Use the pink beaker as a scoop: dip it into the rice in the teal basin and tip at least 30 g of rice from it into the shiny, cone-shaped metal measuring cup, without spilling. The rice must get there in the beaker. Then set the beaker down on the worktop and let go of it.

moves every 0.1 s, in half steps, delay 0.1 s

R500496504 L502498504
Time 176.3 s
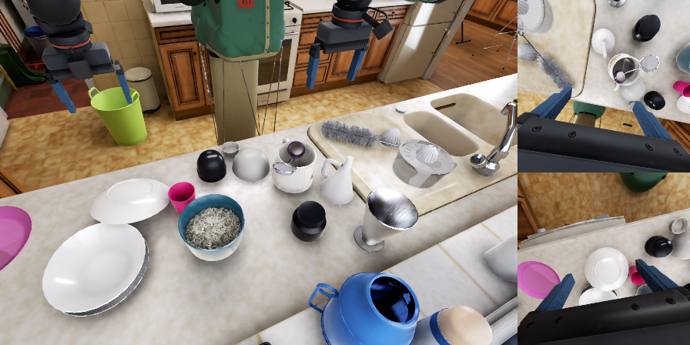C547 R410586381500600500592500540110e324514473 L547574397500600500408500460110e636534486

R500496504
hold
R498496503
R495496504
R492498505498500499500
R492498505
R491496504
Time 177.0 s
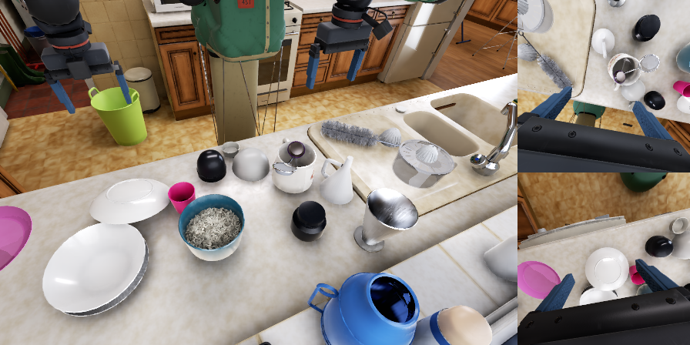C547 R410586380500600500592500540110e323515473 L547574396500600500408500460110e636534486

R489496503497498501500e509486494
R489498503
R488498504
R486498503498500499500
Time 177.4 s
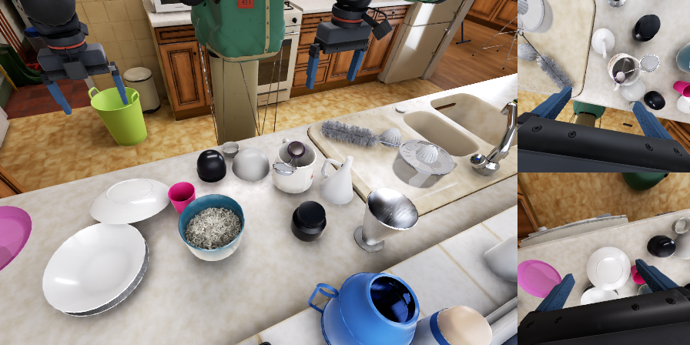C547 R408587380501600498591500541110e322516475 L547574397500600500408500460110e636534486

R485500502498498499500e502498497
R482502503498498499500e501498498
R482500503496498500500e501500498
R482502503
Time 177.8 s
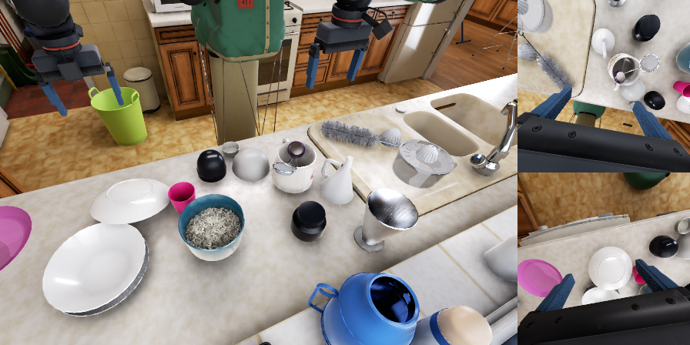C547 R405587380501600498591500542110e320519477 L547574397500600500408500460110e636534486

R482502503496498500500
R485504502
R485504502498496499500e499506497
R483506504498496499500e498508499 L501496503
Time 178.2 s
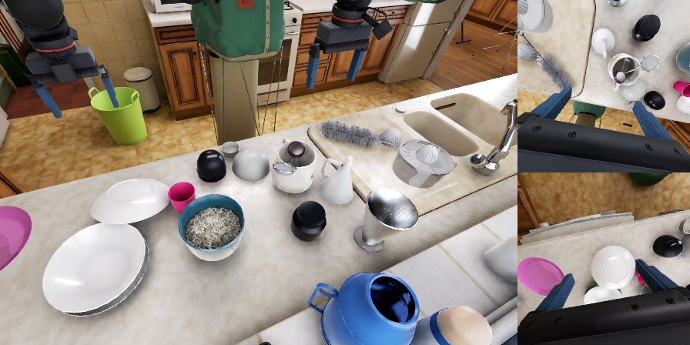C547 R402589379502600495590500543110e318523479 L547574397500600500408500460110e636534486

R483506504497496498500
R485508502496496500500
R487506502496494500500e496530495
R490508501496494500500e496546491
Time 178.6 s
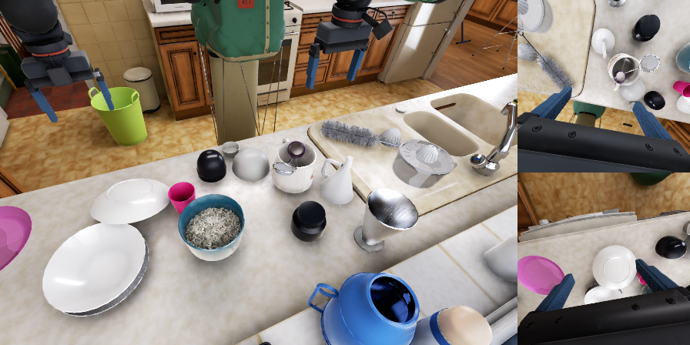C547 R398591378504600493589500546110e317524481 L547574396500600500408500460110e636534486

R491510499497494498500e494556491
R494512499497494498500e497562486
R499512497496492500500e495570485
R502514497494492499500e495580485
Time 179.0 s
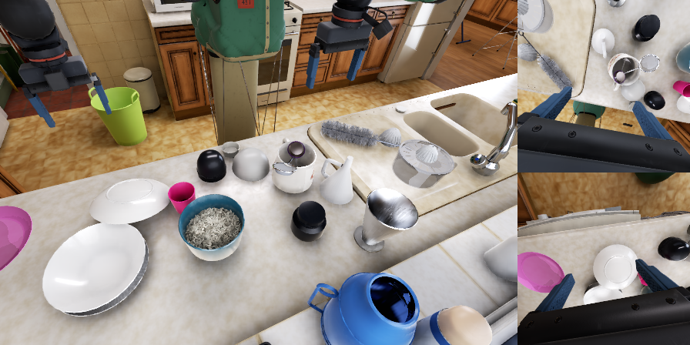C547 R397593377505600491587500549110e315529482 L547574396500600500408500460110e636534486

R505512496494492499500e500578481
R508514495497490498500e501580479
R509514494496490500500e503584476
R512510491494490499500e503582476
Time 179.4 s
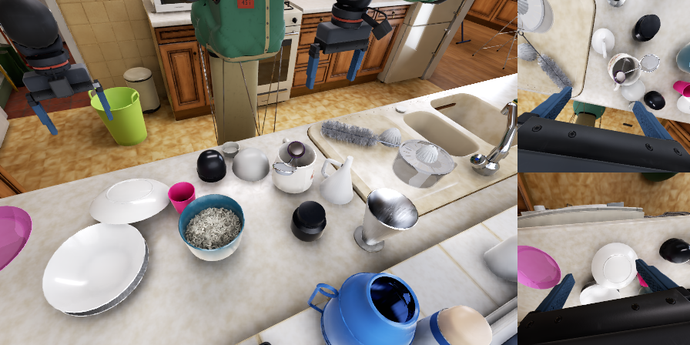C547 R397598375507599488584501555110e315536481 L547574397500600500408500460110e636534486

R517512492494490499500
R521510489496488500500
R524510489494488501500
R527510486493486500500e516568467
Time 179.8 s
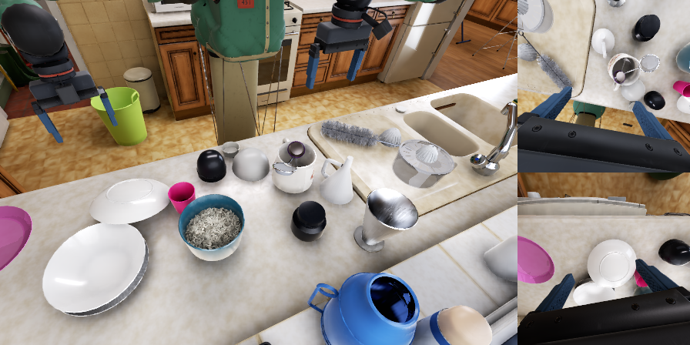C547 R400600373509599486580502560110e315546479 L547574396500600500408500460110e636534486

R529506487493486500500e518558467 Le489502491
R535504486493486500500e521558463
R540502485493486500500e527562456
R542500481492484502500e526552458
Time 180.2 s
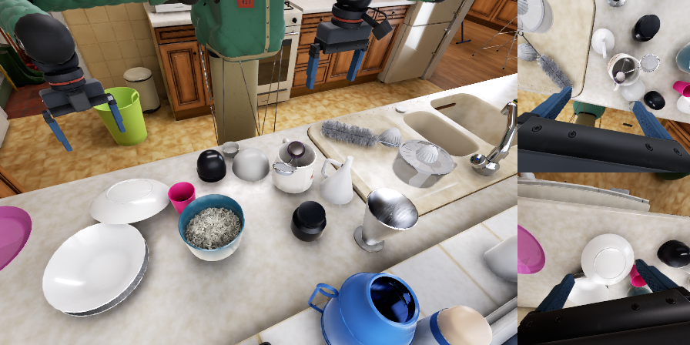C547 R405603369510598483574505567110e317554475 L547574396500600500408500460110e636534486

R543502484493484503500e530546455
R546498484492484502500e529538457
R548494483492484502500e534536453
R548492483491484504500e534528453
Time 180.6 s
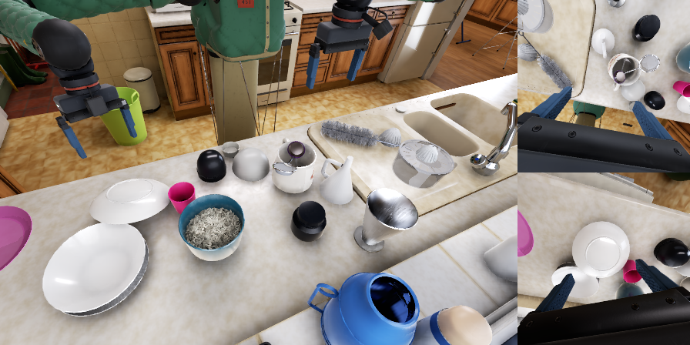C547 R415604365511597478565509576110e322561468 L547574396500600500408500460110e636533486

R552492485492482505500e534524453
R552492485493482507500e539522449
R551494487493480507500e542518448
R551494490495480508500e541514450
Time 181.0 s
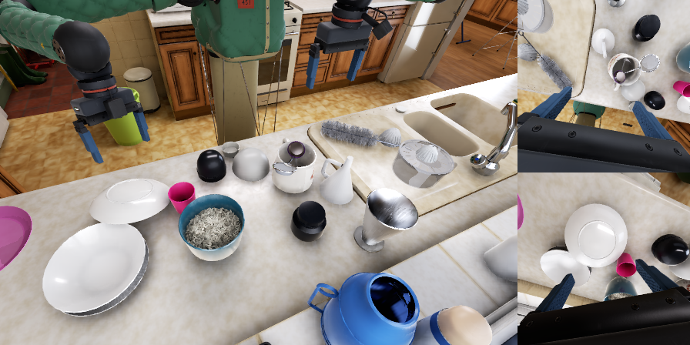C547 R426603361511596475554516583110e327564460 L547574397500600500408500460110e636533486

R550496491495478511500e540512452
R549498493497478512500e543508449
R545500495497478512500e540504454
R544500497498476515500e545496450
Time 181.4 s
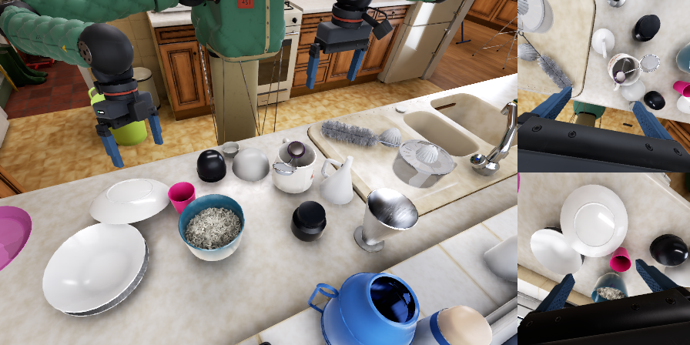C547 R436603358507596473539522589110e334565452 L547574396500600500408500460110e636533486

R544498497498476518500e545492450
R542496498499476516500e542492455
R539496498499476516500e544492456
R536494499498478518500e543486458
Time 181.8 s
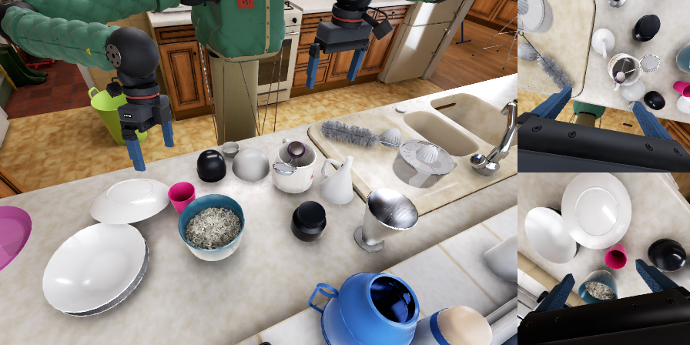C547 R445604357501596473520526594110e341562444 L547574396500600500408500460110e636533486

R533492500497478520500e541482460
R532490498497478520500e540476462
R529490499499480521500e543474461
R527488498499480521500e542472463
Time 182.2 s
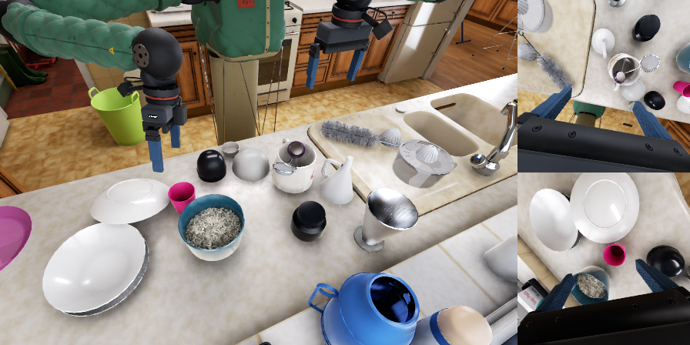C547 R452603356493596471501529596110e347558437 L547574397500600500408500460110e636533486

R523488500499480521500e543474465
R519488500499480521500e539474468
R516486501499482521500e540466470 Le489504488
R512490503500484523500e542470470
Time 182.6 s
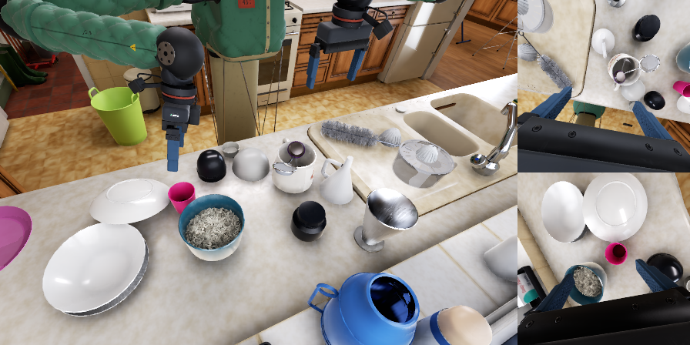C547 R457601355483594469483528594110e354551432 L547574396500600500408500460110e636533486

R512486503500484523500e537468474
R508488505500484523500e539466475
R505486503499486521500e534468479
R502486504499486521500e533466481
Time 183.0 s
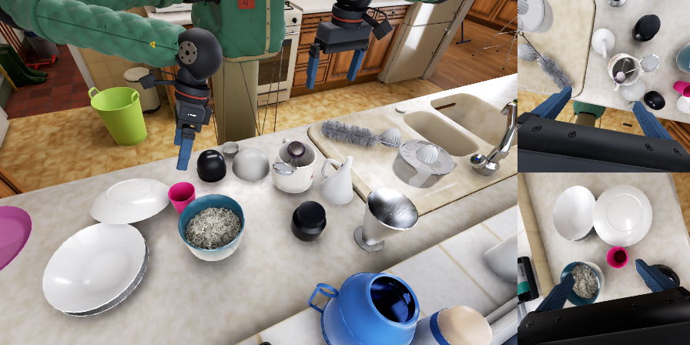C547 R459600355472590466468524591110e360544428 L547574396500600500408500460110e636534486

R500488504501488522500e536466480
R498486503500488523500e532468482
R496484502499490521500e534468483
R496484502500490519500e530470486
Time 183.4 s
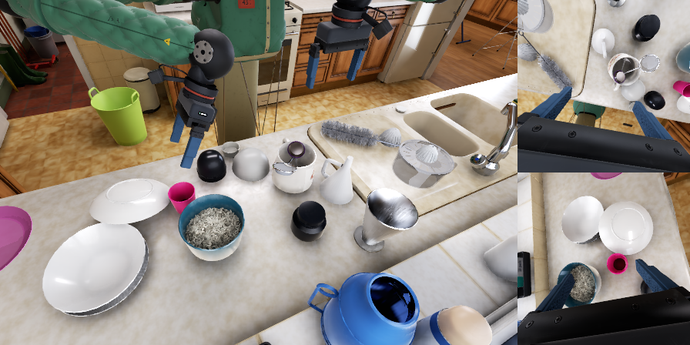C547 R459598355463586464457519588110e364536426 L547574397500600500408500460110e636533486

R494482501500492519500e533470485
R492482502500492519500e529474487
R492482502498494518500e529478487
R492482502499494516500e525476490
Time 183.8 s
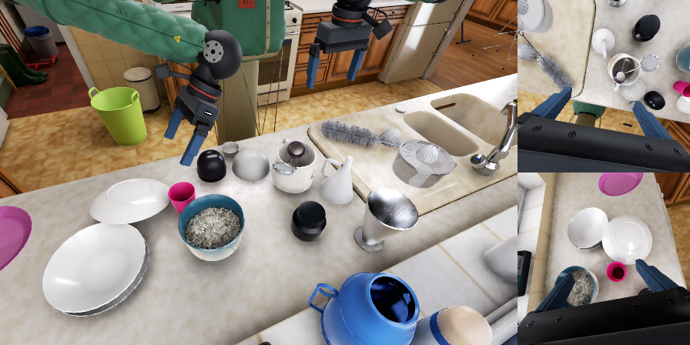C547 R457596354454580461449513585110e367529425 L547574396500600500408500460110e636533486

R492482502500494514500e528476489
R492484502499496513500e525480490
R493484500499496513500e525484490
R493486500500496512500e525486490
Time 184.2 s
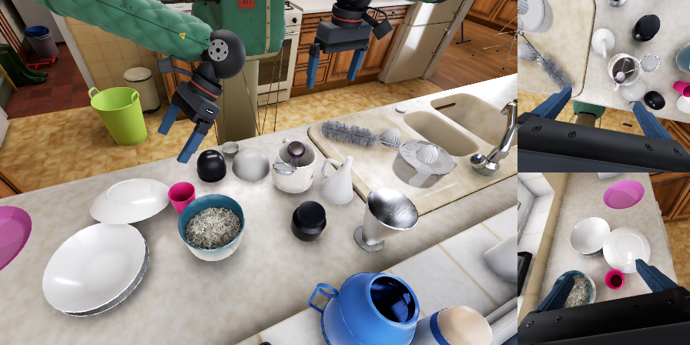C547 R455592354447573458444506582110e370523424 L547574397500600500408500460110e636533486

R493486503501498510500e521484492
R493486503500498507500e519488493
R496488502500498507500e520492491
R496488502499498506500e520494491
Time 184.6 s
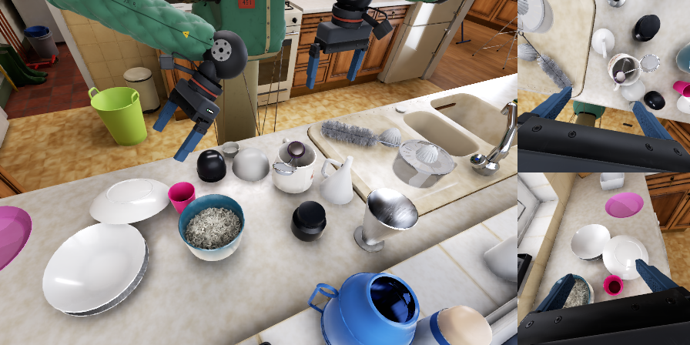C547 R453590354442569457442502581110e371520424 L547574396500600500408500460110e636533486

R498492503500498504500e517496492
R498494503e517498492
R499494502501500503500e518500490
R501494503
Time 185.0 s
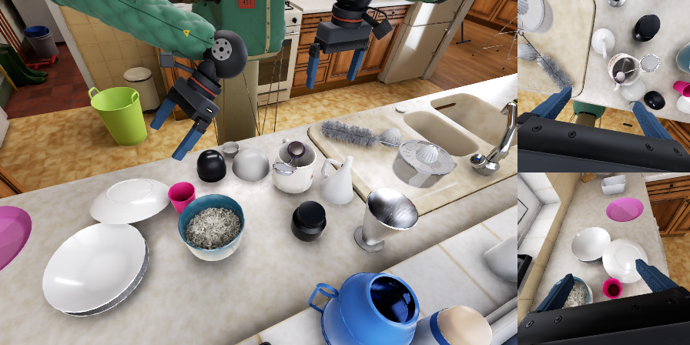C547 R453589354441568456441500580110e372518425 L547574396500600500408500460110e636533486

hold
hold
hold
hold
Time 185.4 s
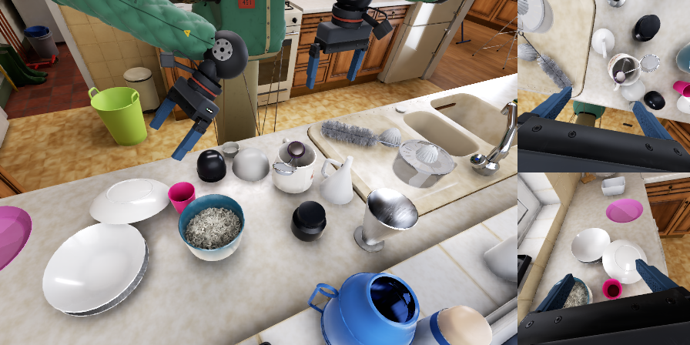C547 R453589353440567456441499580110e372517424 L547574396500600500408500460110e636533486

hold
R501492506
R502492508
hold
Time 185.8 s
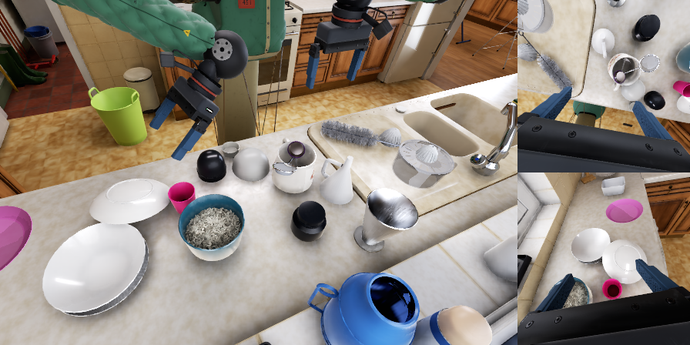C547 R453589353440567456441500580110e372517425 L547574397500600500408500460110e636533486

hold
R501496503
hold
R501508503498500499496
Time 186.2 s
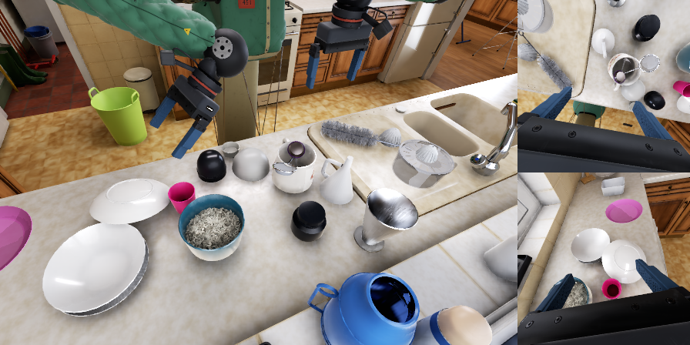C547 R453589354440567456441500581110e372517425 L547574397500600500408500460110e636533486

R502528504
R502556504500500500487
R502584504e530536474
R502604504500500500492e534542472
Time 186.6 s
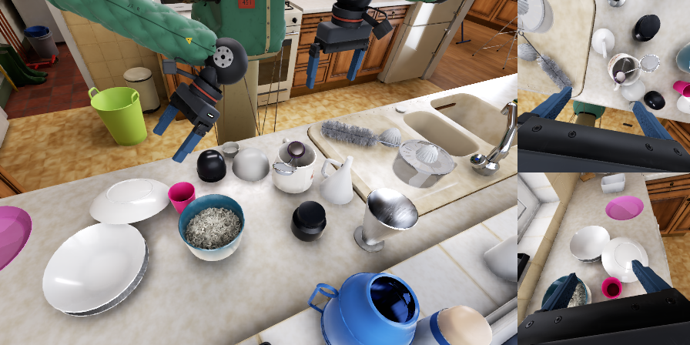C547 R453595354440567456441500581097e373520423 L547574397500600500408500460110e636533486

R503606502e537548471
R502596504500500500496e536548473
R501572506e530538479
R501544506
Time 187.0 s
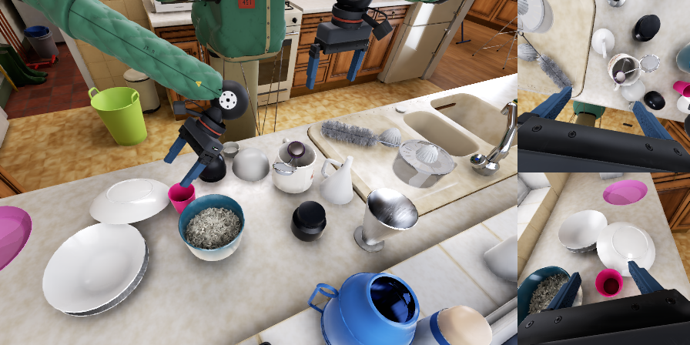C547 R453617354440567456441500581085e377528419 L547574396500600500408500460110e636533486

hold
R501500503
hold
hold
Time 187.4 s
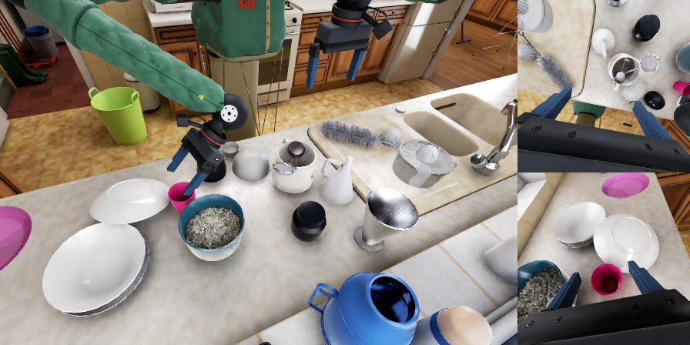C547 R453623354440567456441500581085e378531418 L547574397500600500408500460110e636533486

hold
hold
hold
R501496503
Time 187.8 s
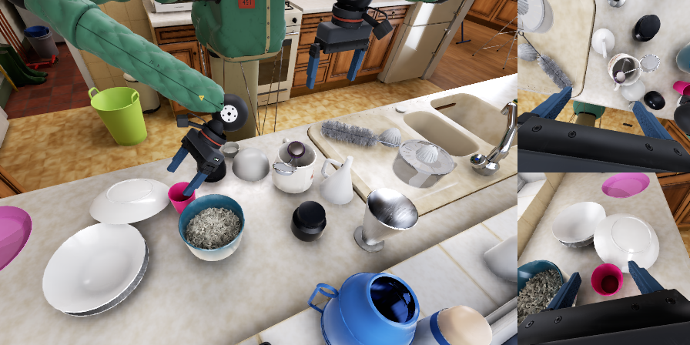C547 R453623354440567456441500581085e378531418 L547574396500600500408500460110e636533486

hold
hold
R501508503
R501524503
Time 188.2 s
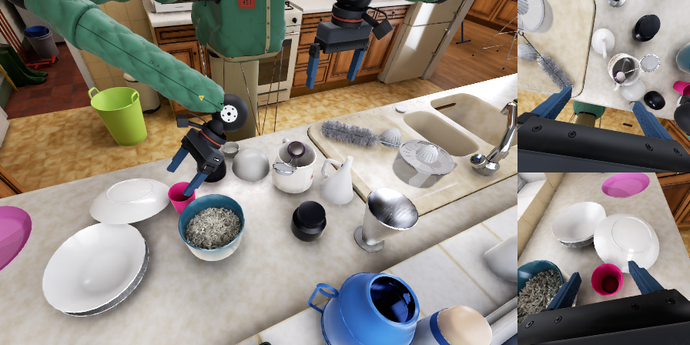C547 R453623354440567456441500581085e378531418 L547574397500600500408500460110e636533486

R501544503
R502556501
R501564503e533536481
R500564504e532532482
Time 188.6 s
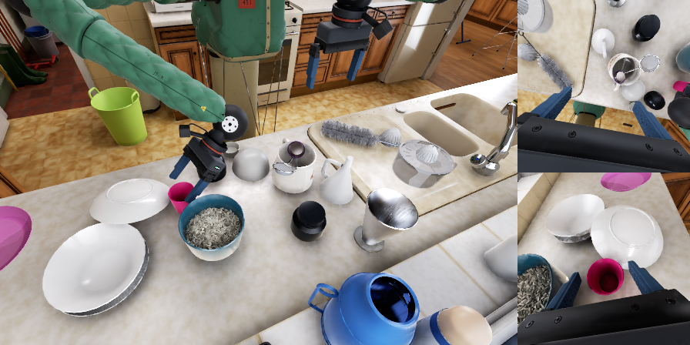C547 R453632354440567456441500581085e380535417 L547574396500600500408500460110e636533486

R501552503e528532485
R501540503e519544488
R501524503e506544494
R500514504e505536496
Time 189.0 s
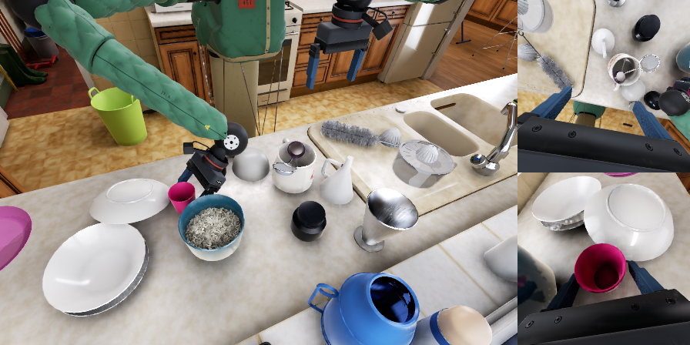C547 R453644354440567456441500581085e383541415 L547574396500600500408500460110e636533486

R501504503e508524495
hold
hold
R502498504499500502460
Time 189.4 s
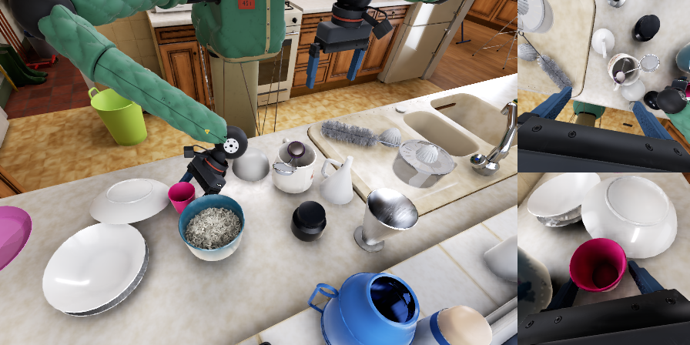C547 R453646354440567456441500581085e382545415 L547574396500600500408500460110e636533486

R501496503499500502460
R501496503500500500460
R501496503500500500460
R501496503500500500460
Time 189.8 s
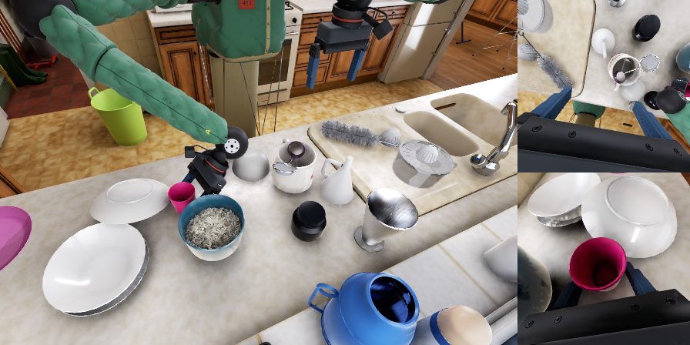C547 R453646354440567456441500581071e382545415 L547574396500600500408500460110e636534486

R501496503500500500490
R501496503500500500490
R501496503500500500490
hold
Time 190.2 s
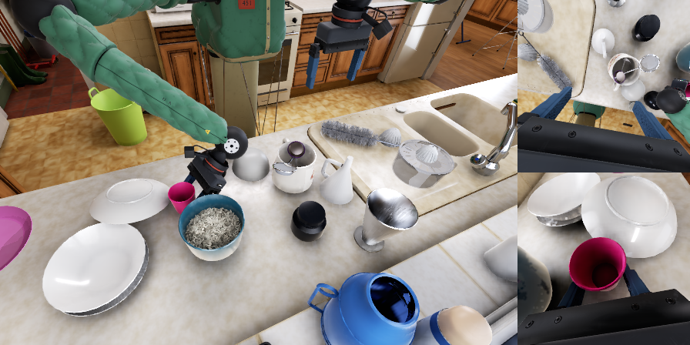C547 R453646354440567456441500581060e382545415 L547574396500600500408500460110e636533486

hold
hold
hold
R501480503
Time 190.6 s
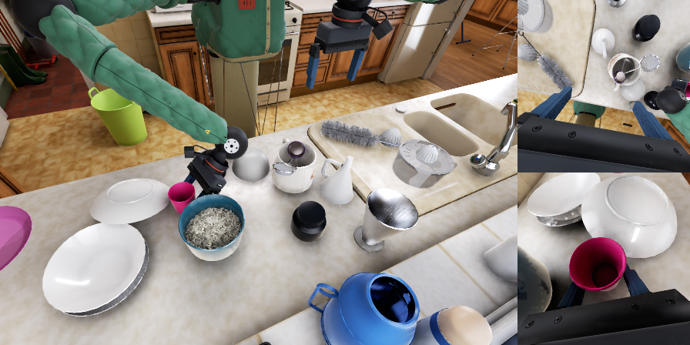C547 R453646354440567456441500581060e382545415 L547574396500600500408500460110e636534486

R501458503
R502430504505498496500
R504414505510496492500e478468512
R506406501518492486500e473460516
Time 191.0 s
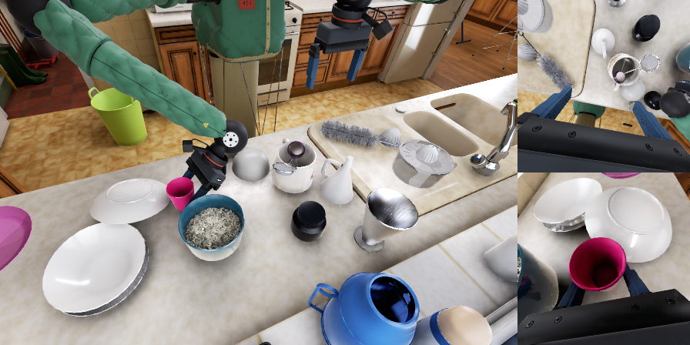C547 R453639354441568457440499580060e379542416 L547574396500600500408500460110e636533486

R514408497529488480500
R526412488535484475500
R536418480538482469500
R546432472536484468500
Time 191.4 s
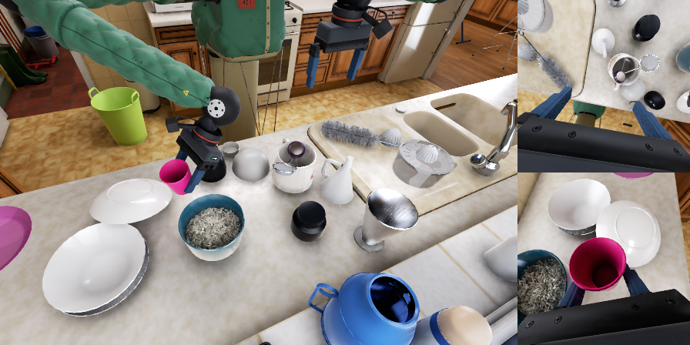C547 R455623353452580465435494576060e371534421 L547574397500600500408500460110e636533486

R555446464535484467500
R565464456534486465500e544508475
R568478451534486465500e558516468
R568486451531488465500e563522466
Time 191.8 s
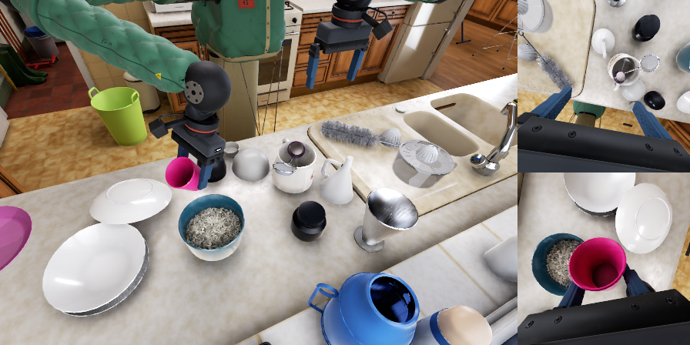C547 R465610346476596484424492565060e373533420 L547574396500600500408500460110e636533486

R566490454528488466500
R551492463522492472500
R534494476514494481500
R518494490506496490500
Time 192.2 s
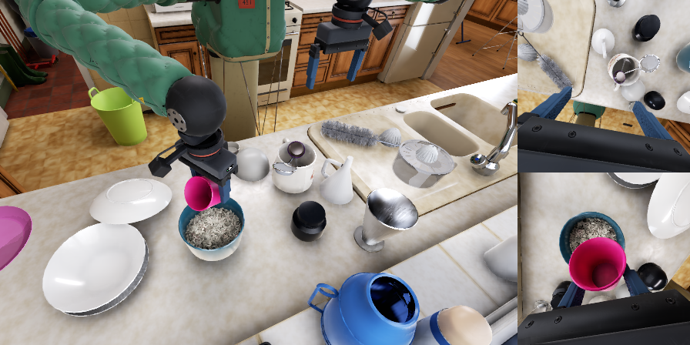C547 R480608335502600507418498556060e383537415 L547574396500600500408500460110e636533486

R507496500
R501496503500500500500
R500496504
R502498504503500499500
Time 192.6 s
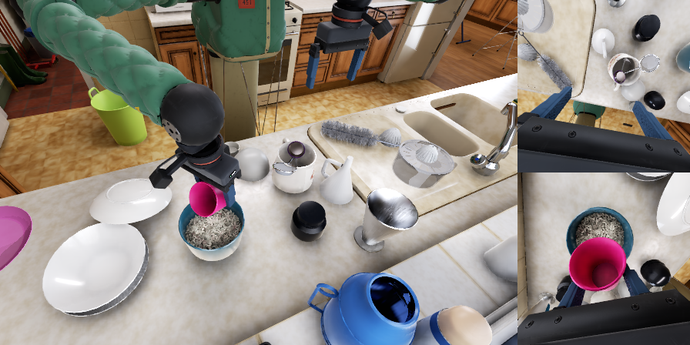C547 R482608333507599510416500555060e385539414 L547574397500600500408500460110e636533486

R502500504508500495500
R503504507516500489500
R505510510529502480500
R508516514539502475500e539548482
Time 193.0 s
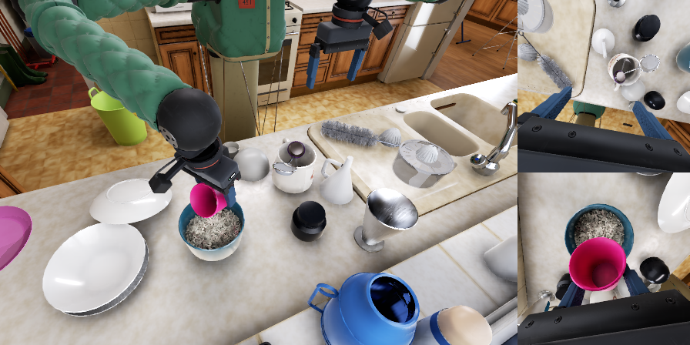C547 R483608333511598516416500555060e385541414 L547574396500600500408500460110e636533486

R509518515544500471500e549558479
R512520515548500469500e555562480
R509526512547500470500
R505526508540500473500
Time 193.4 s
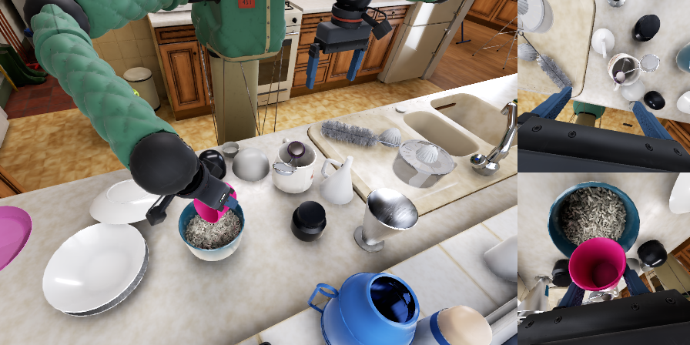C547 R484613336529585544417500555060e390550412 L547574397500600500408500460110e636534486

R501538506533500478500
R499548502522500483500
R497548501512500491500e560548488
R499542502
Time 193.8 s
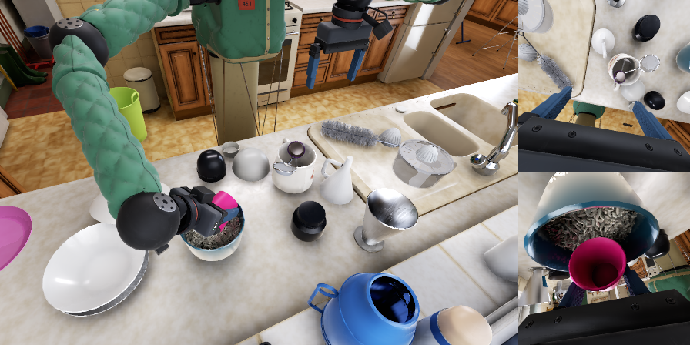C547 R484621336542566563417500555060e396562410 L547574396500600500408500460110e636534486

R499536502498500503500
R499534502495500504500
R500526500495500504500
R499524502496500502500
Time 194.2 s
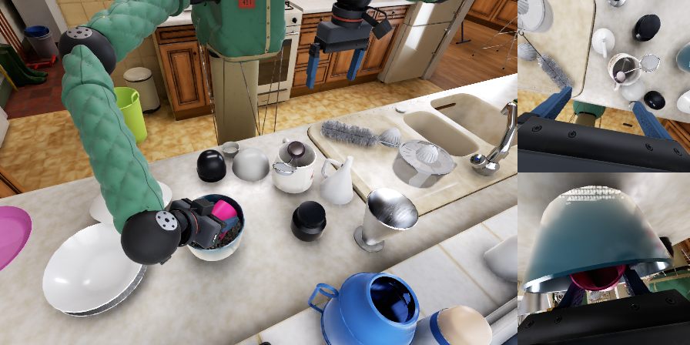C547 R484628335542565563417500555060e399566410 L547574397500600500408500460110e636533486

hold
hold
hold
hold
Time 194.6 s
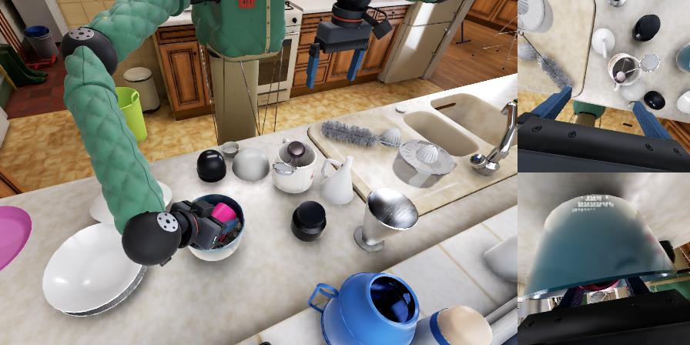C547 R484630335542566562417501555060e399566410 L547574397500600500408500460110e636533486

R501510506
hold
R500508504
R499506502
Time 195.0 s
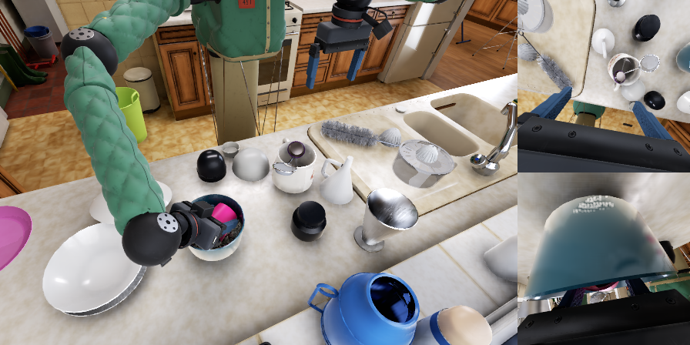C547 R484630335542566562417501555060e399566410 L547574397500600500408500460110e636533486

R495504497498500503500
R491504492
R488504485494500506500
R487506483490500508500
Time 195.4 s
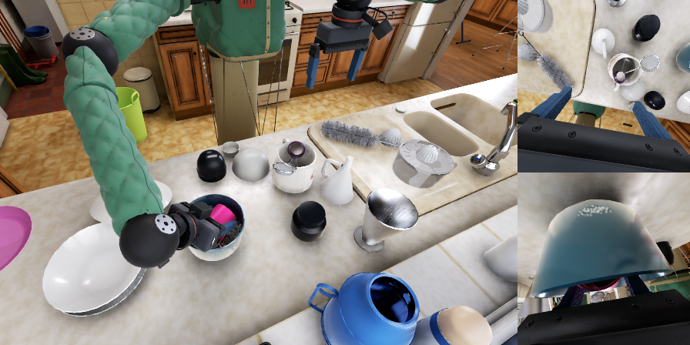C547 R483630333542567562417500555060e400566409 L547574397500600500408500460110e636533486

R486506484483500513500e526488493
R487506487472500518500e507476497
R491502492461500525500e492466497
R493496496453500530500e483454501
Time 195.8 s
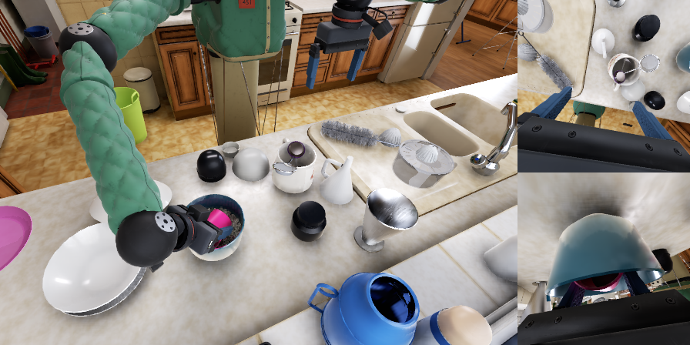C547 R481630330538573557417500555060e399562409 L547574396500600500408500460110e636533486

R496494500450502535500
R497492498447502535500
R499494502447500535500
R501496503448498534500
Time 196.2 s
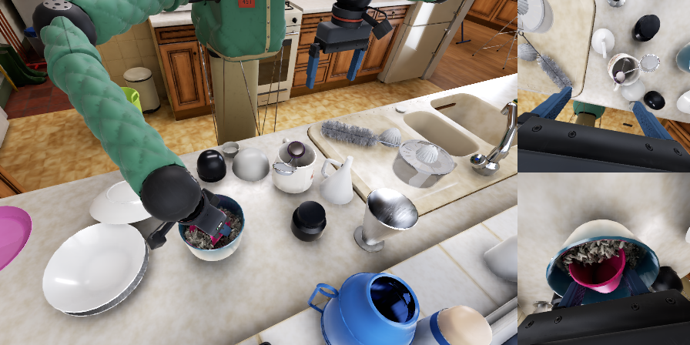C547 R480630329517595526417500556060e390551412 L547574396500600500408500460110e636533486

R502500504452500531500e511468497
R504502505453500530500
R503496507456500529500
R501488506459500528500
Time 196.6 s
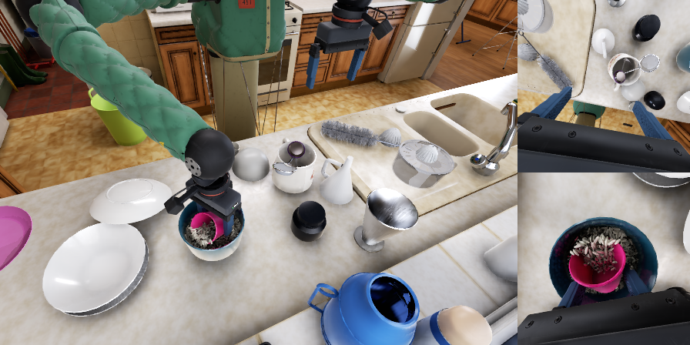C547 R480631329495599491417500555060e388543413 L547574397500600500408500460110e636533486

R501482503461500528500e538476488
R501476503463500526500e541476488
R502476504467500522500e538484488
R501482506476500516500e532494490
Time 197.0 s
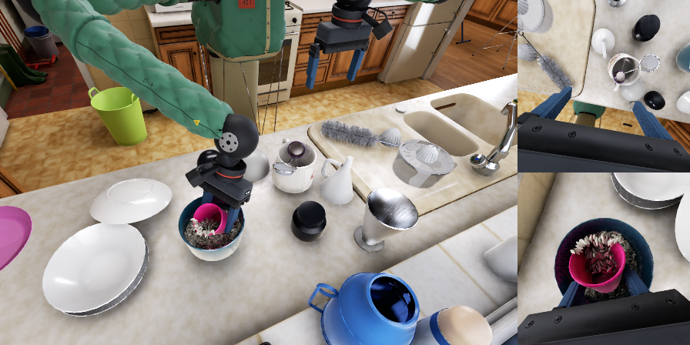C547 R480628329476590464417500555060e390536412 L547574396500600500408500460110e636533486

R501486503484500511500
hold
hold
hold
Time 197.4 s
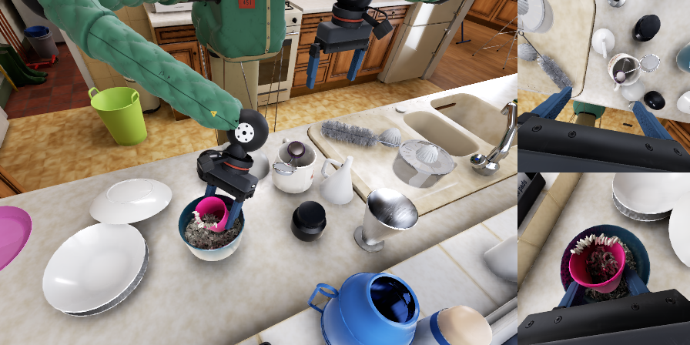C547 R480626329469583453417500555060e393533412 L547574397500600500408500460110e636533486

hold
hold
R502496504
R501496506504500498500
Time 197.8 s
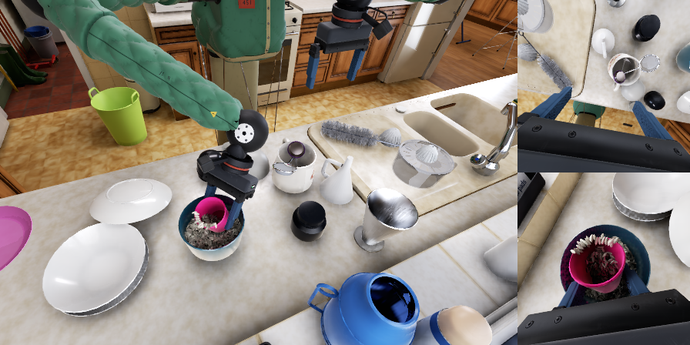C547 R480626329469583453417500555060e393533412 L547574396500600500408500460110e636533486

R503498507510500492500
R502500508518500486500
R503504511530500481500
R504504512539500475500
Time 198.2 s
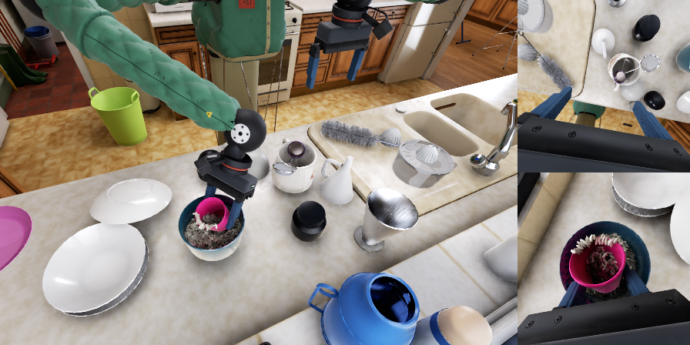C547 R481626329472586457417500555060e391535412 L547574397500600500408500460110e636533486

R508502514541500472500
R508502517542500470500
R507502516545500469500e512540491
R508504514544500471500e521540489
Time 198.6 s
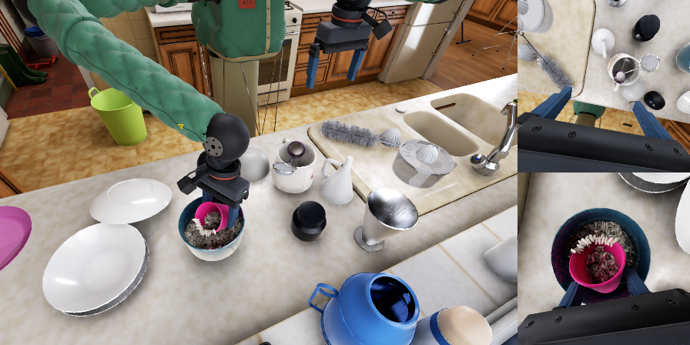C547 R481628332491599487417500555060e387540413 L547574396500600500408500460110e636533486

R509504512544500471500
R507506511544500471500
R505506510544500471500
R504506509541500472500
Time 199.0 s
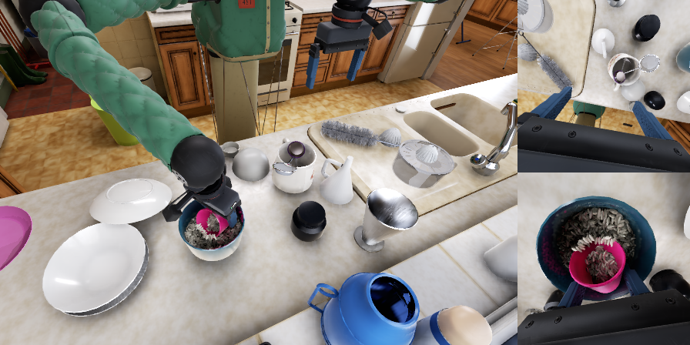C547 R483630334512598519417500555060e388547413 L547574397500600500408500460110e636533486

R504508509536500476500
R502512508533500478500e554550482
R503518507528500482500
R501520506523500486500
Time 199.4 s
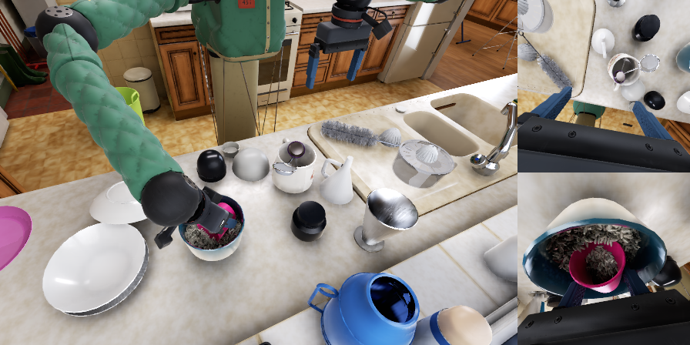C547 R483631334530585543417501555060e392556411 L547574396500600500408500460110e636533486

R501522506517500492500
R500524504509500496500
hold
hold
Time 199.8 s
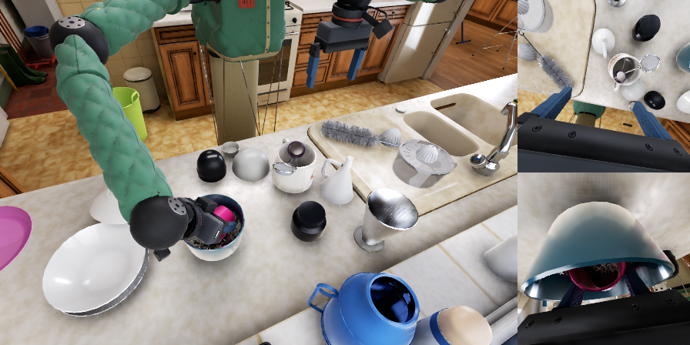C547 R483632334536577553417501556060e396561410 L547574397500600500408500460110e636533486

R502516508502500501500
hold
hold
hold
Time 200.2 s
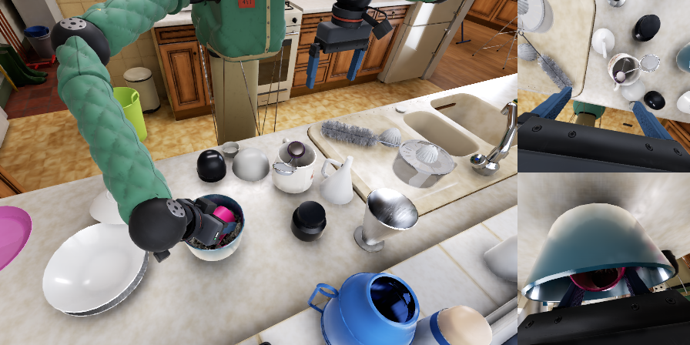C547 R483632334537576553417501556060e396562410 L547574397500600500408500460110e636533486

R500514507
R499510506
R497508501
R493506496498498503500
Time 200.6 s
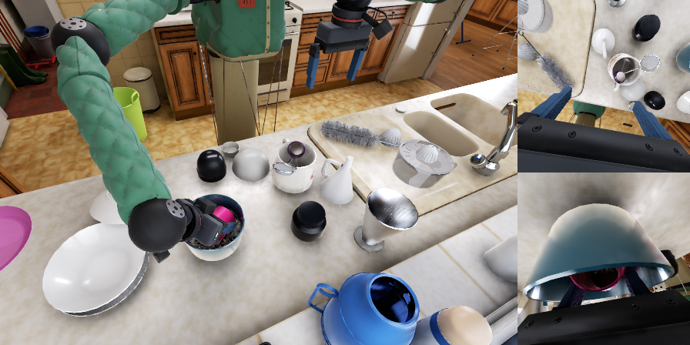C547 R483632334537576553417501556060e396562410 L547574397500600500408500460110e636533486

R489506491495498504500
R483508485491500506500
R484510483484502514500
R487508487474500519500
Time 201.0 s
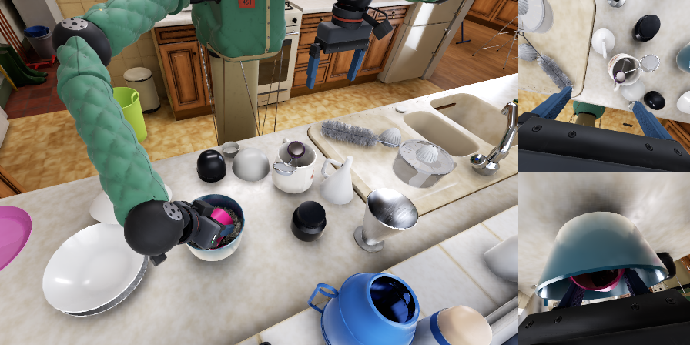C547 R481632331535578552416501555060e397561410 L547574397500600500408500460110e636533486

R489504491463500526500e499464497
R492500495455500531500
R493496496451500533500
R494494499447500535500
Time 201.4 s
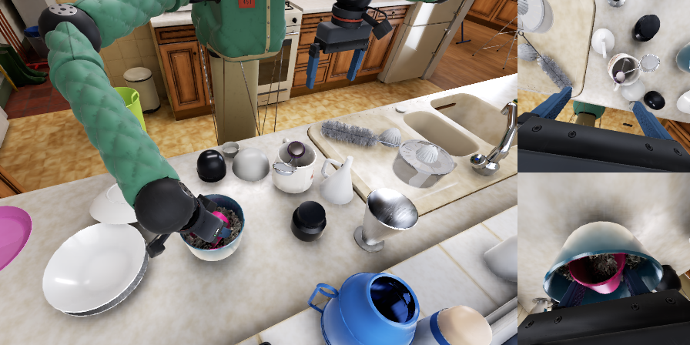C547 R480632329522592533417500555060e392553411 L547574396500600500408500460110e636533486

R497494501447500535500e502454501
R501494503451500533500
R502492504455500531500
R503492507456500529500
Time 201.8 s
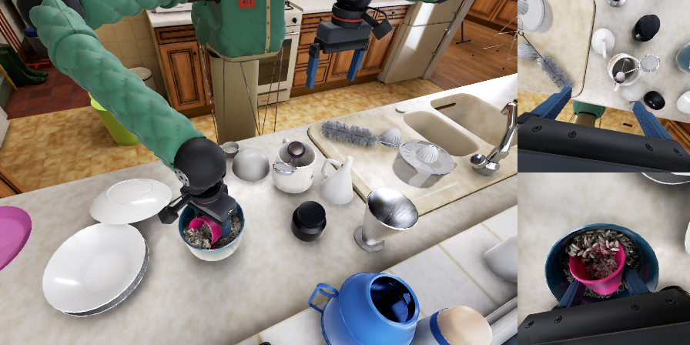C547 R479632328499600498417500555060e388543413 L547574396500600500408500460110e636533486

R501488506457500527500
R501480506460500527500e538476488
R501476503463500526500
R502474504463500526500
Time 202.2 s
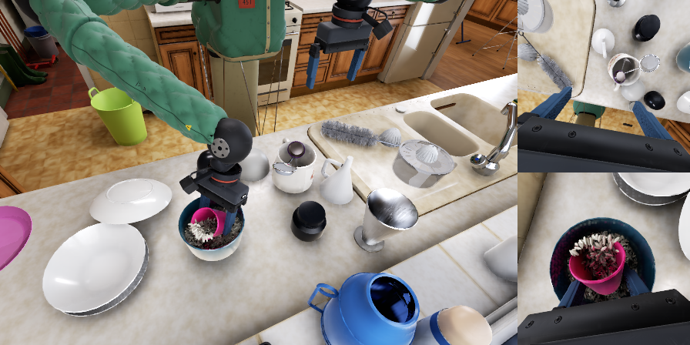C547 R479630328480593469417500555060e389536413 L547574396500600500408500460110e636533486

R502480504471500520500
R502484504480500513500
R501490503489500507500
hold
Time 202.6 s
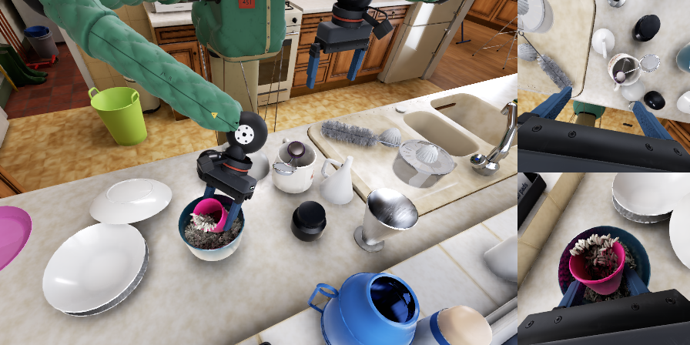C547 R479627329467580450417500555060e393532412 L547574397500600500408500460110e636533486

hold
hold
hold
hold
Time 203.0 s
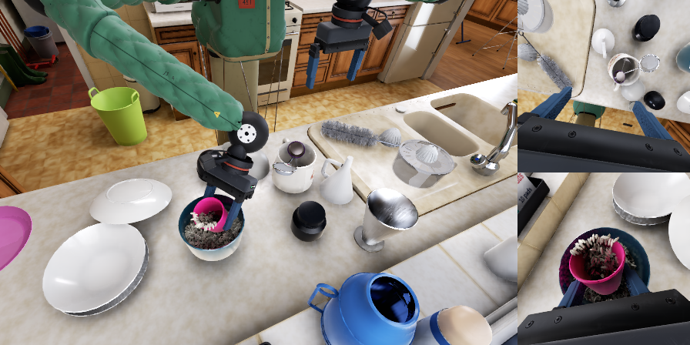C547 R479627328466579449417500555060e394532412 L547574396500600500408500460110e636533486

hold
hold
hold
hold
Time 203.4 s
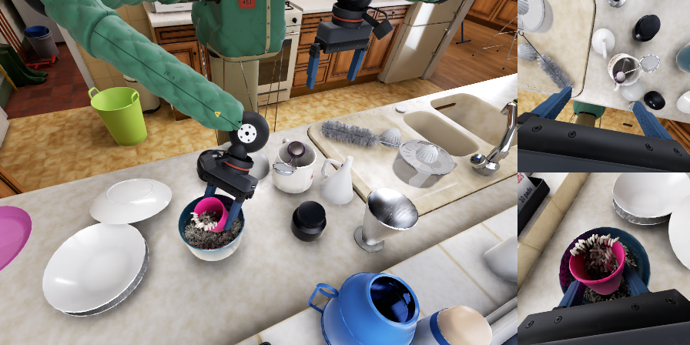C547 R479626329466579449416500555060e394532412 L547574397500600500408500460110e636533486

hold
hold
R503496507508500495500
R504498509516500489500
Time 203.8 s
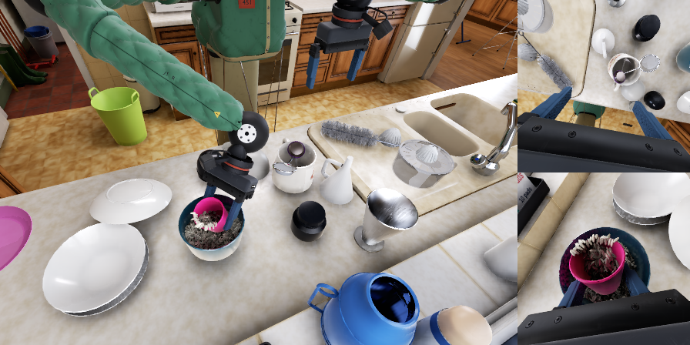C547 R479627329466579449416500555060e394532412 L547574396500600500408500460110e636533486

R505500510528502482500
R506502513536500476500e499522497
R508504514543500473500
R509502515544500471500
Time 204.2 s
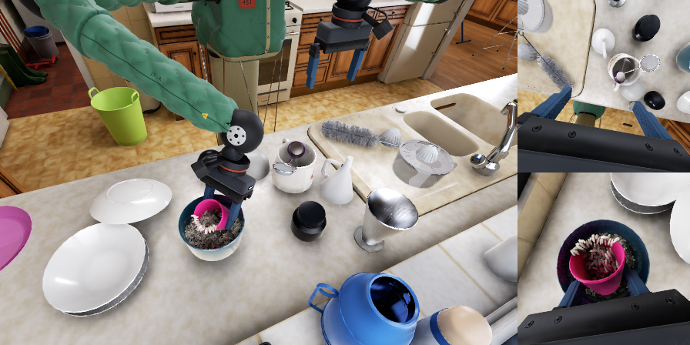C547 R480627330476590464417500555060e390534413 L547574397500600500408500460110e636533486

R511502516545500469500
R509502515545500469500
R508504514544500471500
R506504513544500471500e524550489
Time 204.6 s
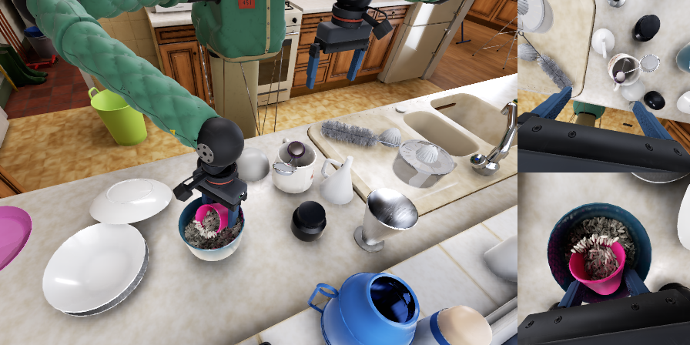C547 R482629333497600496417500555060e387540413 L547574396500600500408500460110e636533486

R505504510542500470500e530552486
R506504509541500472500e537552486
R504508509539500475500
R503510507534500479500
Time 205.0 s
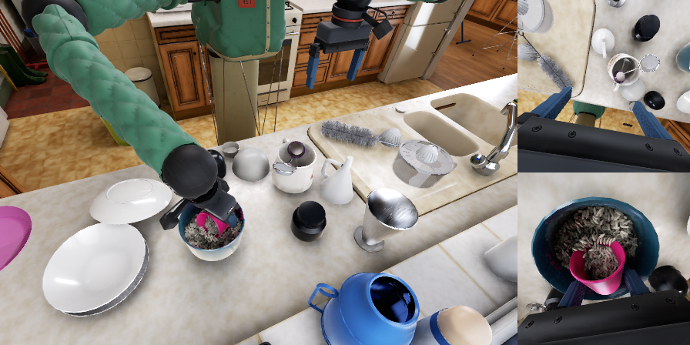C547 R483630334517595526417500555060e389548412 L547574396500600500408500460110e636533486

R501514506529500480500
R501518506524500484500
R501520506516500489500
R501522506510500495500
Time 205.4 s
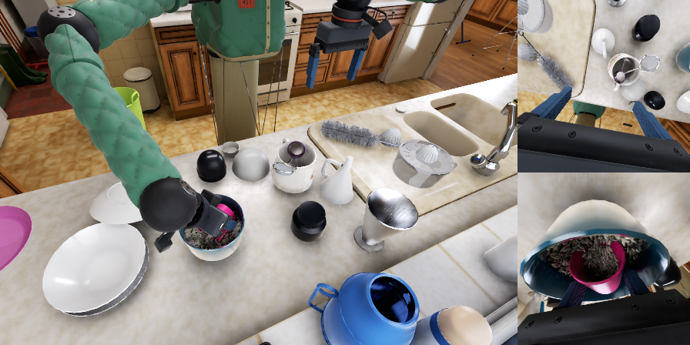C547 R483632334530584545417501555060e393557411 L547574397500600500408500460110e636533486

R501518506506500499500
hold
hold
hold
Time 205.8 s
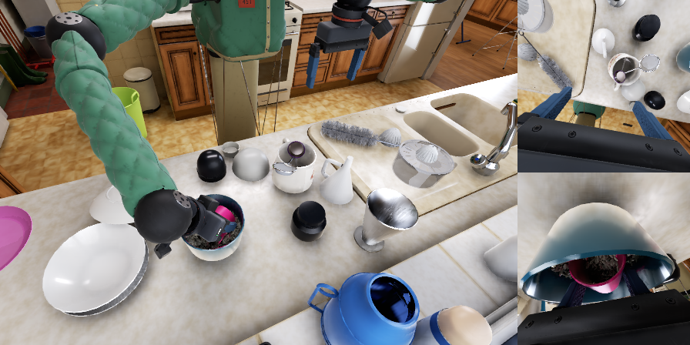C547 R483633334533581549417501555060e395559410 L547574397500600500408500460110e636533486

hold
R500510507
R500508504
R497504501
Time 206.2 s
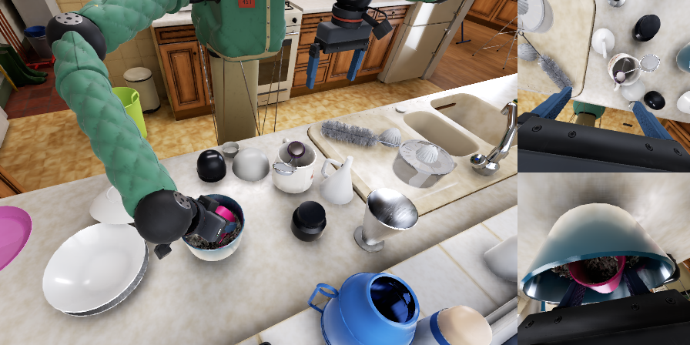C547 R483633334533581549417501555060e395559410 L547574397500600500408500460110e636533486

R493502496499500502500
R489504488495500504500
R484506483491500506500e533504488
R486506484483500513500e524490491
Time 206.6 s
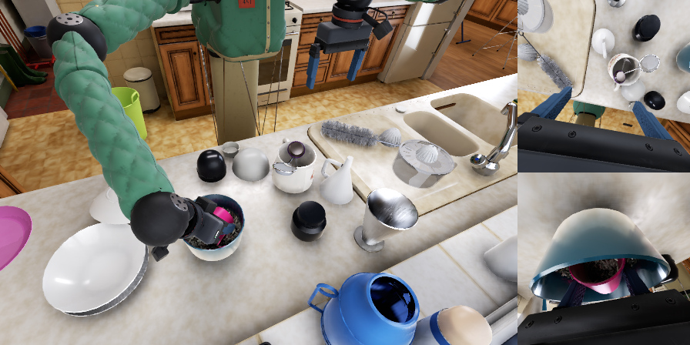C547 R482632332533581548417501555060e395559410 L547574396500600500408500460110e636533486

R487506487474500519500e512482496
R491502492463500526500e501470498
R492498495455502531500e496460500
R493492496451502533500e496452502
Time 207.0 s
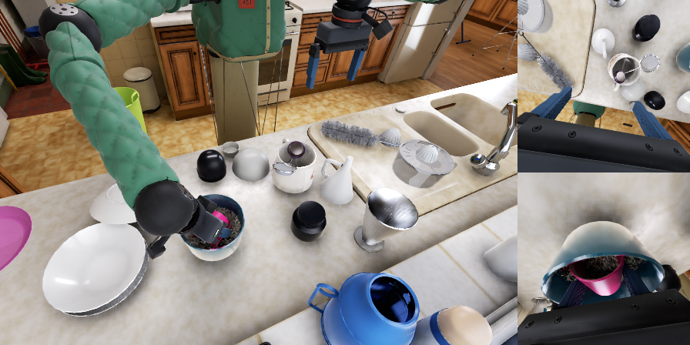C547 R480633329523591535416500555060e393554411 L547574396500600500408500460110e636533486

R495490497450500535500
R498490499451500533500
R501490503452500531500
R501492506452500531500
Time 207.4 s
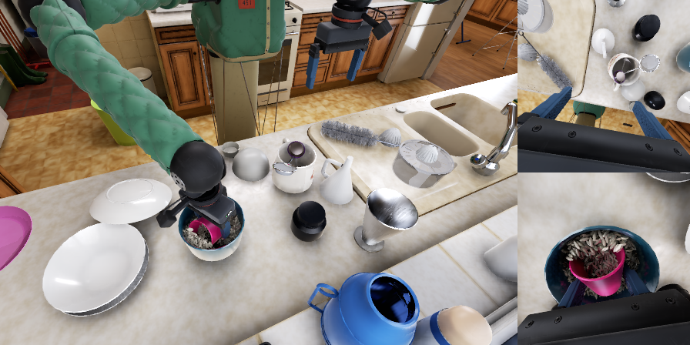C547 R479632328501600501417500556060e389543412 L547574396500600500408500460110e636533486

R503490507455500531500e534470491
R504484505458500530500
R502478504460500527500
R502476504463500526500
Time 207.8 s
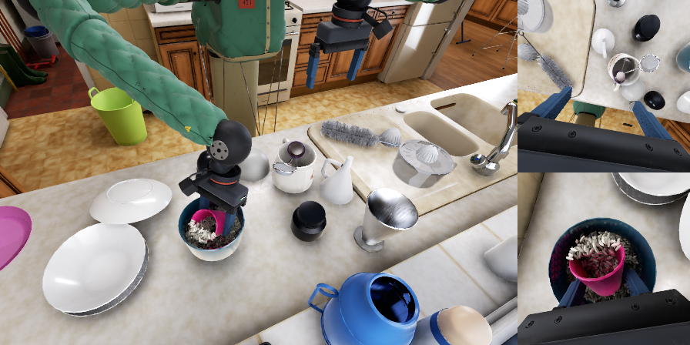C547 R479631328479593469417500556060e391534412 L547574396500600500408500460110e636533486

R500476504464500524500
R502478504471500520500e533508488
R502484504480500513500e521528489
R501492503489500507500e518530490
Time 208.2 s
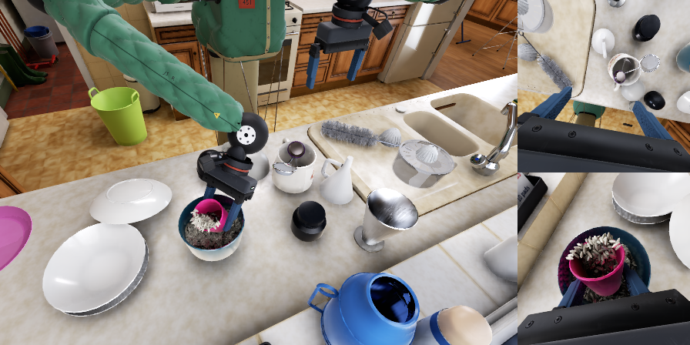C547 R479627328465578448417500555060e395531412 L547574397500600500408500460110e636533486

hold
hold
hold
hold
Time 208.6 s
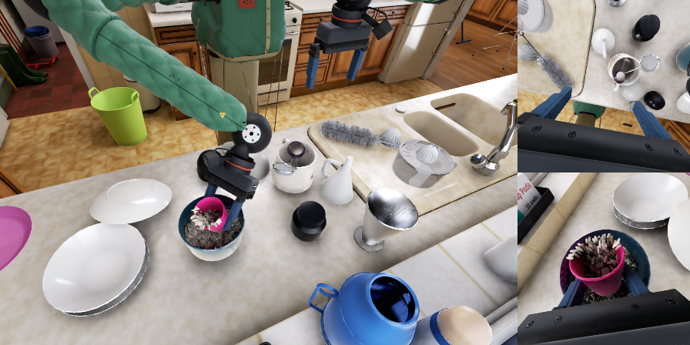C547 R479626328463574444417500555060e394534411 L547574396500600500408500460110e636533486

hold
hold
hold
hold
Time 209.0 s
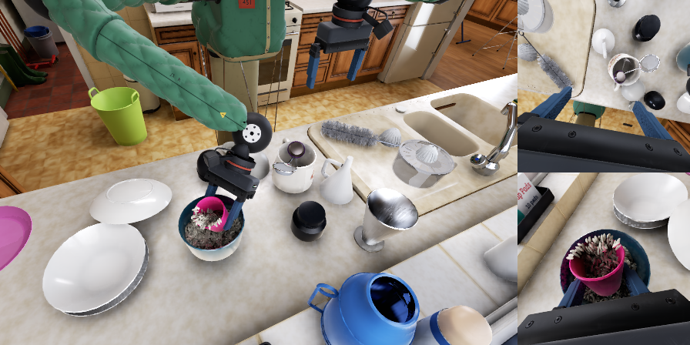C547 R479626328463574444417500555060e395533411 L547574397500600500408500460110e636533486

hold
hold
hold
hold
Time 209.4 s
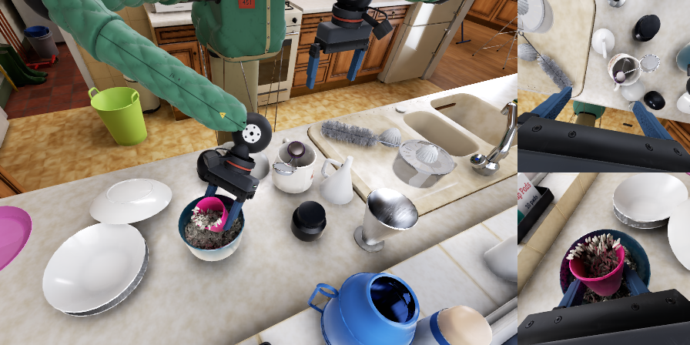C547 R479626328463574444417500555060e395534411 L547574396500600500408500460110e636533486

hold
R500476504
R502456504500496500500
R510434504498490499500
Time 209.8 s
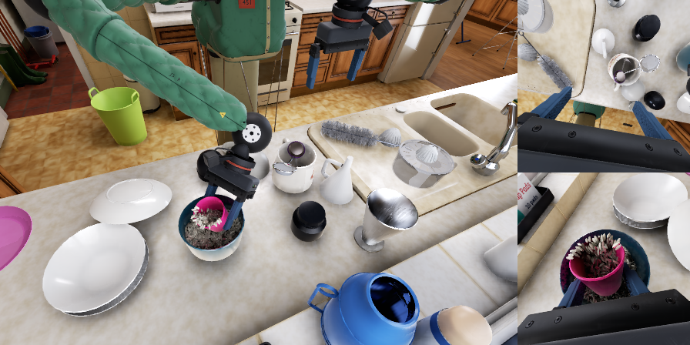C547 R479625328463574444417500555060e394533411 L547574396500600500408500460110e636533486

R520426503495482497500
R541428502493472496500
R562442503493466496500e513484498
R581452503493464493500e526490493
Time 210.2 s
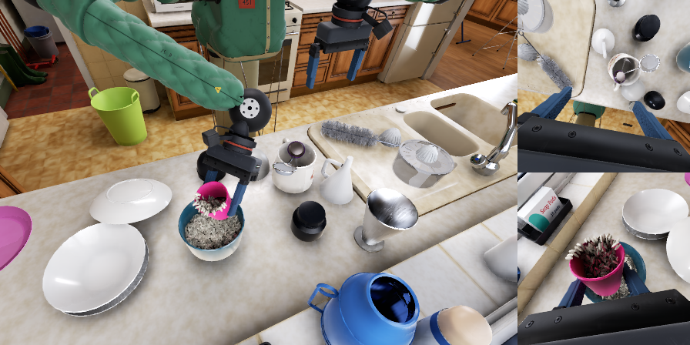C547 R483612328472574438411503545060e390528414 L547574397500600500408500460110e636533486

R588462503493464493500e530496490
R589470504493462493500e531504489
R591476505493462493500e533504488
R591484505493462493500e537512486
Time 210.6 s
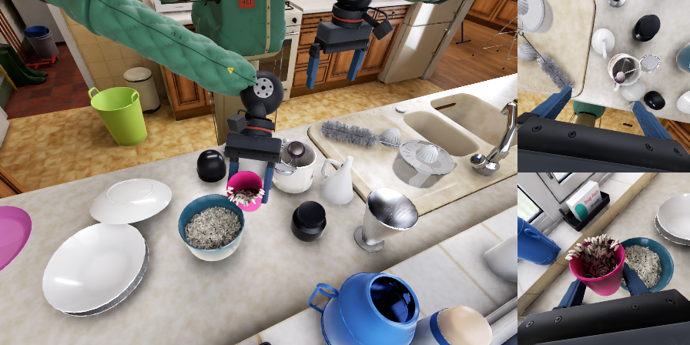C547 R500604328492571430402509520060e393525413 L547574396500600500408500460110e636533486

R596488505493462493500e543512484
R594494504494462494500
R594494504494462494500
R594496504495462492500
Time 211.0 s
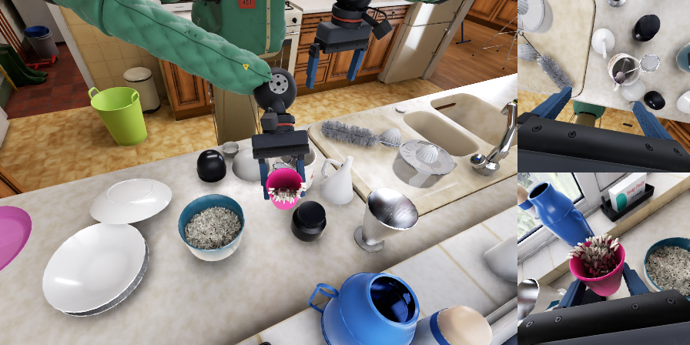C547 R517602328512568428401513496060e398525412 L547574396500600500408500460110e636533486

R594496504495462492500
R595494507494462494500e554514484
R595494507494462494500e562510484
R595494507495462492500
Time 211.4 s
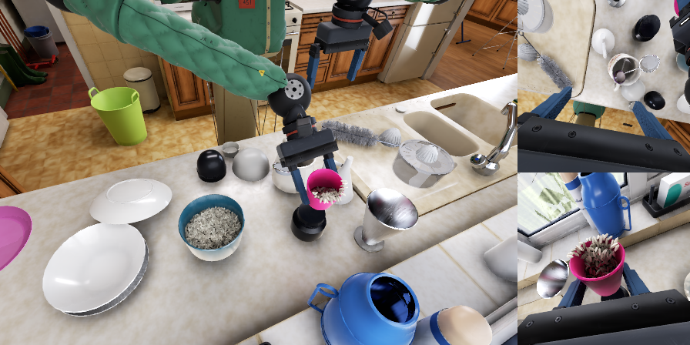C547 R539602329536564433408516466060e405527409 L547574396500600500408500460110e636533486

R593496506497462493500
R593498506497462493500
R588496506496464495500
R570498506498472496500
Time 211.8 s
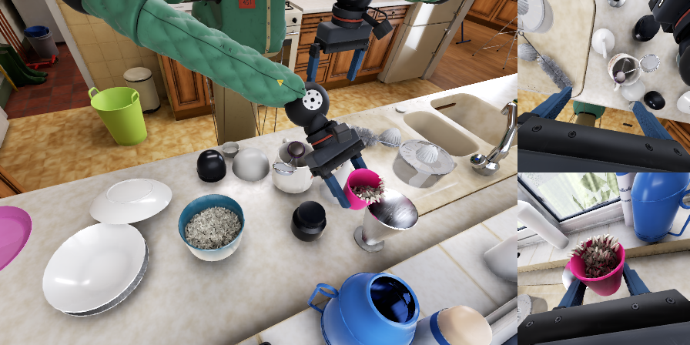C547 R559602329556561444421519442060e416528407 L547574397500600500408500460110e636533486

R548494506498480496500
R522494507
hold
R500498504
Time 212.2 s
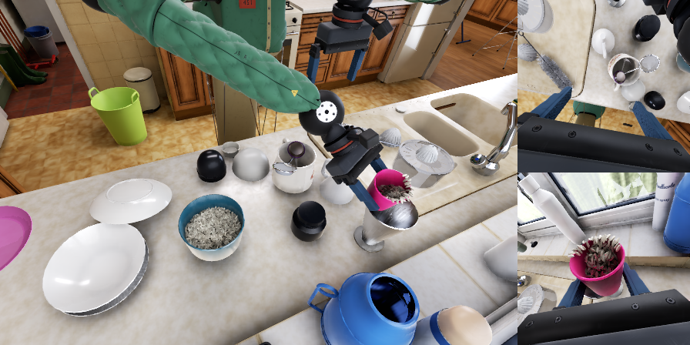C547 R569601330565559452431520430060e423526406 L547574396500600500408500460110e636533486

hold
hold
R501500506
hold
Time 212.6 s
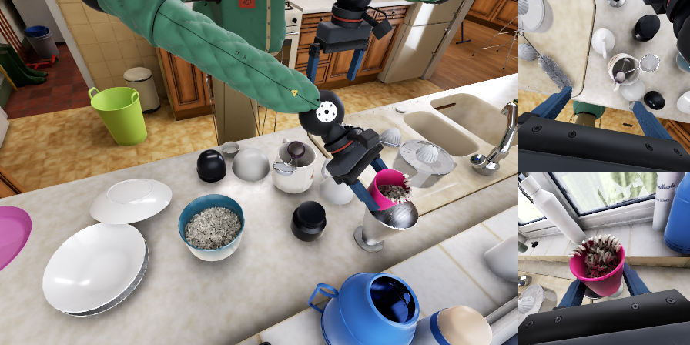C547 R569601329565558452431520430060e424526406 L547574397500600500408500460110e636533486

hold
R511498516510500499500
R523500528521500497500
R538500540534500495500e544516494
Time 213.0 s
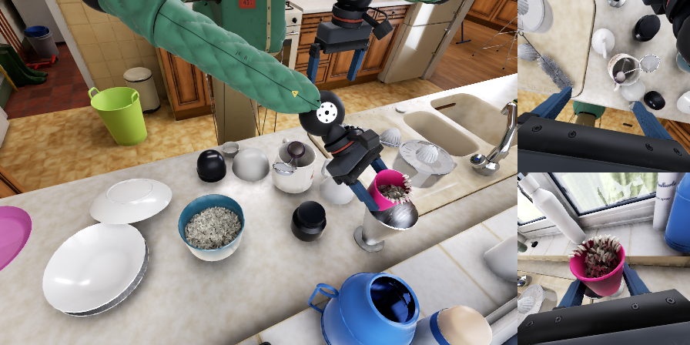C547 R570602330566560454431522431060e424525406 L547574396500600500408500460110e636533486

R547502550541500495500e536558487
R551500555549500493500e533580485
R546500555552498492500e532588487
R535496546553498491500
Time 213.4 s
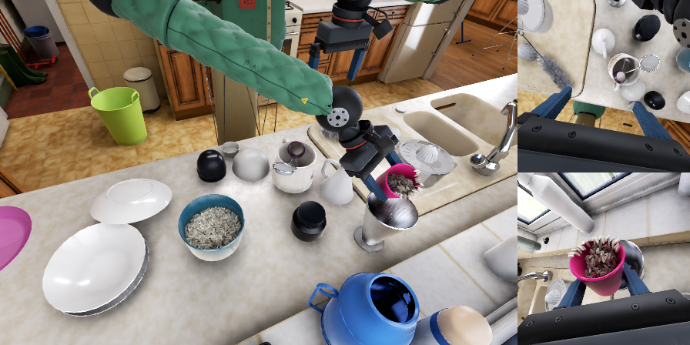C547 R578603338567567469432540438060e429529405 L547574397500600500408500460110e636533486

R523496535553500491500
R509494520551500490500
R505494515553500491500e534586495
R503496511550500491500e539572498
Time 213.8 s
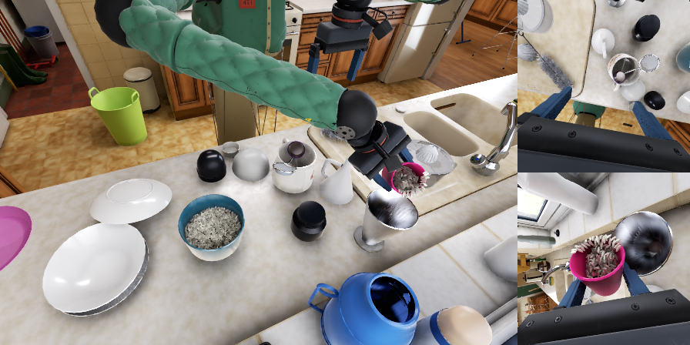C547 R584603346572569498436566461060e431544404 L547574396500600500408500460110e636533486

R504492509546500494500
R503494507544500494500e548576502
R502494504542500493500e549582505
R499496502539500494500e552586507
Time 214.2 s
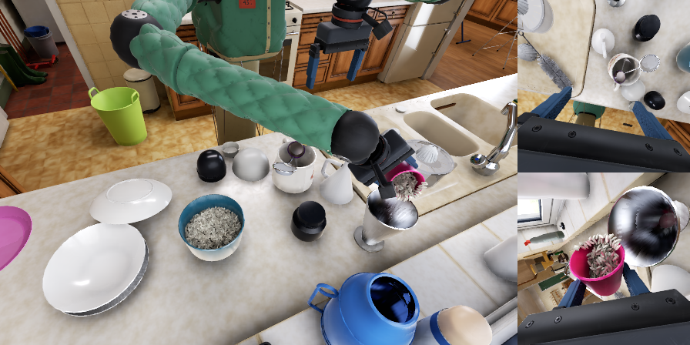C547 R584602347575563519439578484060e435555404 L547574396500600500408500460110e636533486

R498494499539500494500
R500496500539500494500e564576511
R501496498538500493500e567572513
R501496498539500494500e569566517
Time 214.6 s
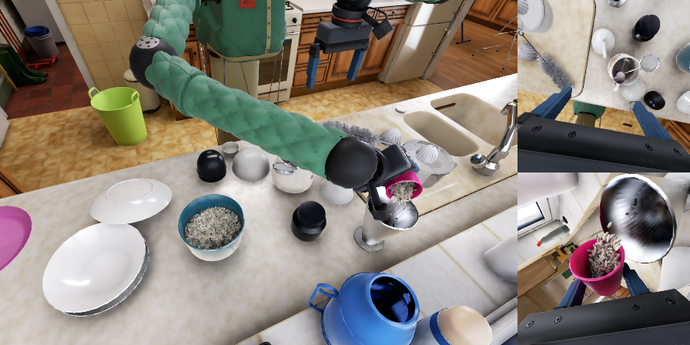C547 R584602346578550537443582510060e440569405 L547574396500600500408500460110e636533486

R502492497536500494500e574554518
R500494496535500496500e577550520
R499496494536500494500
R498498492536500494500
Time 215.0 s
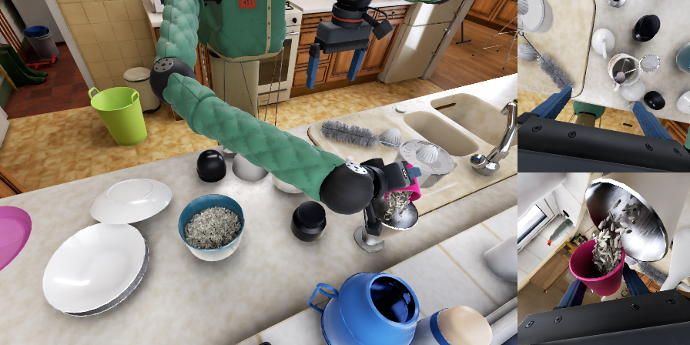C547 R584601345580537548446579529060e448581407 L547574396500600500408500460110e636533486

R498494492535500493500e584526520
R500494496529500495500
R500496500521500497500e572514517
R501494503
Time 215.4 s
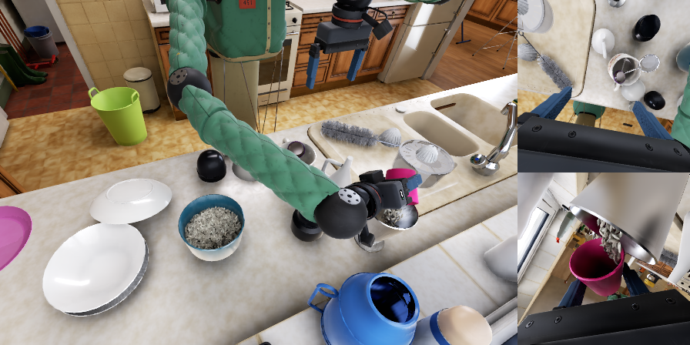C547 R583601342581518555450570550060e456587410 L547574397500600500408500460110e636533486

R500496504503500499500
R499494502
hold
R500496504
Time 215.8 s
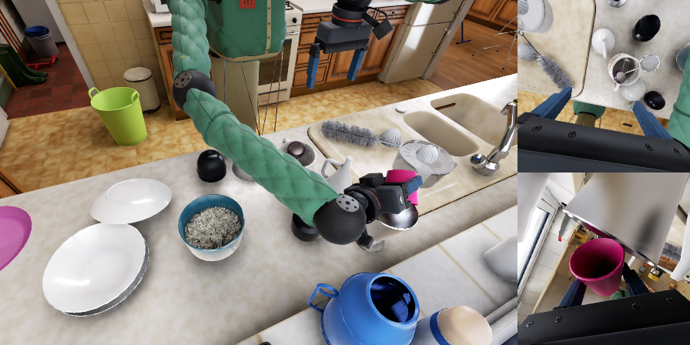C547 R584601342581515557450568554059e458589411 L547574397500600500408500460110e636533486

hold
hold
R494478506496500502508
R482464510487498506500
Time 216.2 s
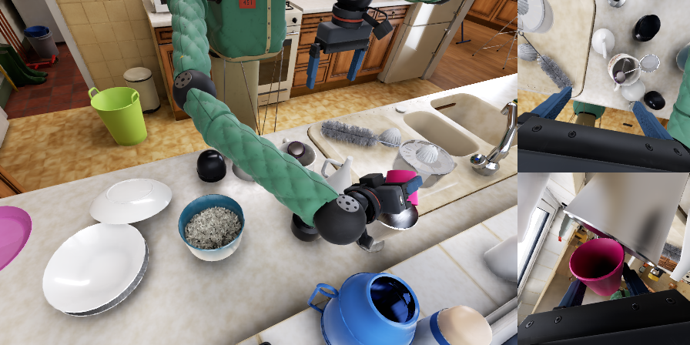C547 R584601342581515557450568554059e458589411 L547574397500600500408500460110e636533486

R453460518471496513500
R421472529456496517500
R392486537449496522500
R376498540445494524508e366458492 L498496503
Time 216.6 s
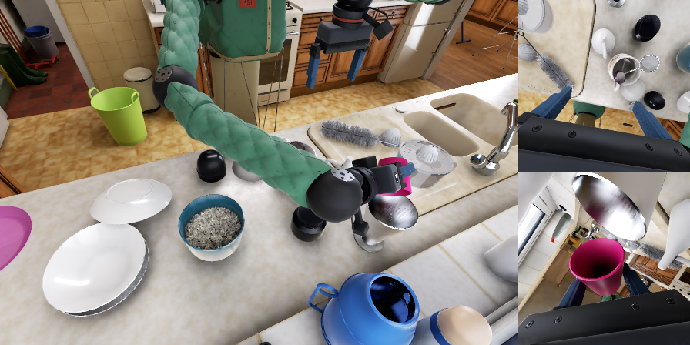C547 R575595345578532553444573539060e442585408 L547574397500600500408500460110e636533486

R370504542441494527500
R371506540443496528500
R376508540445500527500
R374506539445502527500e375452526 L505498503
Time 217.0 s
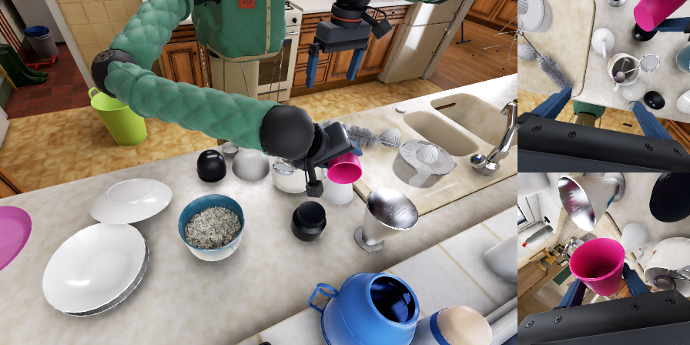C547 R549596353568564535430571507060e409576409 L547574397500600500408500460110e636533486

R371506540446504526500e375454535
R368504538446506526500e379458543
R372506538449506525500e387470550
R371502537449508525500e393470554 L501496503
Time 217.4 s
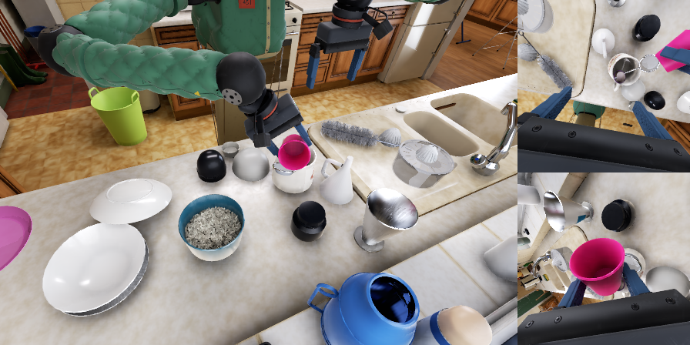C547 R525598360557582508419558487060e379566417 L547574397500600500408500460110e636533486

R372504538451510521500
R371502537451512521500
R372504538455512519500
R375504538455512519500 L501498503
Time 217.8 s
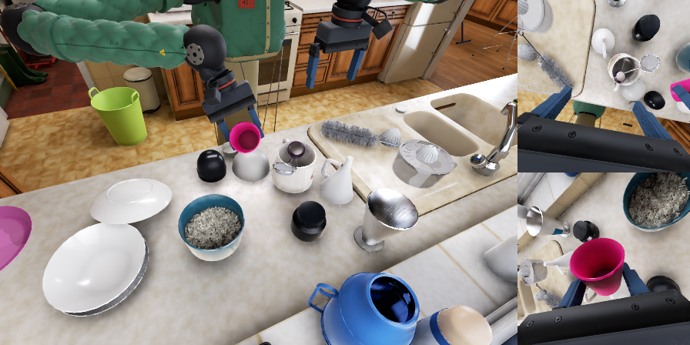C547 R494600368540586469409534475060e355560431 L547574397500600500408500460110e636533486

R373514537456514517500
R376524536457516516500 L501498503
R377534534459516512500
R381538536462516512500
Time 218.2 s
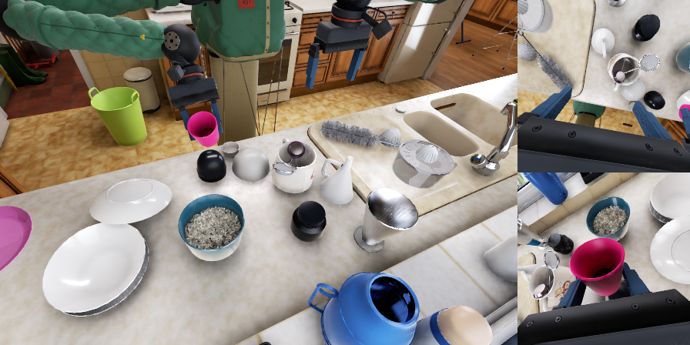C547 R468603375526576440404515477060e335559450 L547574397500600500408500460110e636534486

R386546535466516509500
R398552531469516509500
R425572522477514507500
R456590515483512504500
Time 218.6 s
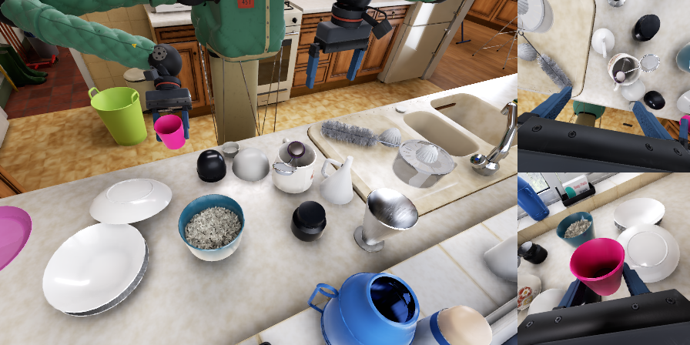C547 R444613382513559421401503486060e321557469 L547574397500600500408500460110e636534486

R481604507
R495602504496504502500 L503498502
R500584504e523528467 L502496504
R500562504
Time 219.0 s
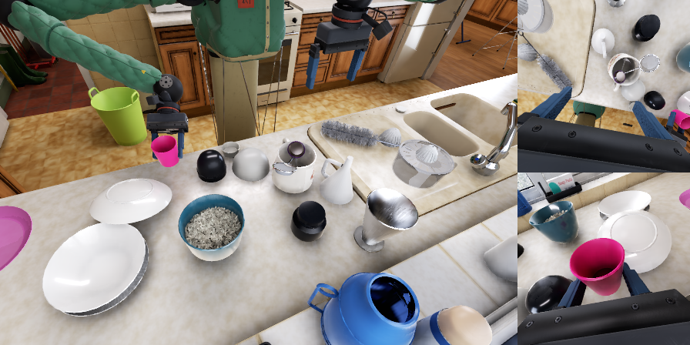C547 R438633383507553416400500491060e321562468 L547574396500600500408500460110e636534486

R500540504
R500530507 L501496506
R501518506
R501508506
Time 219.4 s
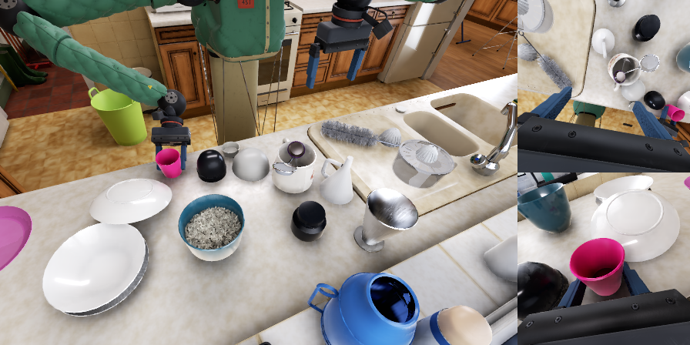C547 R438644384507553416400500492060e323564465 L547574397500600500408500460110e636534486

hold
R501498503
hold
hold
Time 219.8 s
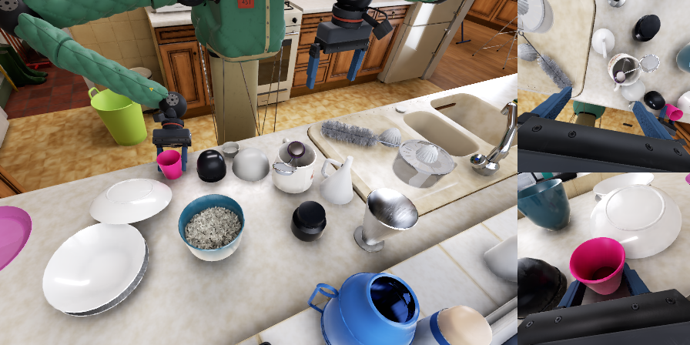C547 R438646384507553416400500492060e324565465 L547574397500600500408500460110e636534486

R501496503500500500525
hold
hold
hold
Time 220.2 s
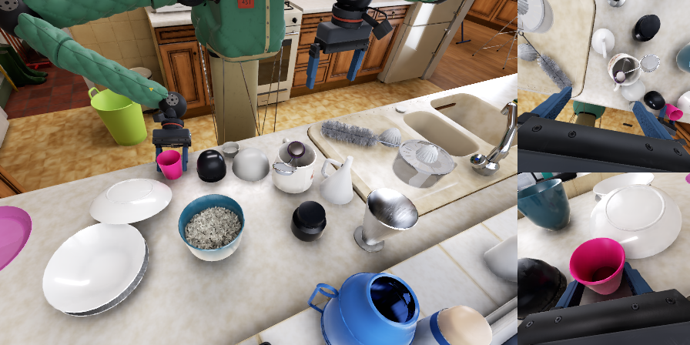C547 R438646384507553416400500492076e324565465 L547574396500600500408500460110e636534486

hold
R502486504
R501472506
R499452509
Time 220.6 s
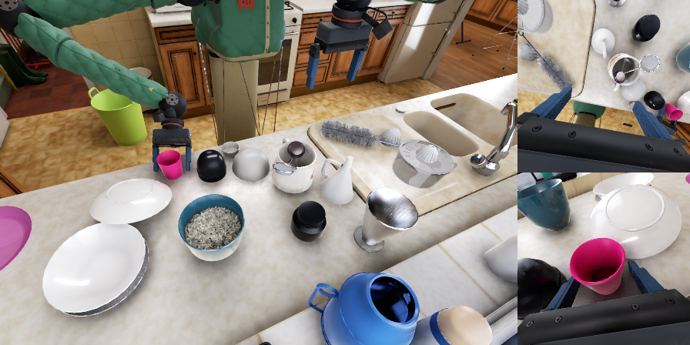C547 R438645384507553416400500492085e324565465 L547574396500600500408500460110e636534486

R500436512
R499420516
R499412521
R499410525
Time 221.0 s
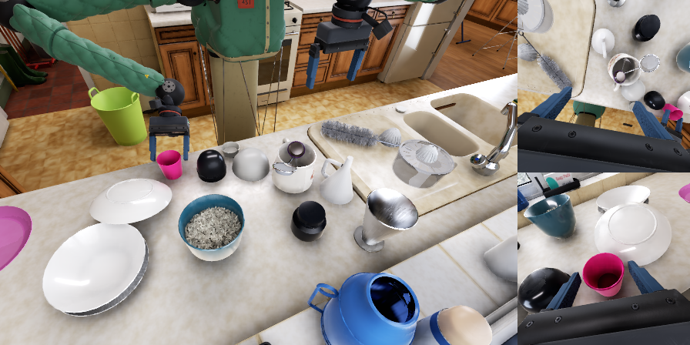C547 R438633386507554416400500492085e321561469 L547574397500600500408500460110e636534486

R497412527
R498428522
R499450516
R502472508
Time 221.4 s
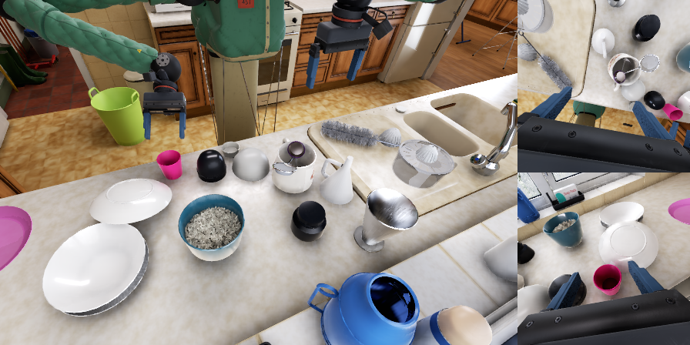C547 R437618391507554416400500492085e317555475 L547574397500600500408500460110e636534486

hold
hold
hold
hold
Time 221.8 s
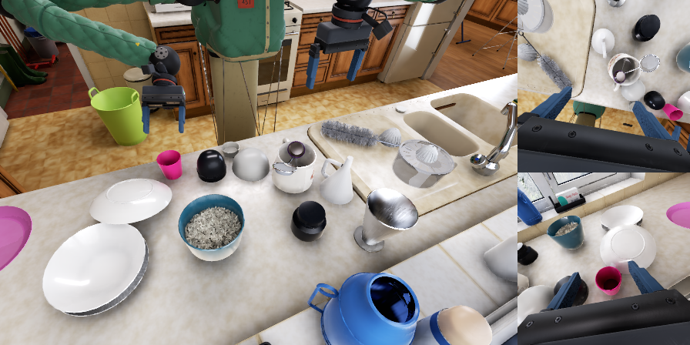C547 R437613392507554416400500492085e316555476 L547574396500600500408500460110e636534486

hold
hold
hold
hold
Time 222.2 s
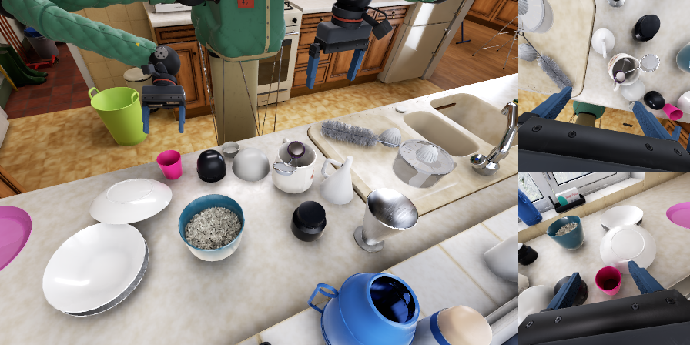C547 R437613392507553416400500492085e316555476 L547574397500600500408500460110e636534486

hold
hold
hold
hold
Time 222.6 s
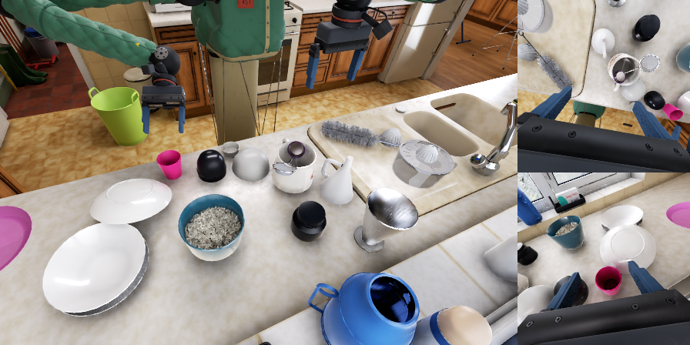C547 R437613392507553416400500492085e316555476 L547574396500600500408500460110e636534486

hold
hold
hold
hold
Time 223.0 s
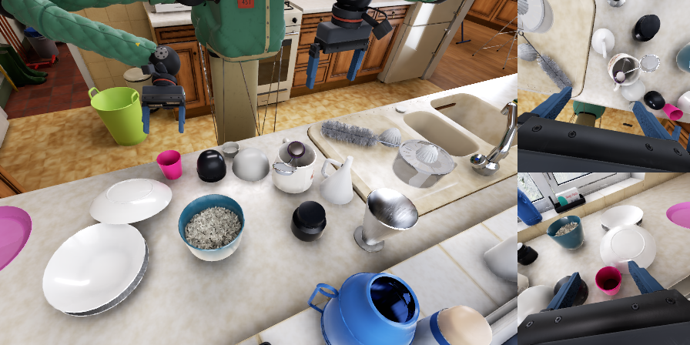C547 R437613392507553416400500492085e316555476 L547574397500600500408500460110e636534486

done
